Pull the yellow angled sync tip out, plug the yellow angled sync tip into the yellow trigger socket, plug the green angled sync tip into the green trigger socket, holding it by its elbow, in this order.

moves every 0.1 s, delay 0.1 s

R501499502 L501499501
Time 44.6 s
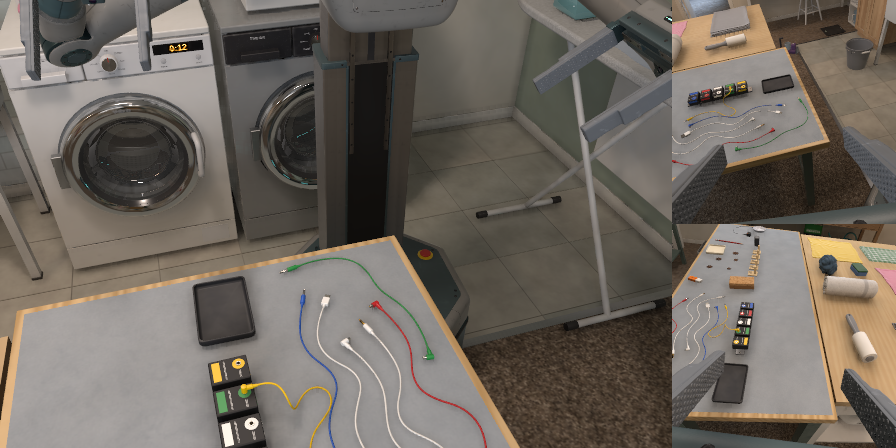C538 R420583436516558420402501481128e373607533 L574596433419556485483501598128e655610506

R501501501 L501502501
R501507501e500507499 L501507501e499508499
R501515501e500516499 L501516502e499517500
R501524502e501524501 L501525502e499525501
R501527501e501527502 L500528501e500527502
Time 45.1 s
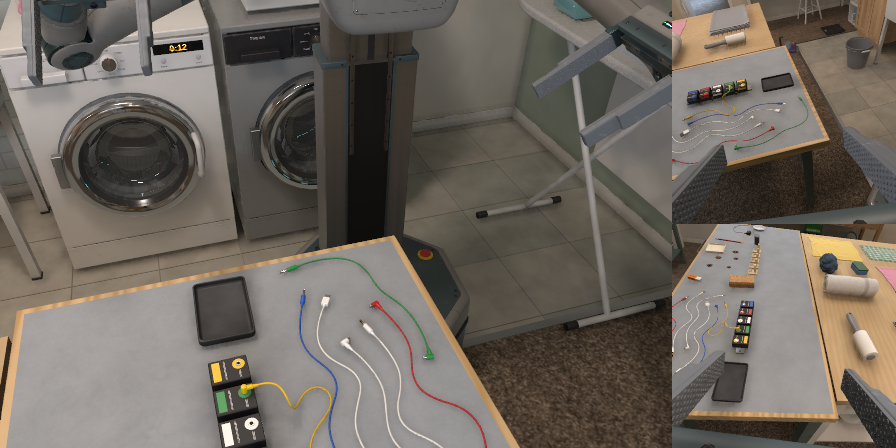C538 R420586436516558420402501481128e373610533 L574599433419556485482501598128e655612506

R501526502e501526501 L500526501e500526501
R501523502e500524500 L501524502e500524499
R501523502e500523499 L501523502e500524500
R501522501e499522499 L501522501e500524499
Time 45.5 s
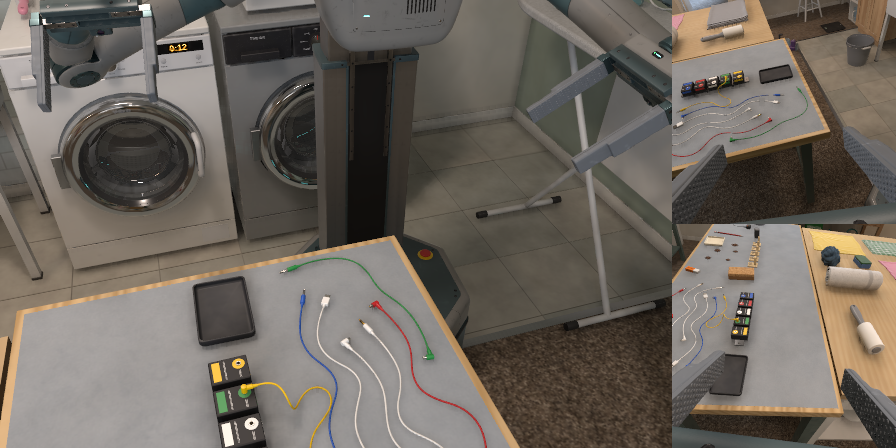C538 R420596437516558420402501481128e374620534 L574609433419556485482501598128e655621507

R501523501e499523499 L501523501e499525499
R500523501e499523499 L501523501e499525499
R500520502e498521498 L501521501e499524498
R501514502e497515497 L501515501e500518497
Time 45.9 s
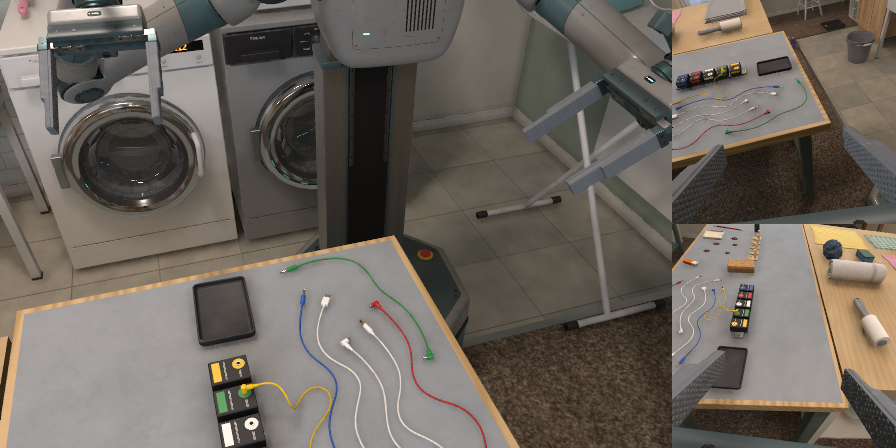C538 R420604436516558420402501481128e373628533 L574617433419556485482501598128e655630506

hold
R501500501
L501499502
hold
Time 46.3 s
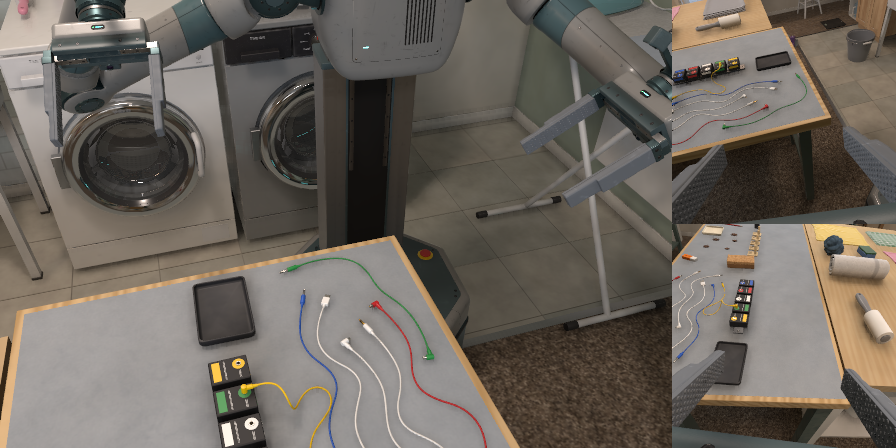C538 R420608436516558420402501481128e373632533 L574621433419556485483501598128e655635506

hold
hold
R502507498500497500486 L498499499501497500489
R504515494500494501472 L495498496502494501478
R506526489501489501500 L491496493503489501500
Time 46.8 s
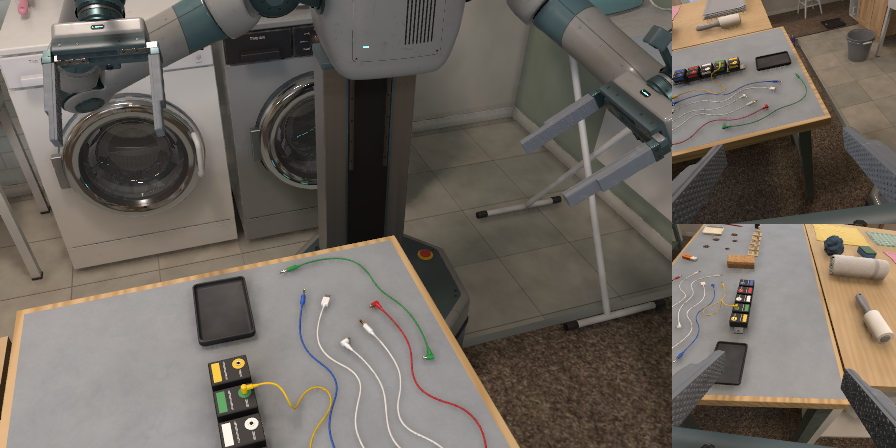C538 R420609436516558420402501480120e373633533 L574621433419556484482501598117e655635506

R508532484501486501486 L489495490504486501489
R513537478501483502500 L487495488505483501500
R518538472501481502486 L485495485505481502489
R523533464501479502500 L484495484506479502500
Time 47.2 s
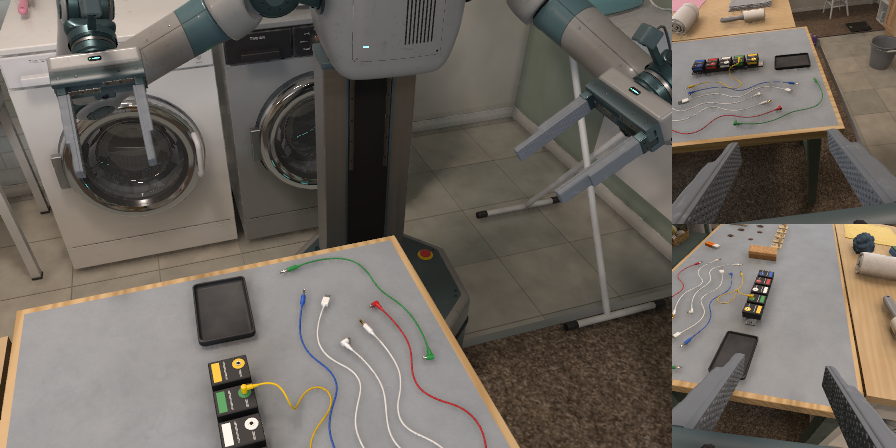C538 R423620431528560425406500465086e375638535 L570620430422557475467496594095e654635505

R527527459502478502486 L483495484506479502490
R530517455501478502500 L484495485506479501500
R531511456501479502487 L484496485506480501489
R527505462501483501500 L487496487505482501500
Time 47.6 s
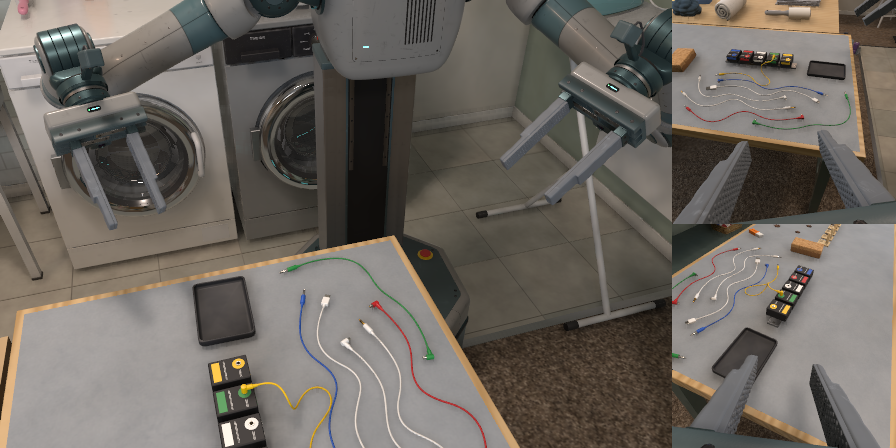C538 R432631416545562436419499442058e374632527 L564619423429558460444488582074e651634502

R522501470500486501500e494457466 L489496490504486501500
R518499475500489501500e498466470 L492496493503488501500
R516499477500490501486 L492496494502490501489
R516499477500490501500e517507461 L492497493503489501500
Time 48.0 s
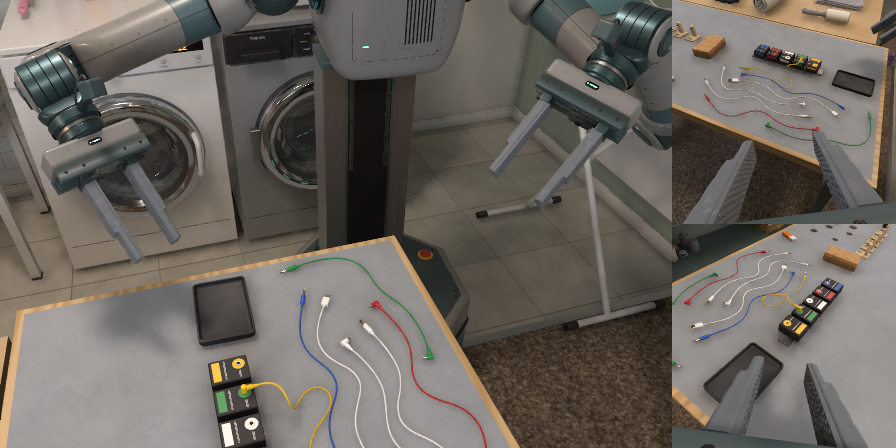C538 R441633404555564447432498427045e372617514 L559617419437560450429483569063e647633498

R518498475500489501500e529526453 L491498491503489501500
R520498473500488501500e538534448 L490498491504488501500
R522498470501487501497e547532441 L490498491504487501489
R527500465501484502500e553521434 L488497489504484501500
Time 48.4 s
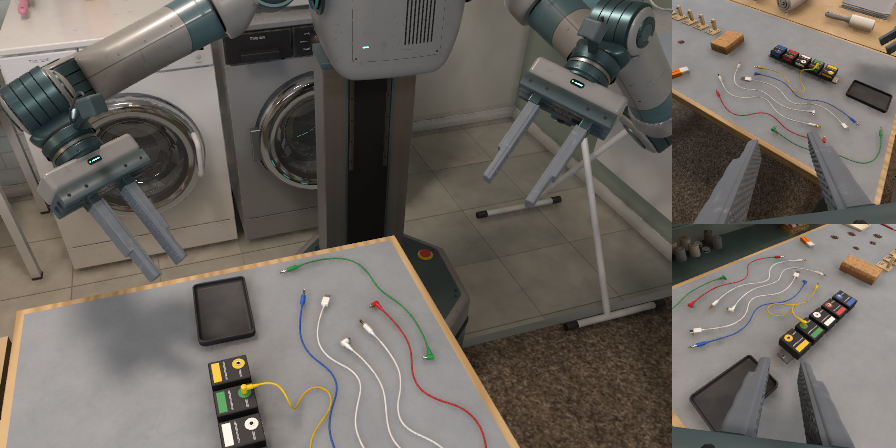C538 R447633395561565455442498418031e380623499 L556617415444561445421480558052e643632494

R532501459501481502500e557506430 L486497487505481501489
R535503455501479502500e560491429 L483498485506480502500
R536505455501479503500 L483499484506479502500
R535511459501480503500 L483501485506479501500
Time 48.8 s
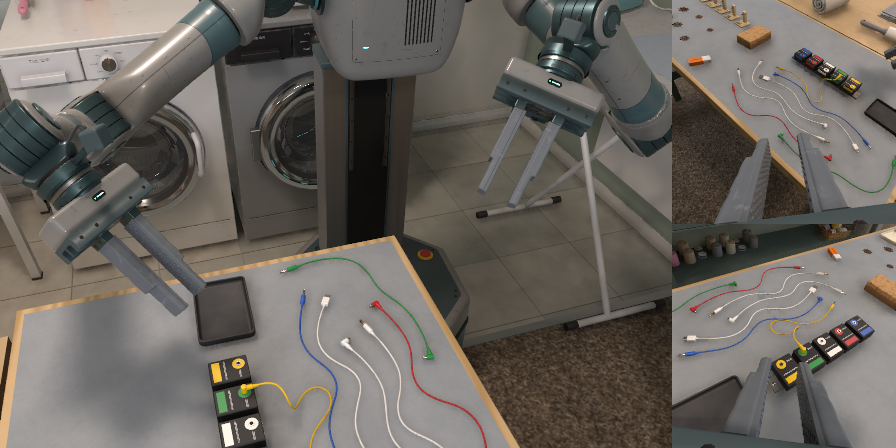C538 R457634380569567471462499407028e399627475 L551616410455564438411475538030e634629487

R533517466501482503500 L484503486506479501500
R527524477501488502500 L483506488506479501500
R521528487500493502500 L483511488506480501500e468489484
R514527495 L480522487504485501500e476494490
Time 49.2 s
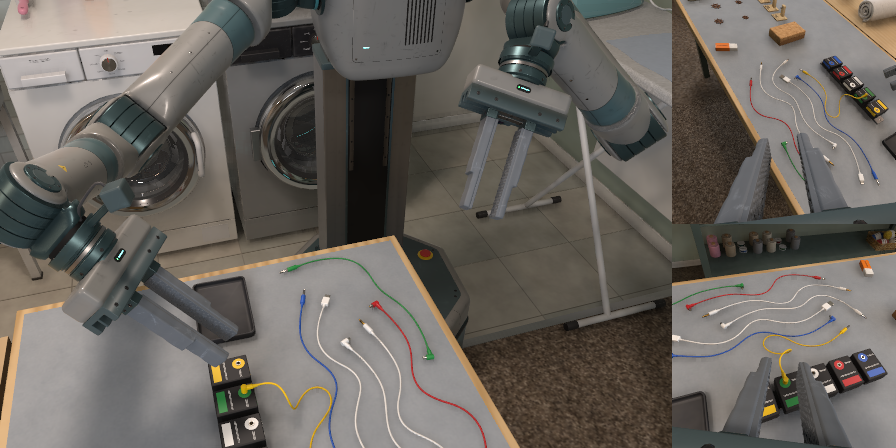C538 R468638368572568488484500401028e420618456 L546618405469568434405472515030e621626480

R509521498 L478534485502490500500e480505496
R505512500 L479545487
R503505501 L481551490
L487549494
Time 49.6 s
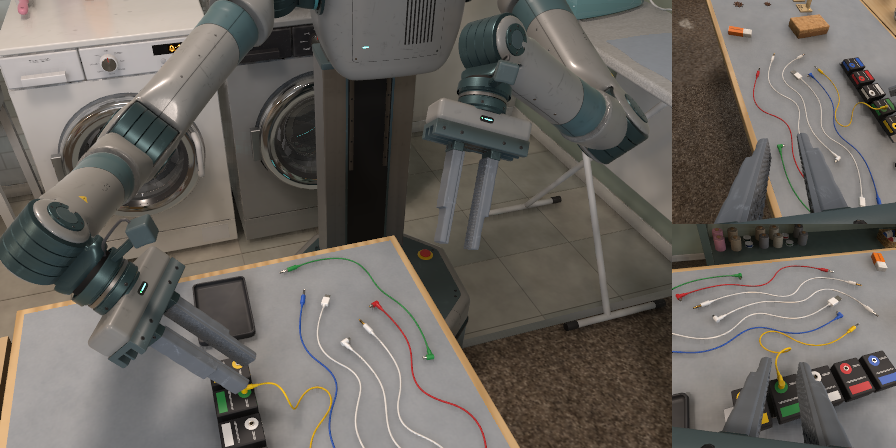C538 R473648366572569491488500401028e424620455 L537629399481572433404471496030e613627477

L490543497
L495532499
L497523500
L500512500
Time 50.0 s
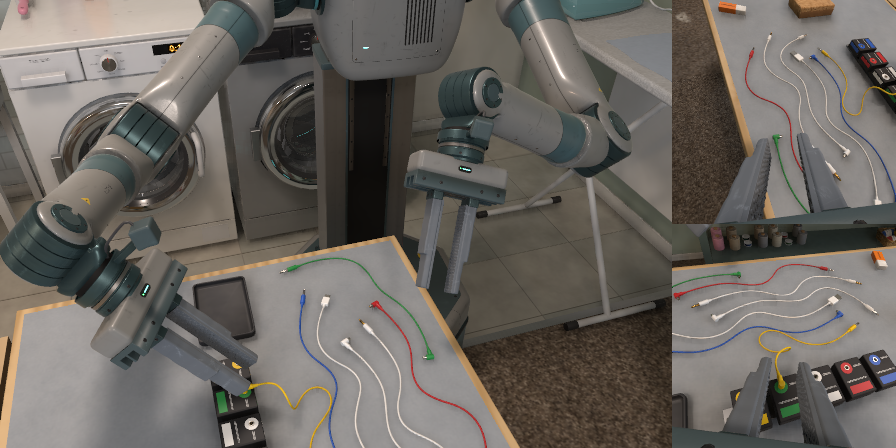C538 R474648366571569491487500401028e424621455 L533645397481572433404471496030e611636481

hold
L501501502
hold
hold
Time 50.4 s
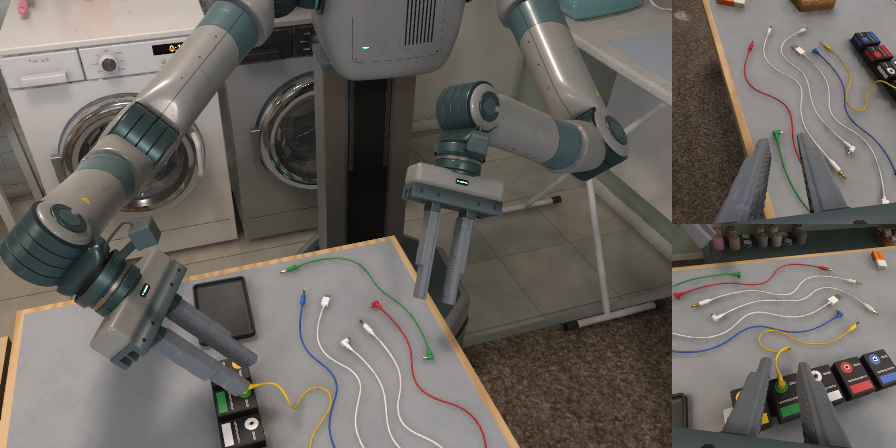C538 R473648366571569491487500401028e424621455 L533649397481571433404471496030e611638482

hold
hold
R502498502 L501498501
R502497503 L502497502
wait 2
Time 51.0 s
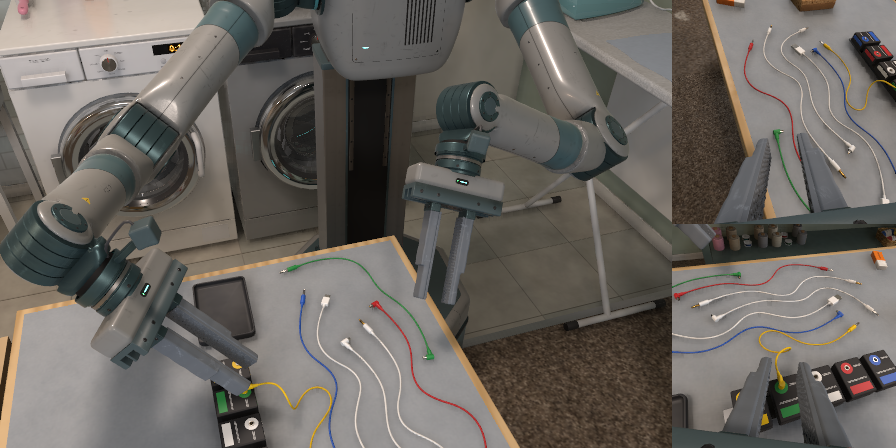C538 R474648366571569491487500401028e423621456 L533648397481571433404471497030e611638482

hold
hold
R501503501
R501507501500500500497
R501511501
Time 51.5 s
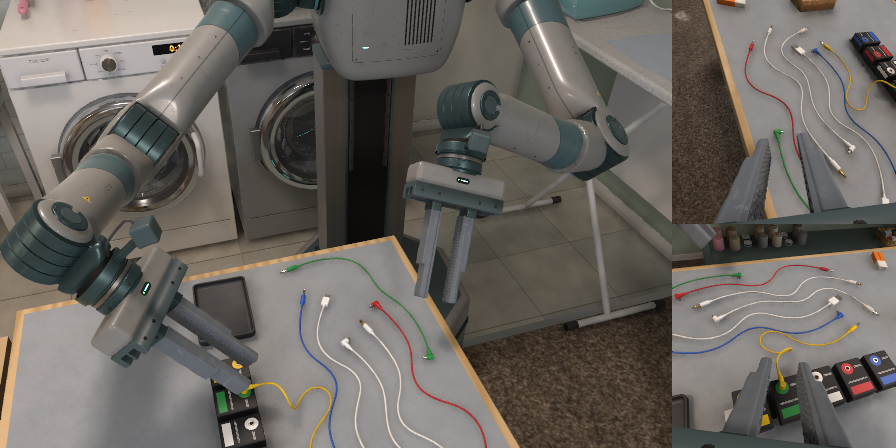C538 R474648366571569491487500401028e423621456 L533648397481571433404471497030e611638482

R501511501
R501509501
R501506501
R501503501
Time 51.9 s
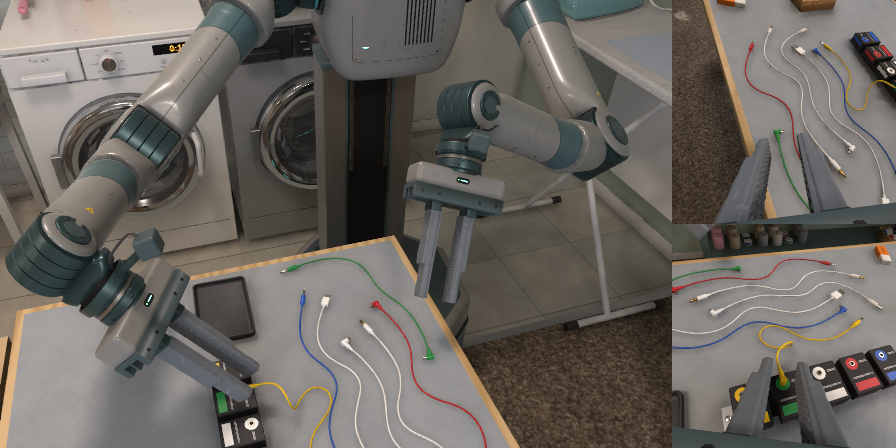C538 R474653366572569491487500401025e424622456 L533648397481571433404471497030e611638482

hold
hold
R501498502500500500494
hold
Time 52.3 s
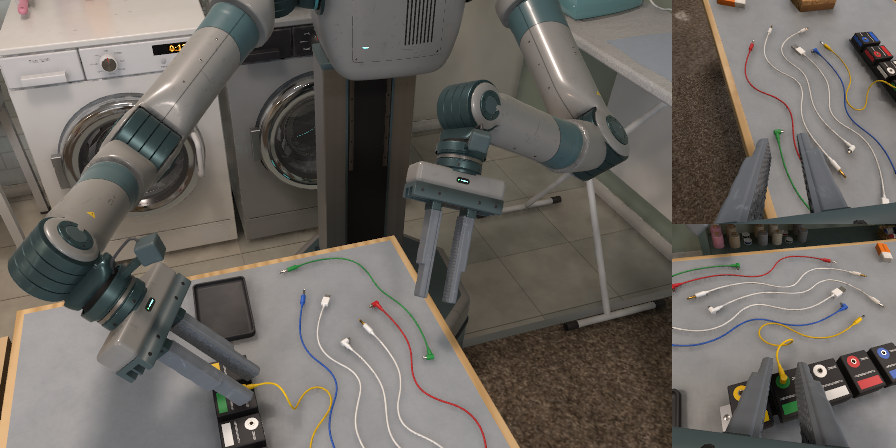C538 R474654366571569491487500401025e424623456 L533648397481571433404471497030e611638482

R500498502500500500496
hold
R500499501499500500485
hold
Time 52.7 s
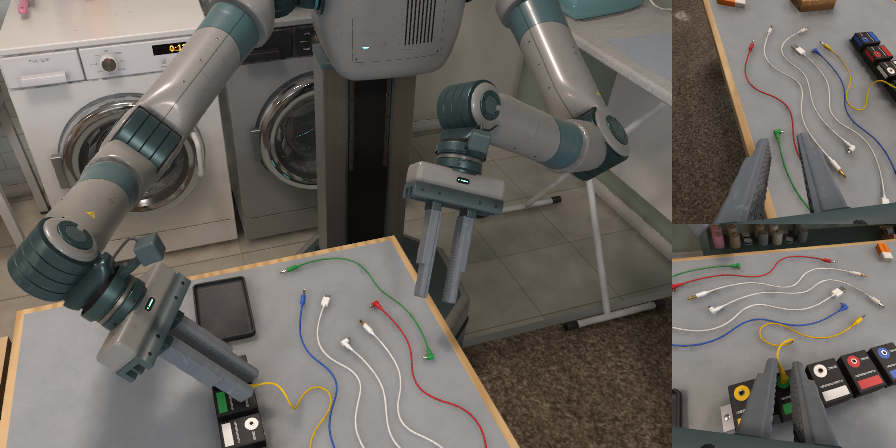C538 R474654366572569491487500401015e424623456 L533648397481571433404471497030e611638482

R502499502500500500500
hold
hold
R502496502
R502494502
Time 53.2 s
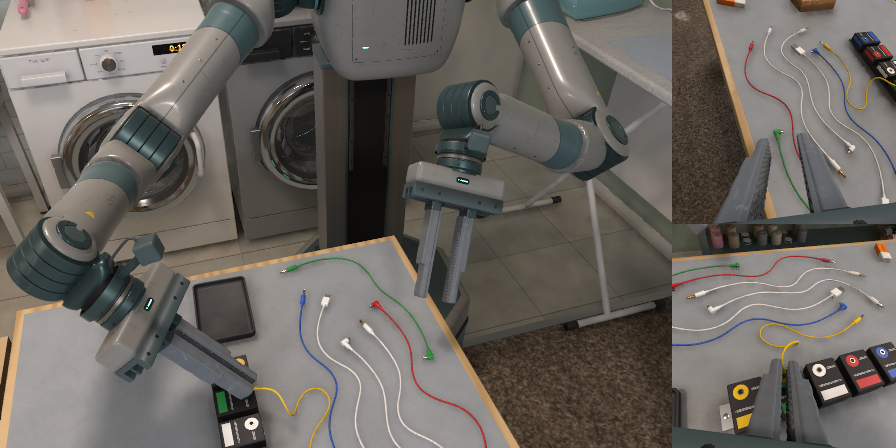C538 R474654366572569491487500401006e424623456 L533648397481571433404471497030e611638482

R502489502
R502485502
R501483502
R501488502
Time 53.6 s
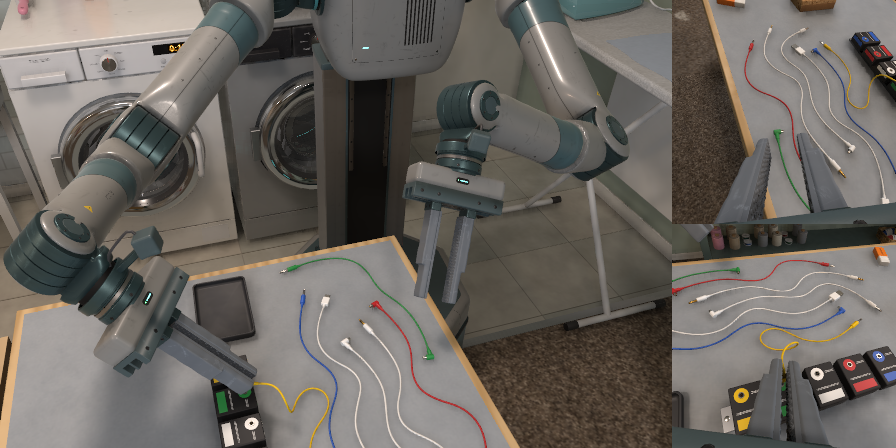C538 R474650366572569491487500401006e424622456 L533648397481571433404471497030e611638482

R500493502
hold
hold
R501498502
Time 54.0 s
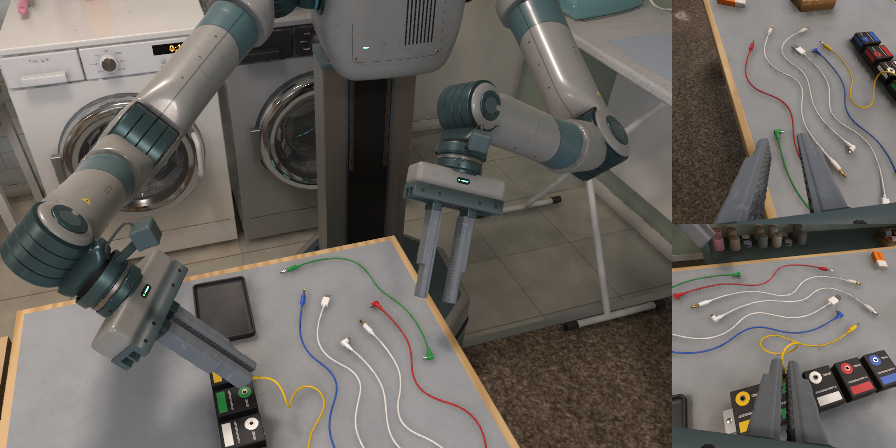C538 R474649366572569491487500401006e424620455 L533648397481571433404471496030e611638482

hold
R501498503
R499498508
R497498515
R495498522
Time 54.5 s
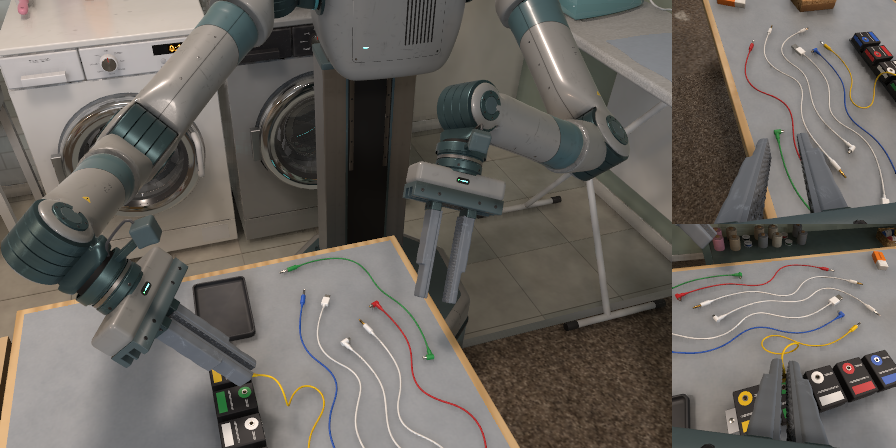C538 R473648367571569491487500401006e423621456 L533648397481571433404471497030e611638482

R494498526 L500499501500500500497
R494500524e486514515 L500500501502500500497
R496503520e491512511 L500501500505500499500
R499505512 L500503499508500498500
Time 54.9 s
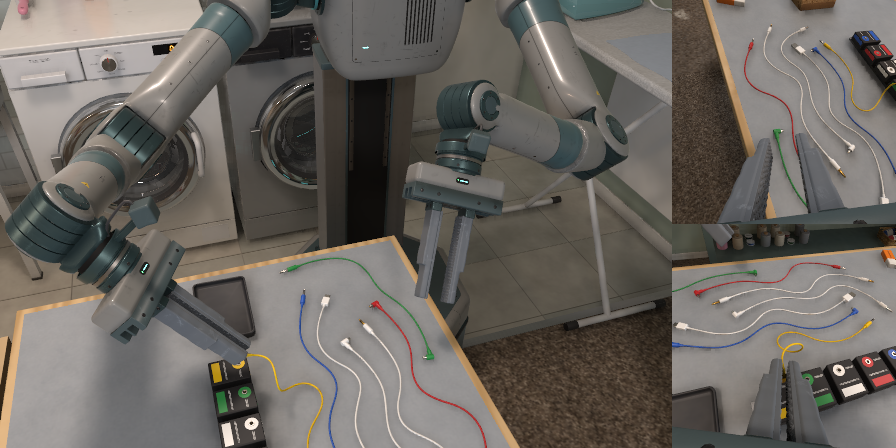C538 R471648375571569490487500401006e415626462 L533648397481572434404471496027e611638482

R500506506 L500504498510500497500
R500506503 L500505497512500496500
R500505502 L500506497514500495496
R500504502 L499507497516500495500
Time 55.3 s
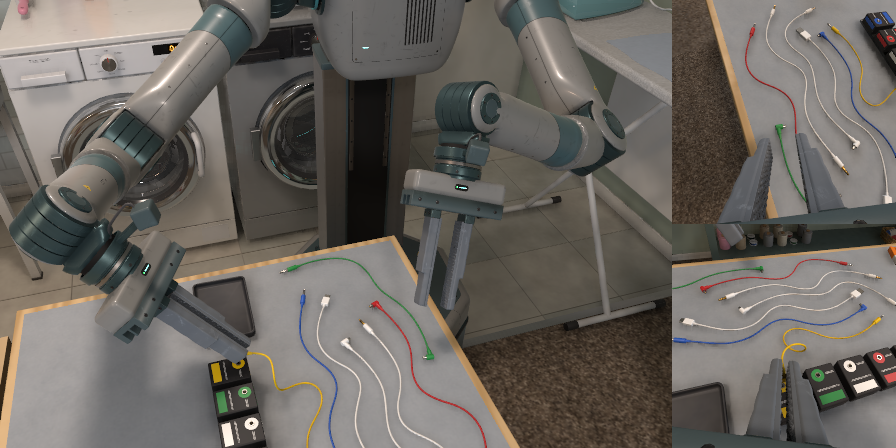C538 R471651377572569491487500401006e414629464 L533651396484581444403475493023e607633479

R500504501 L499507497517500495500
R501504501 L499507497517500495500
R501504501 L499507496517500495497
R502506502 L500508496517499494500
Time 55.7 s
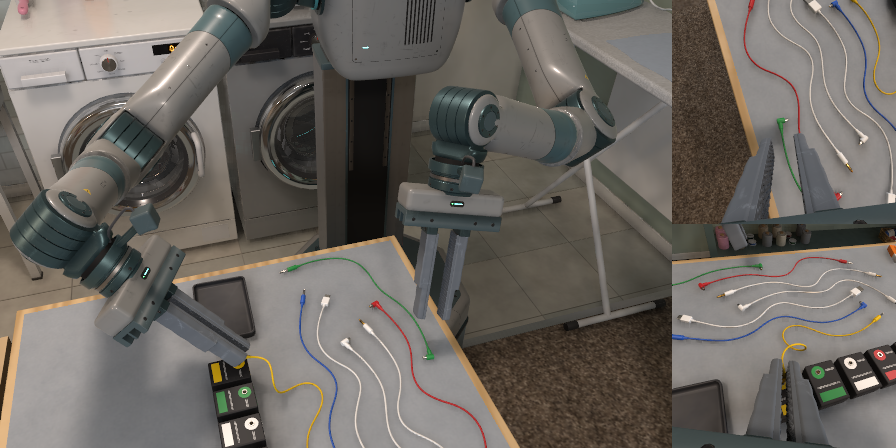C538 R470652377572569490487500401006e414629465 L532654394489592462402483488020e599625474

R502507502 L499508496517499494500
R502508502 L499507497516500495500
R502508502 L499506498515500496500
L499506498512500496500e464466493
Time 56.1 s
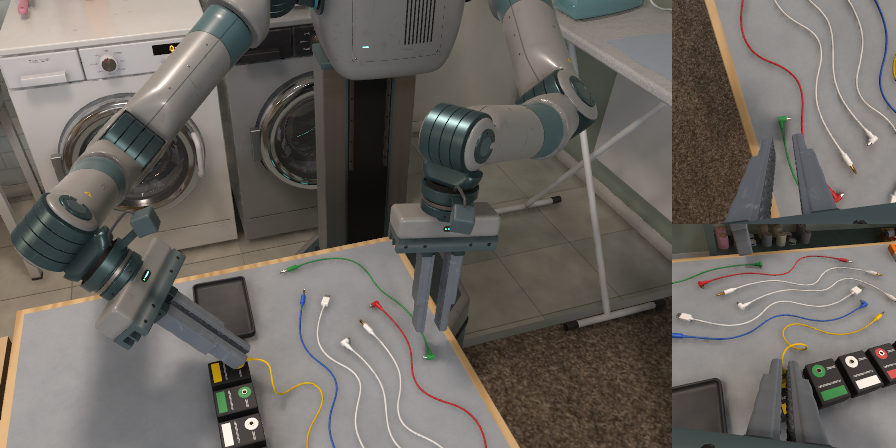C538 R470654376572569490487500401006e414630465 L531657392495598482401492485020e587614469

L500504498510500496500
R502504503 L501503498507500497500
R502502503 L501501499506500498500
L500501500
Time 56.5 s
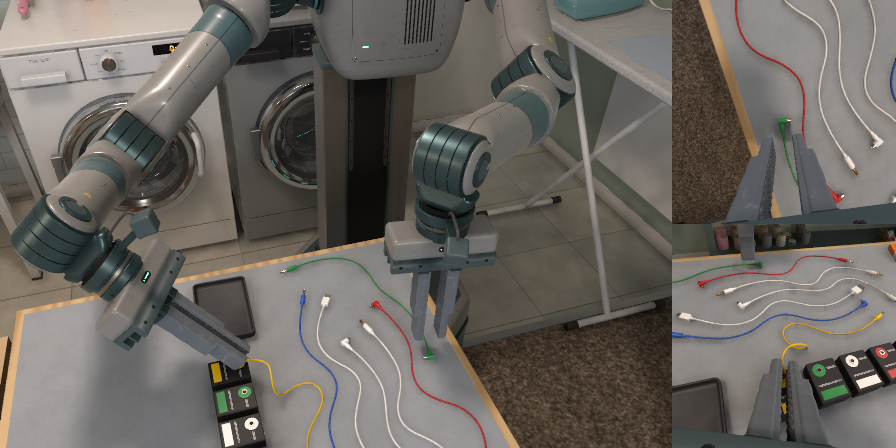C538 R470654376572568490487499401006e414630465 L531659391499600495401498485020e575604468

hold
L501499502
hold
hold
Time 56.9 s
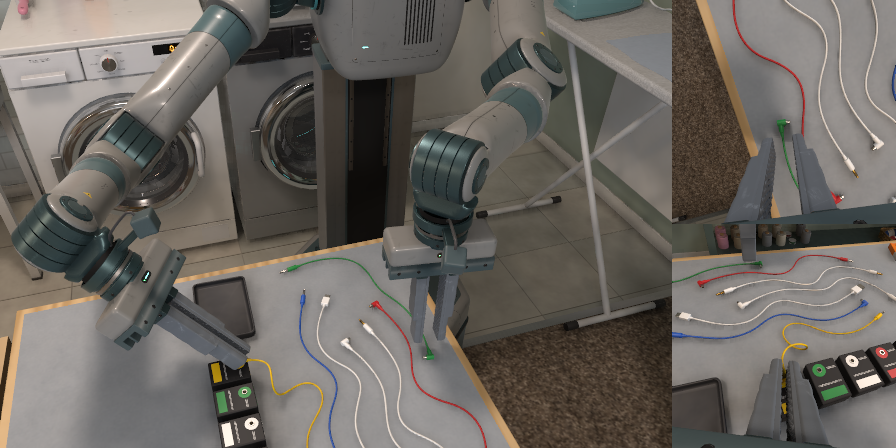C538 R470654376572569490487499401006e414630465 L531659391500600497401499485020e571601468

hold
hold
L501499503
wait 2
L501499503
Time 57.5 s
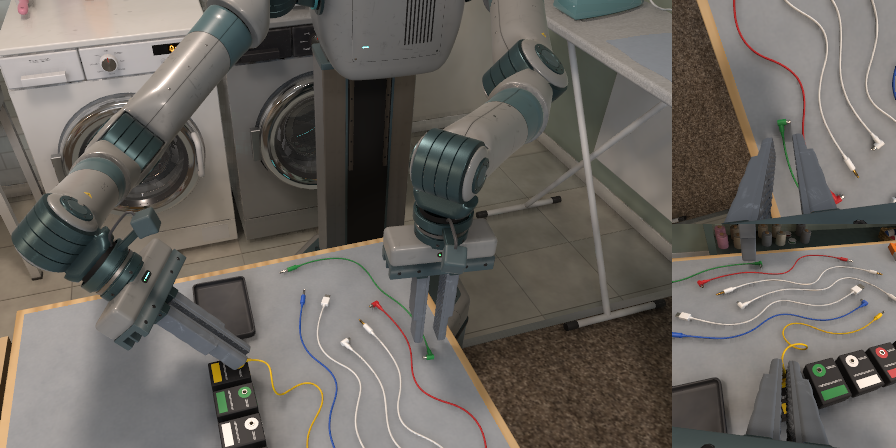C538 R470654376572569490487499401006e414630465 L531659391500600497401499485020e572601468

hold
hold
hold
R502500502500500500514 L501503502500500500496
R501498502 L502507502
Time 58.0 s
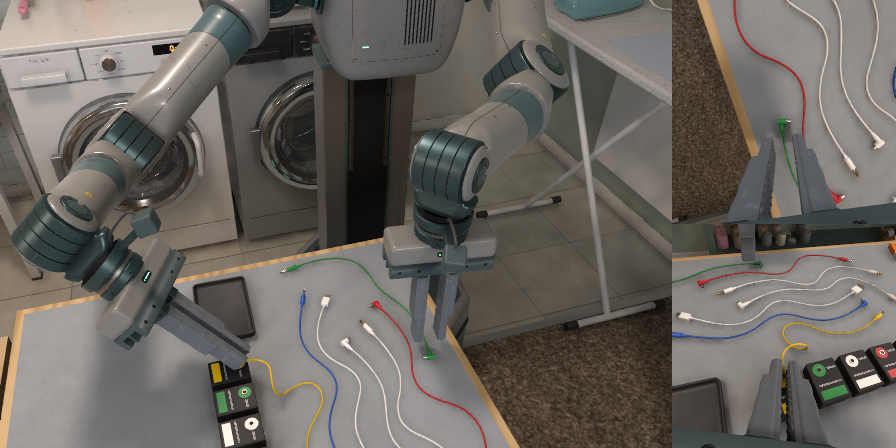C538 R470654377572569490487499401008e414630465 L531659391500600497401499485020e572601468

L502511502500499500500
L502510502
R501498502 L501508502
L501506502
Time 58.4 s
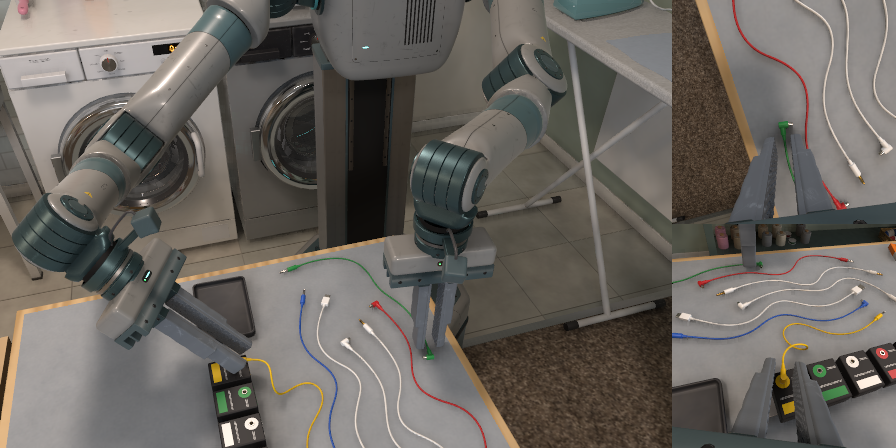C538 R470654377572569490487499401020e414630465 L531663391500600497401500484016e572603468

hold
L501501502
hold
L501499502500500500497
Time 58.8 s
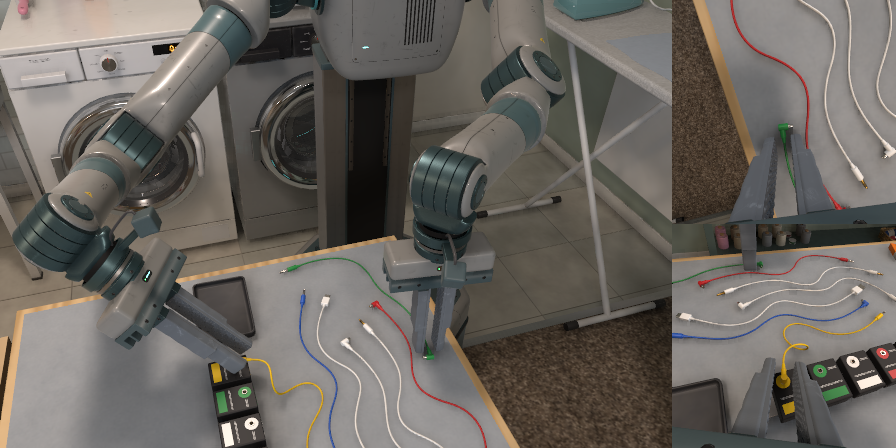C538 R470654377572569490487499401020e414630466 L531664391500600497401500484016e572604468

hold
L501499503500500500497
hold
L501499503500500501490
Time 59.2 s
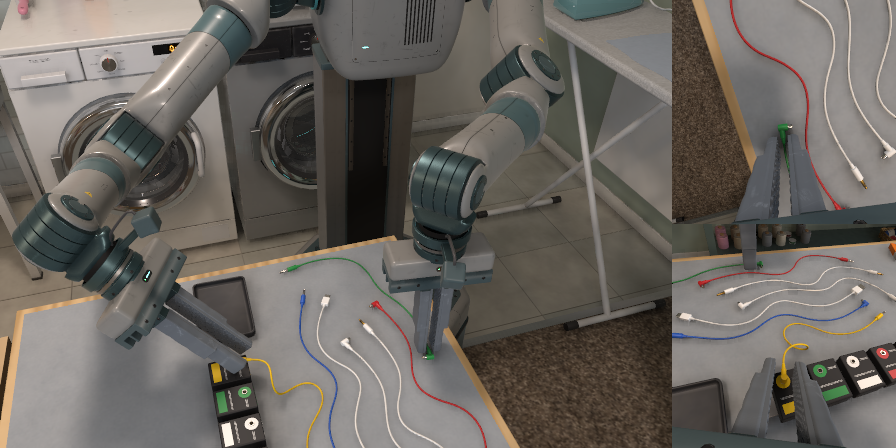C538 R470654377572569490487499401020e414630466 L531664391500600497401500484010e571603468

hold
hold
hold
R500495502 L501488502499501499500
R501491502 L501479502498503499500
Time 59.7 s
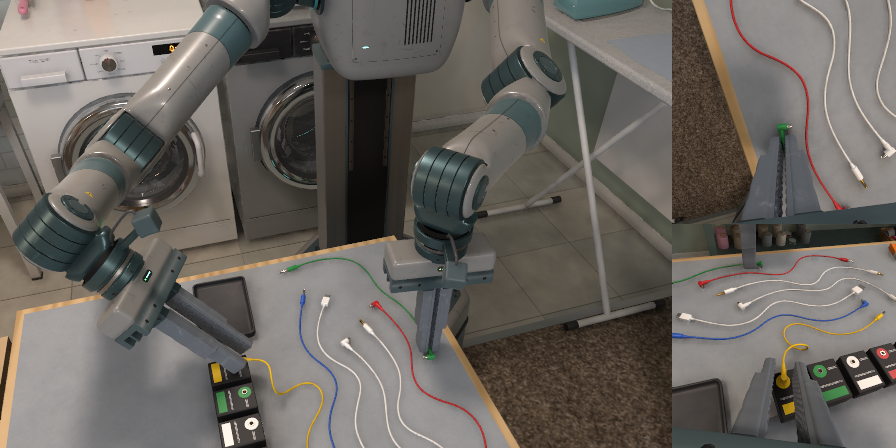C538 R471654377572569490487499401020e414630465 L531664391499600498401499484005e572604468

R501486502 L501474502496507498500
R502485502500500500503 L502479503493512497500
R503484502 L502482502491516496500
R504484501502501499500 L502483502490518496500
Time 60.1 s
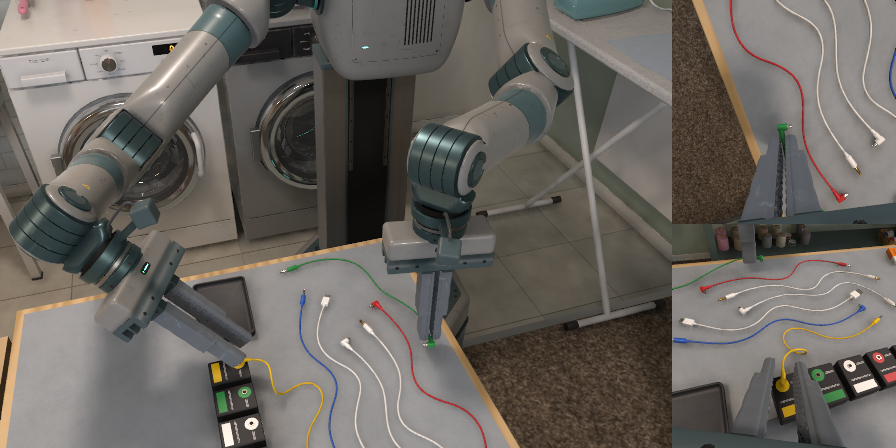C538 R471650377572569490487500401023e413629465 L531657391501600493400501492005e575603468

R506484501504502499500 L500482502490519496500
R507485502506503499500 L500482502490519496500
R509487503507504499500 L500483502490519495500
R510487503508505498500 L501483502490519495500
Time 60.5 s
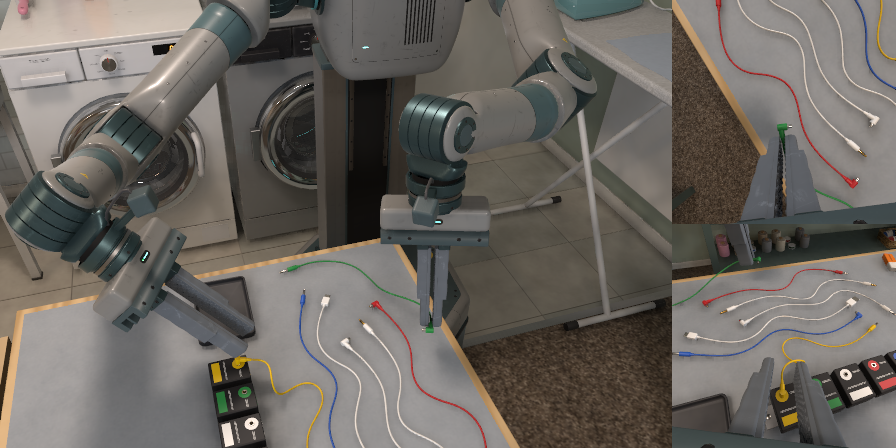C538 R472645377572568492485504401023e414626463 L531652391504598479401507514005e584605467

R512487502509505498500 L500483501490519495500
R513487502509505498500 L500482501490519495500
R515488503509505498500 L498482500490519496500
R515488503509506498500 L498482500490519495500
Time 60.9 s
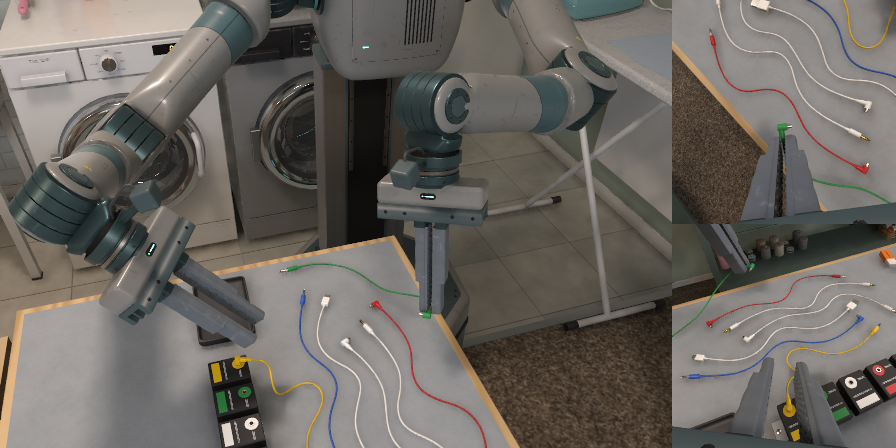C538 R476641377573568494479515403023e416624461 L531646391504594466408516535005e591604467

R515488503509506498500 L497483500490519495500
R514488502509506498503 L497483499490519495500
R514489502509505498500e513499492 L495485498490519496500e511501502
R515490502509505498500 L493485497490519496500
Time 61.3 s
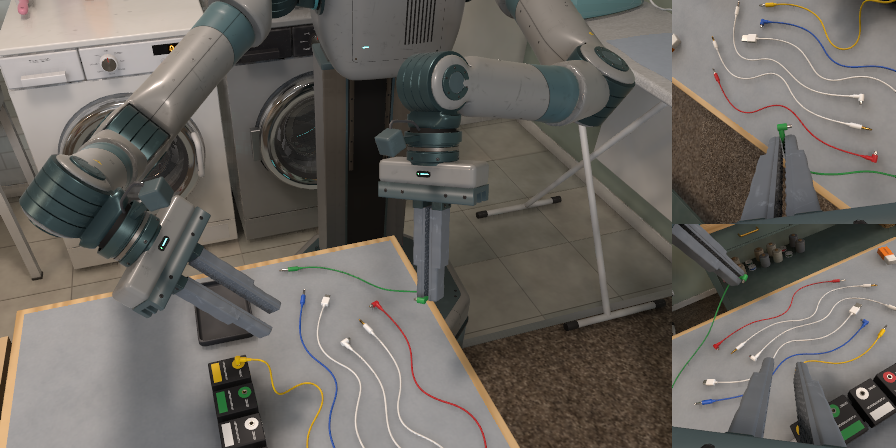C538 R481637378575566497473526407026e419623459 L530640390501589454420528553005e598603468

R516490503509505498500 L491488496490519496500
R515490503509506498500 L489489495490519496500
R515489503509506498500 L488492494490519496500
R515490503509505498500 L487494494489519496500
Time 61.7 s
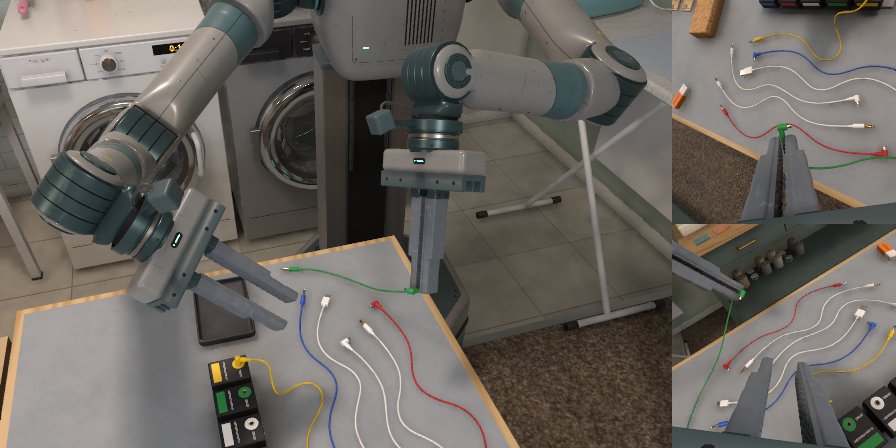C538 R486634378576565499468537413026e422623457 L527636388493583445436539566005e602603468

R516490502509505498500 L487496493489519495500
R516490503509505498500 L487497494489519495500
R515490503508505498500 L486498493490519496500
R514491503508505498500 L486498494490519496500
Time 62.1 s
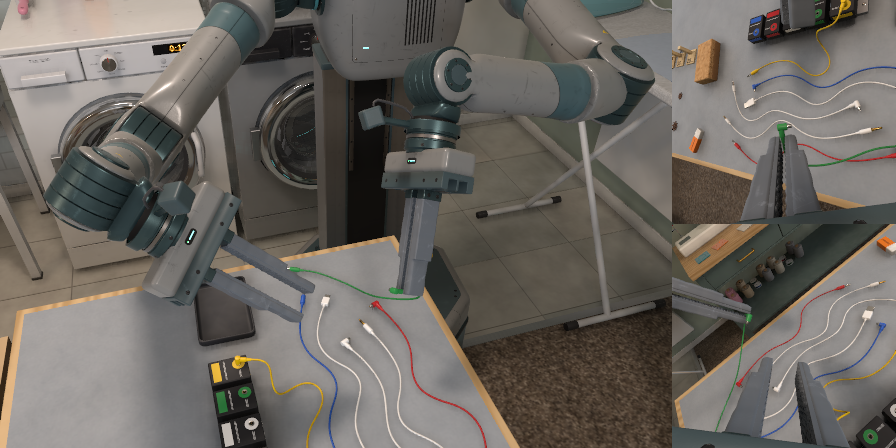C538 R491631379578563502463548420026e425622455 L522634386484576437455552573005e605603469

R513492502507505498500 L486499494489519496500
R512493502507504498500 L486500494489519496500
R511494502506503498500 L487500493489519496500
R510495502505503499500 L487500493490519496500
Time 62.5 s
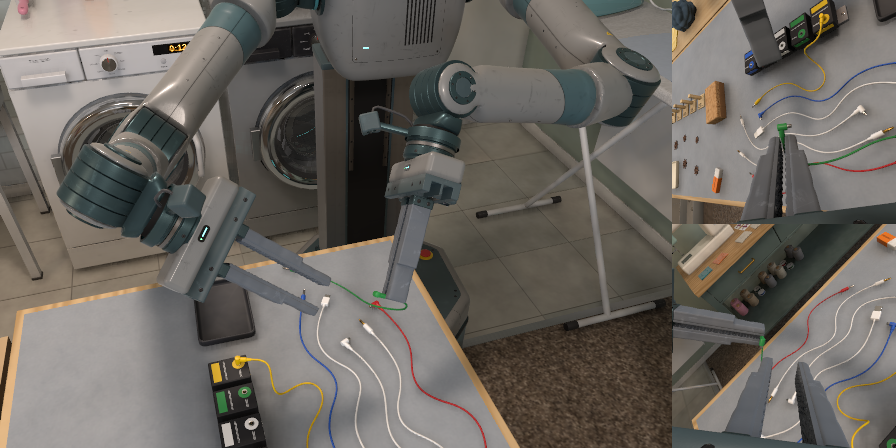C538 R496628379579561503460556427026e427622454 L517634383473569432476563574005e608604469

R511497502 L488500494491517496500
R512498503501501500500 L489499495492515497500
R511500503 L491499497493512497500
R509502502 L494499498494509498500
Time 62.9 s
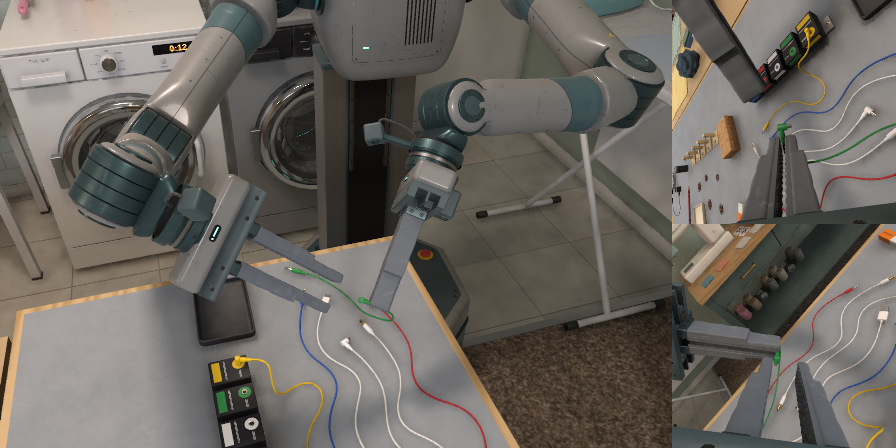C538 R499627379580560504458559431026e429622453 L512635380462563432495572569005e609605470

L497499499
hold
L500499501500501500500
hold
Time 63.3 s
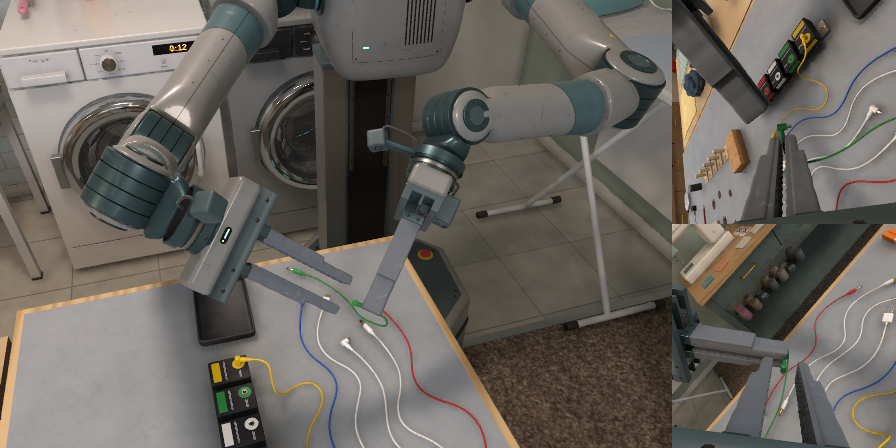C538 R501628380580560504458560431026e430622453 L510635379458560432502575566005e610605470

hold
hold
hold
hold
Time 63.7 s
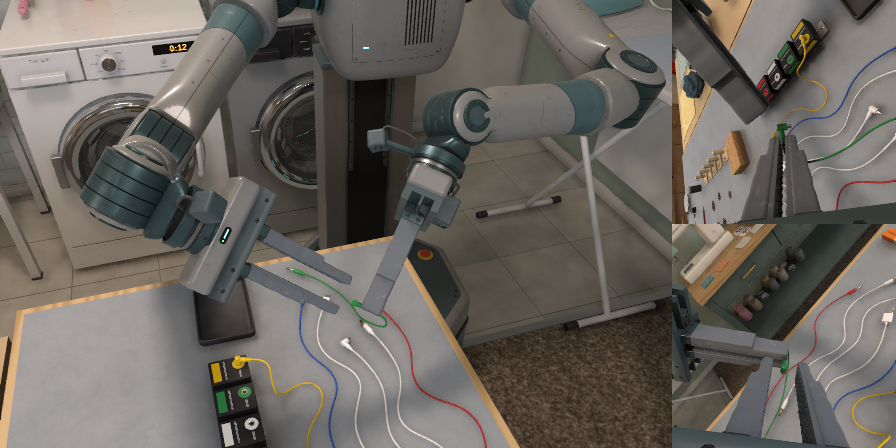C538 R501628380580560504458560431026e430622453 L510635379457560433503575566005e610605470

hold
R505502502501500500494
R510506502502499500493
R513509502
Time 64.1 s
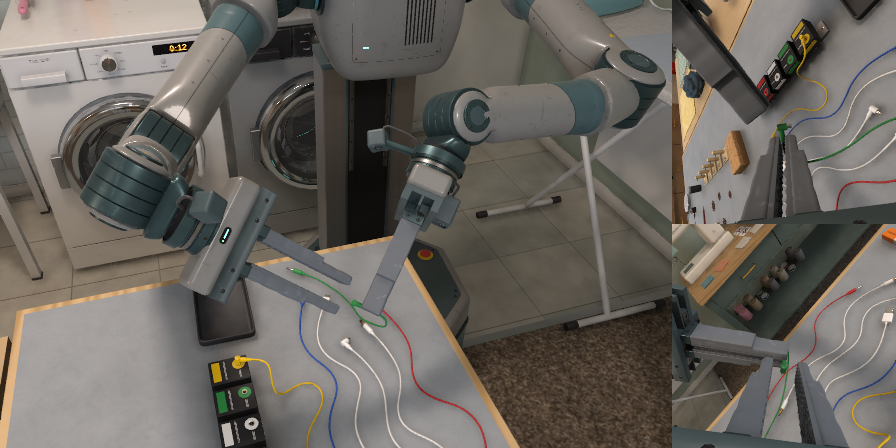C538 R502628380580560504458560431020e430623453 L510635379457560433503575566005e610605470

R513508502
R511506502
R508504502500500500500 L501498502
hold
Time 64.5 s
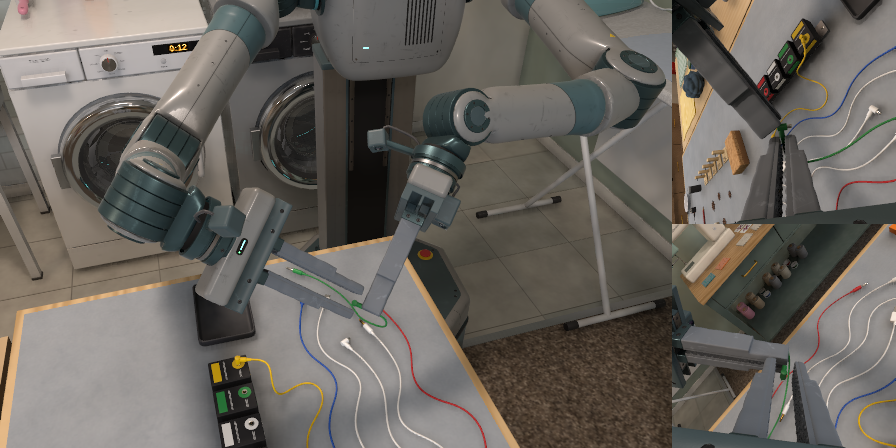C538 R506632380580560506459561432019e433624453 L510635379457560433503575566005e610605470

hold
hold
R501499502500500500496
hold
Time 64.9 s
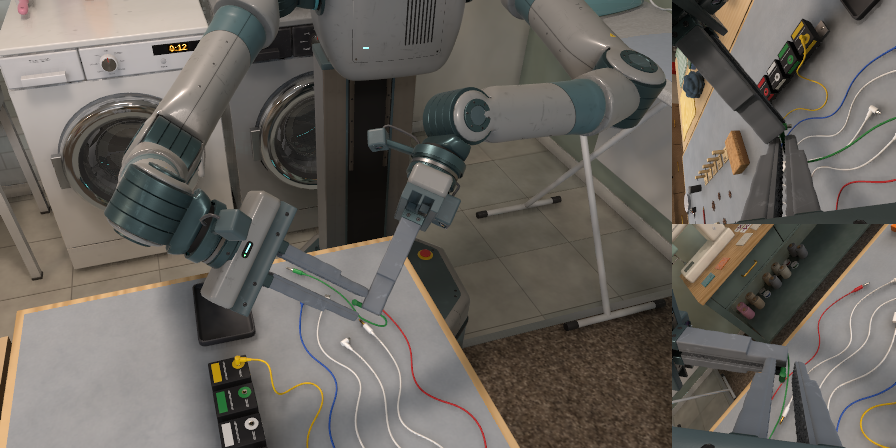C538 R507633380580560506459561432019e433624453 L510635379457560433503575566005e610605470

R501498502500500500494
R501498501
R501498501500500500489
hold
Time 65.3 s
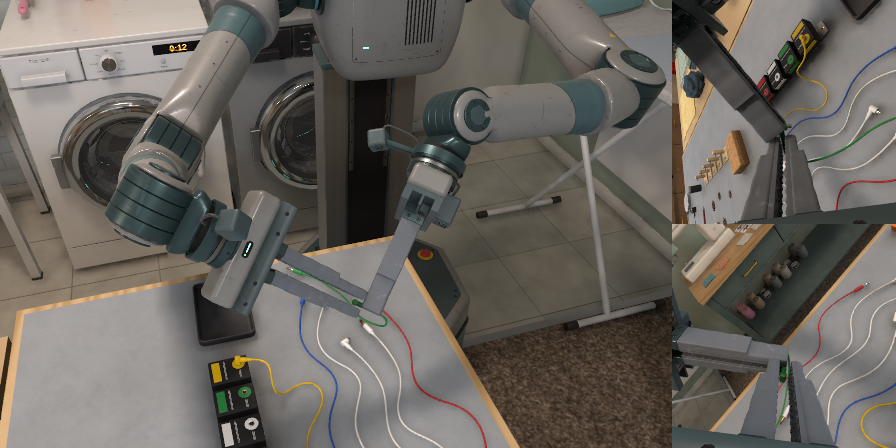C538 R507632380580560506459561432007e433624453 L510635379457560433503575566005e610605470

hold
hold
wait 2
L501499501500500500511
hold
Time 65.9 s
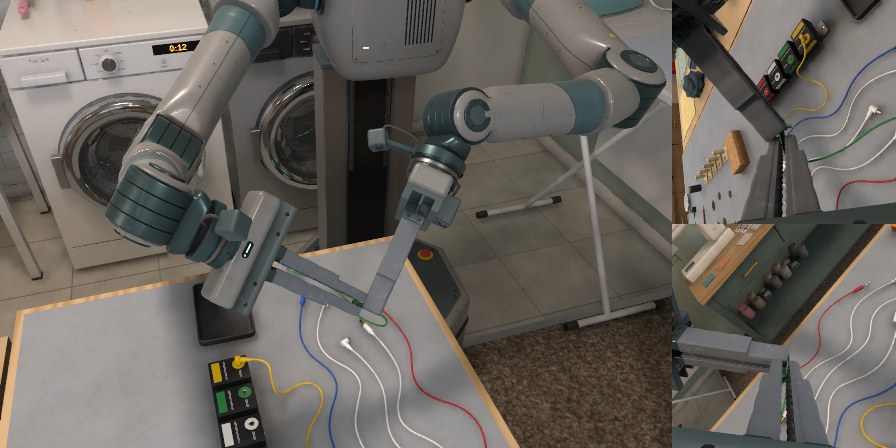C538 R507632380580560506459561432006e433624453 L510635379457560433502575566005e610605470

hold
hold
L502497503
L506495506
R498499501498500500500 L511493509
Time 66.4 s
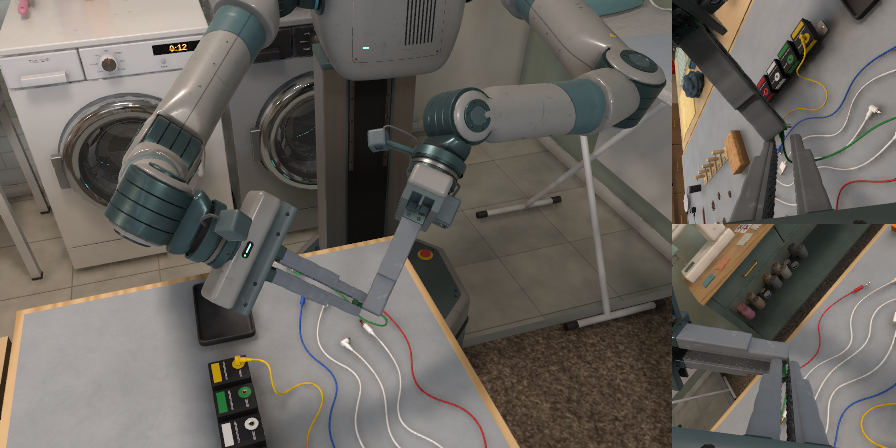C538 R507632380580560506459561432006e433624453 L510635379458560433503575566016e610605470

R493500499495499500500 L515490511
R485502495492498500500 L519488513
R479503492489497500500 L522485515
R473505490485497499500 L526482518
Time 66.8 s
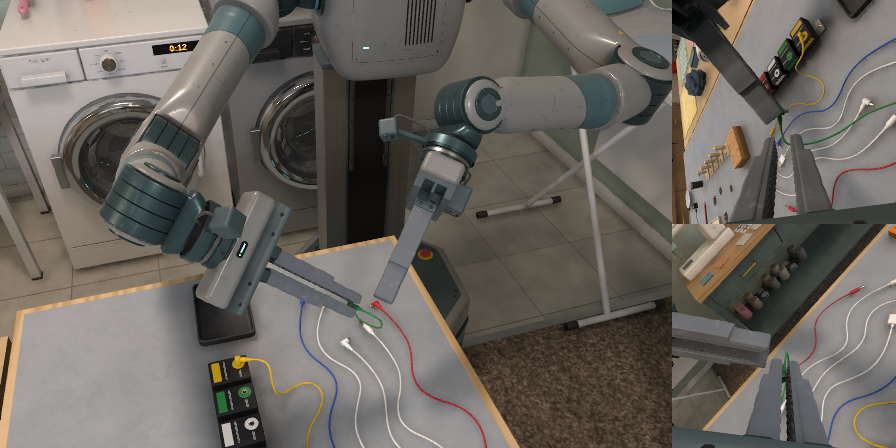C538 R504633379580560504460558429006e432625453 L515632382458560432502575566016e616604471

R469505488482496499500 L530478519
R465506487480495499500e487504508 L532476520
R464506486479495499500e489505508 L531476519
R463508486478495499500 L528480516
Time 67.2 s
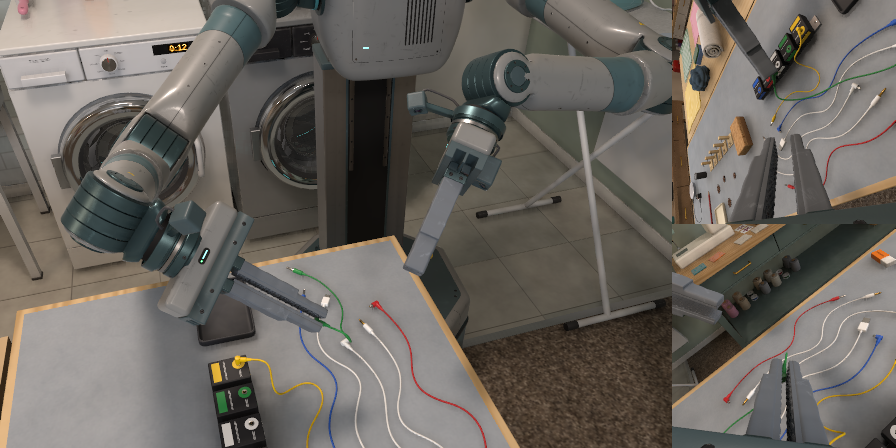C538 R494635374581559496465543417006e426625456 L525625388458560432502575566016e626601475

R463509485478495499500 L523483514
R465512487479495499500 L519485511
R467515488480496499500 L515488510
R476519491482496499500 L510491507
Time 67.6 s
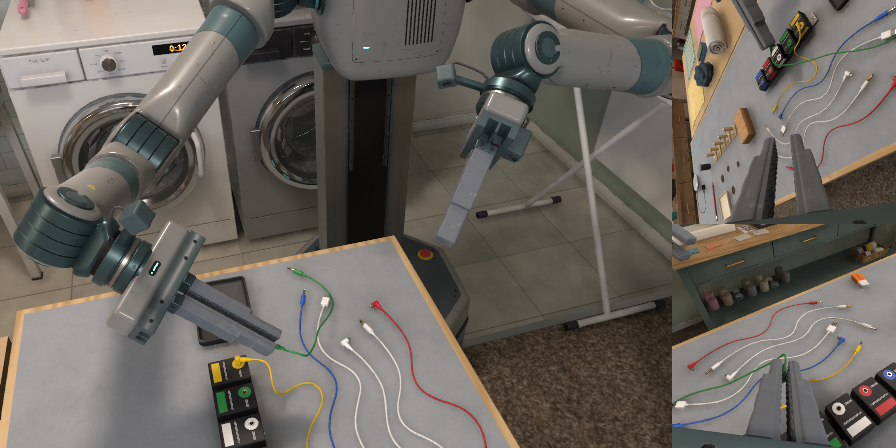C538 R480639369583555486471520406006e421627460 L533619393458560432502575566016e635598478

R485521494485497499500
R493521498490498500500 L503498502
R498519500
R500513501
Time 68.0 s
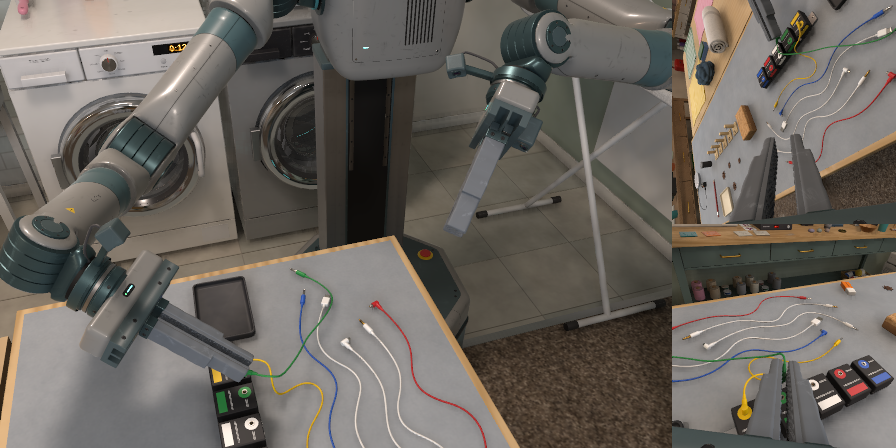C538 R473646366584550480476502403006e419631463 L536617395458560433503575566016e637597479

R501507502499500500500
hold
hold
hold
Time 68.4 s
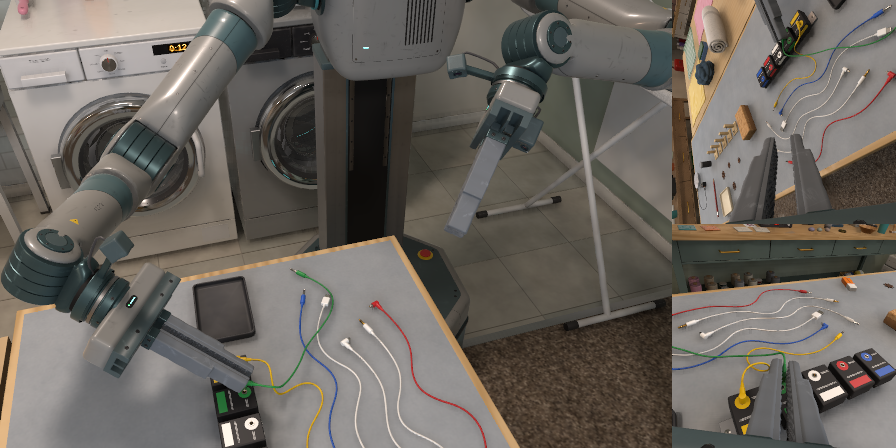C538 R473650366584550479476500403006e419633464 L536617395458560433503575566016e637597479

hold
hold
L500499501
hold
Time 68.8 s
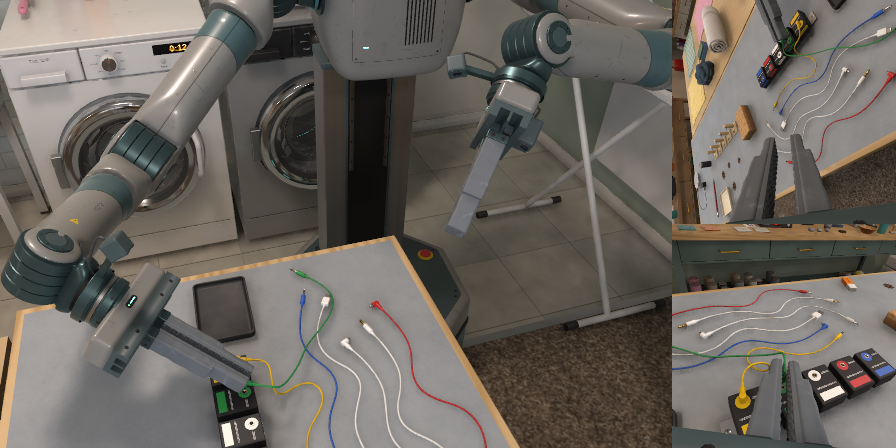C538 R473650366584550479476500403006e419633464 L536617395458560433503575566016e637597479

hold
L501499501
hold
hold
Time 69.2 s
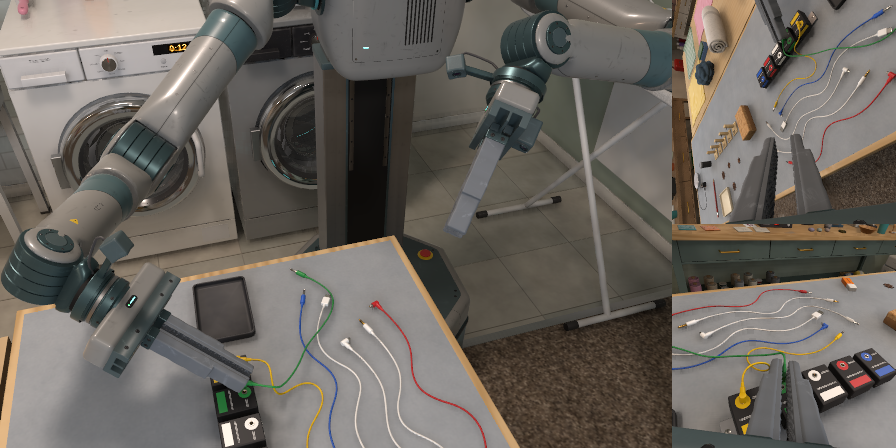C538 R473650366584550479476500403006e419633464 L536617395458560433503575566016e637597479

hold
hold
hold
hold
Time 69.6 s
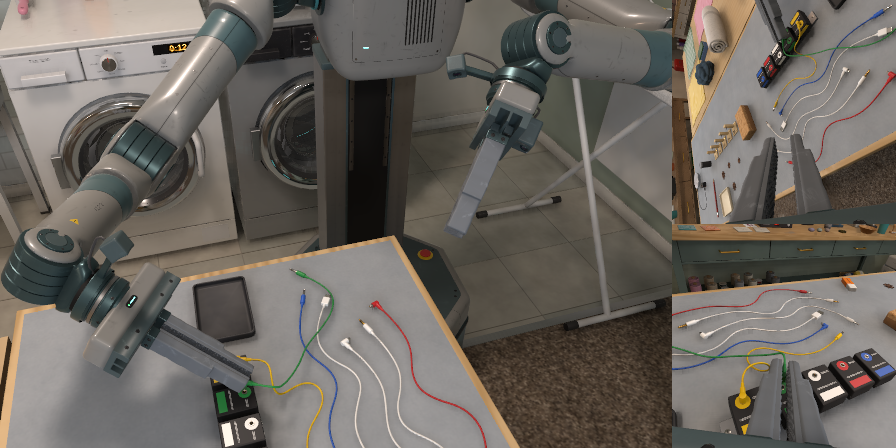C538 R473650366584550479476500403006e419633464 L536617395458560433503575566016e637597479

hold
hold
hold
hold
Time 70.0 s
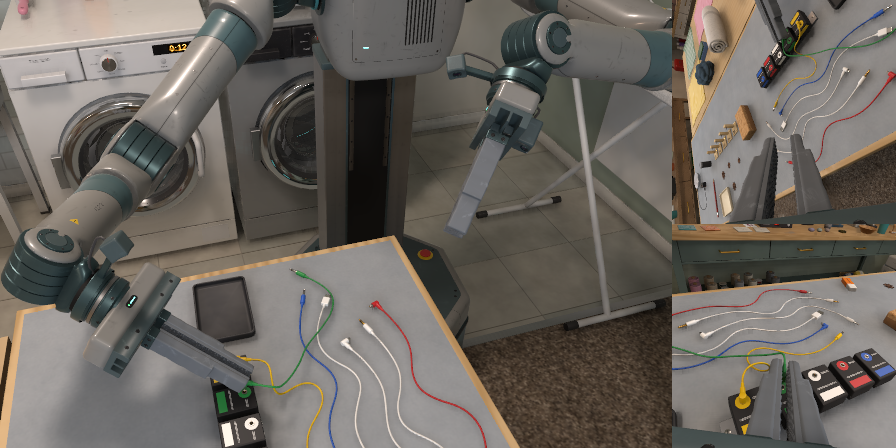C538 R473650366584550479476500403006e419633464 L536617395458560433503575566016e637597479

hold
hold
R500500501
R500502501
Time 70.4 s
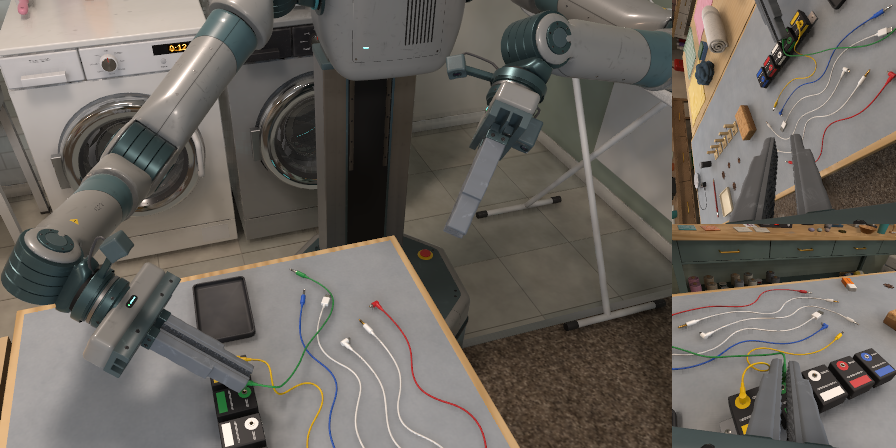C538 R473650366584550479476500403006e419633464 L536617395458560433503575566016e637597479

R501504501
R501505501
R501505501
R501505502
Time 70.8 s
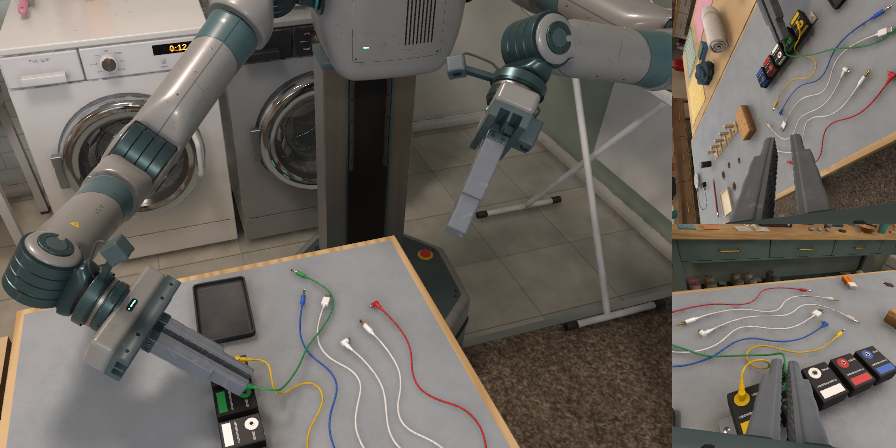C538 R473652365584550479476500403006e419634464 L536617395458560433503575566016e637597479

R501506502
R501507502
R501508502
R501508502
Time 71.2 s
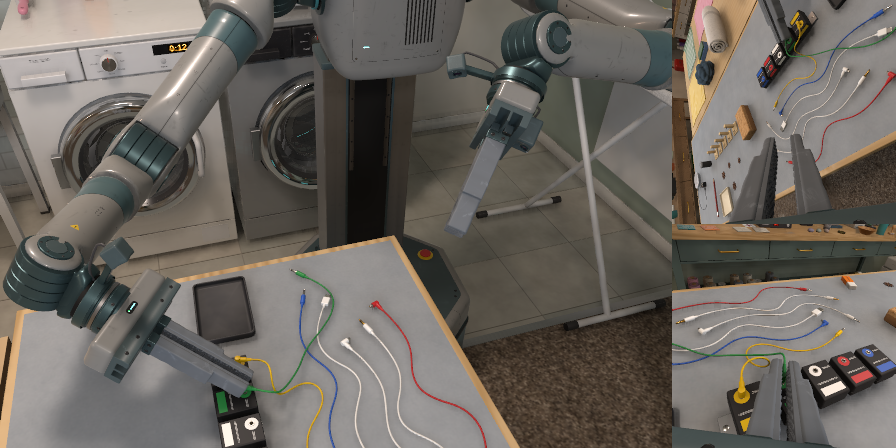C538 R473653365585549478476499403006e419634464 L536617395458560433503575566016e637597479

hold
hold
R501504502
R501502502
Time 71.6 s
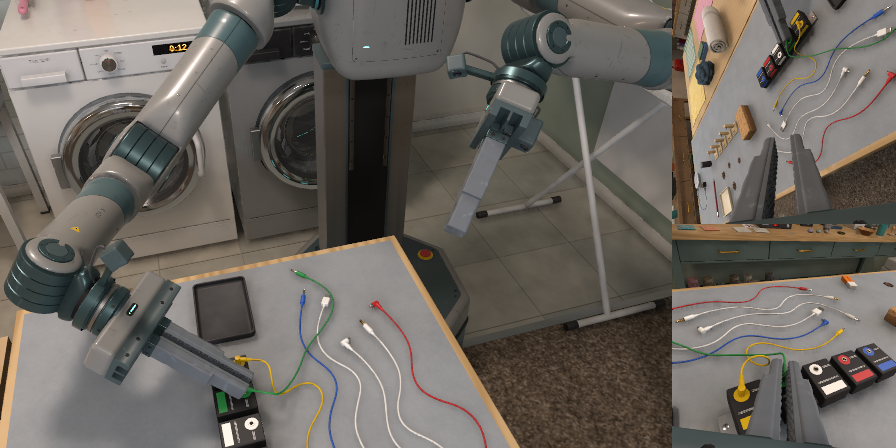C538 R473653365585549478476499403006e419634464 L536617395458560433503575566016e637597479

hold
hold
hold
R501500502500500501514
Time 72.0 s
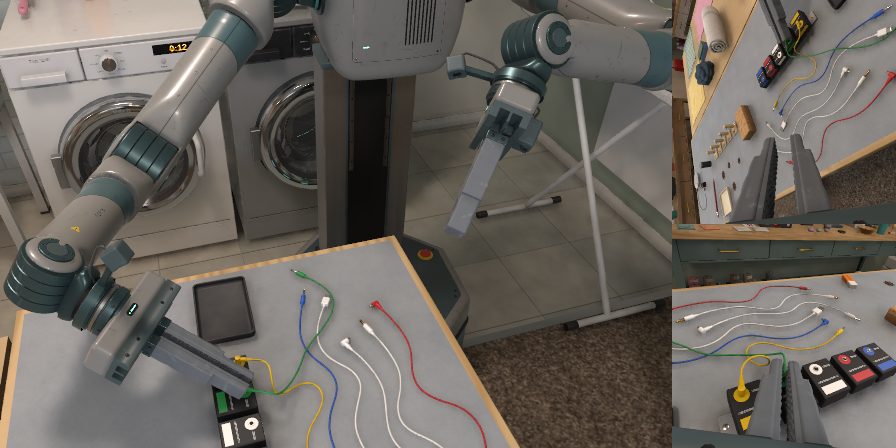C538 R473653365585549479476500403006e419634464 L536617395458560433503575566016e637597479

R501498502500500500519
R499490502
R495482503500500500506
R491475504
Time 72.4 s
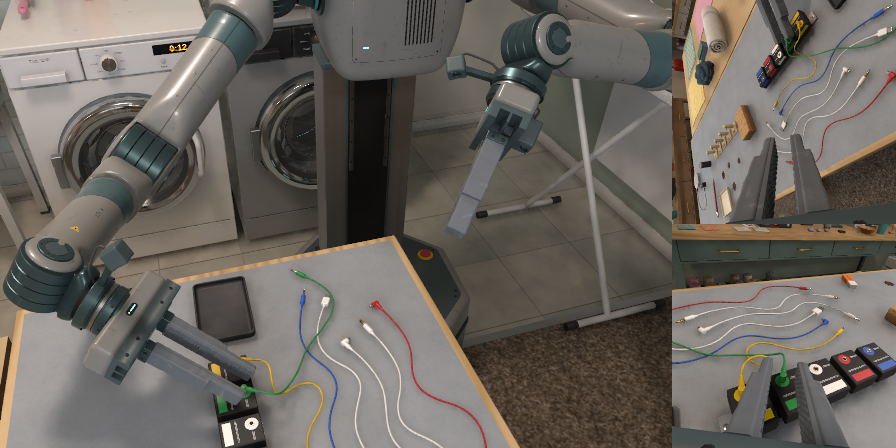C538 R473653366585549479476500403025e419634464 L536617395458561433503575566016e637597479

R487471505500500500505
R483467506
R481464507e493485497
R481466507
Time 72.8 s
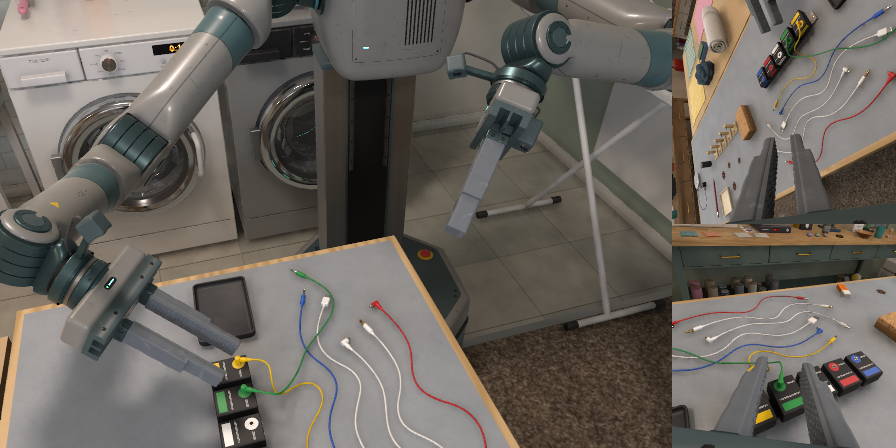C538 R467642367584549479476500403036e416630464 L536617395458560433503575566016e637597479

R484470507
R487477505
R490482504
R494489503
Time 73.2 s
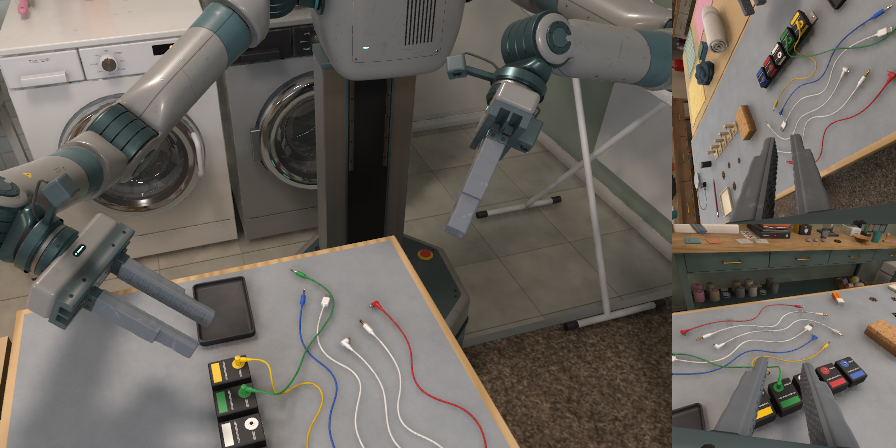C538 R461633368584549479476500403036e412626464 L536617395458560433503575566016e637597479

hold
hold
hold
hold
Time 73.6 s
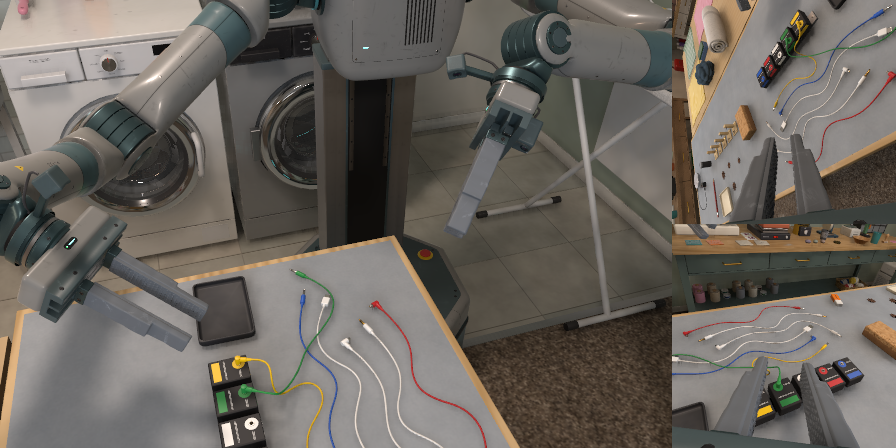C538 R460631369585549479476500403036e411624464 L536617395458560433503575566016e637597479

hold
hold
hold
hold
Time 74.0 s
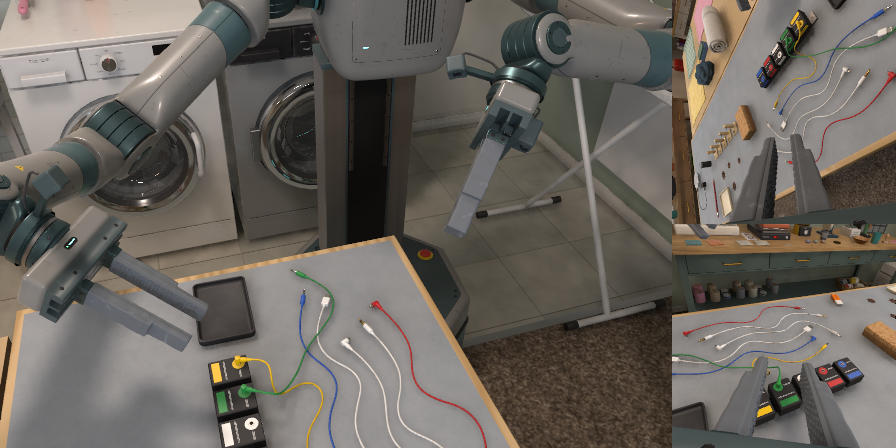C538 R460631369585549479476500403036e411624464 L536617395458560433503575566016e637597479

hold
hold
hold
hold
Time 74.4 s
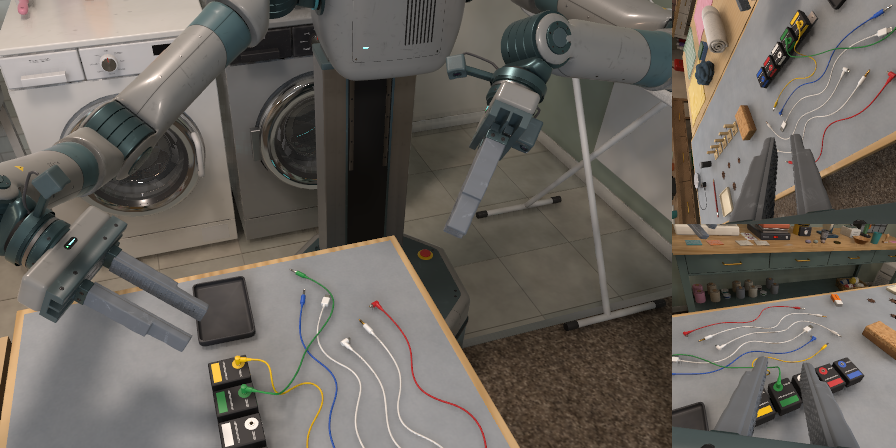C538 R460631369585549479476500403036e411624464 L536617395458560433503575566016e637597479

done
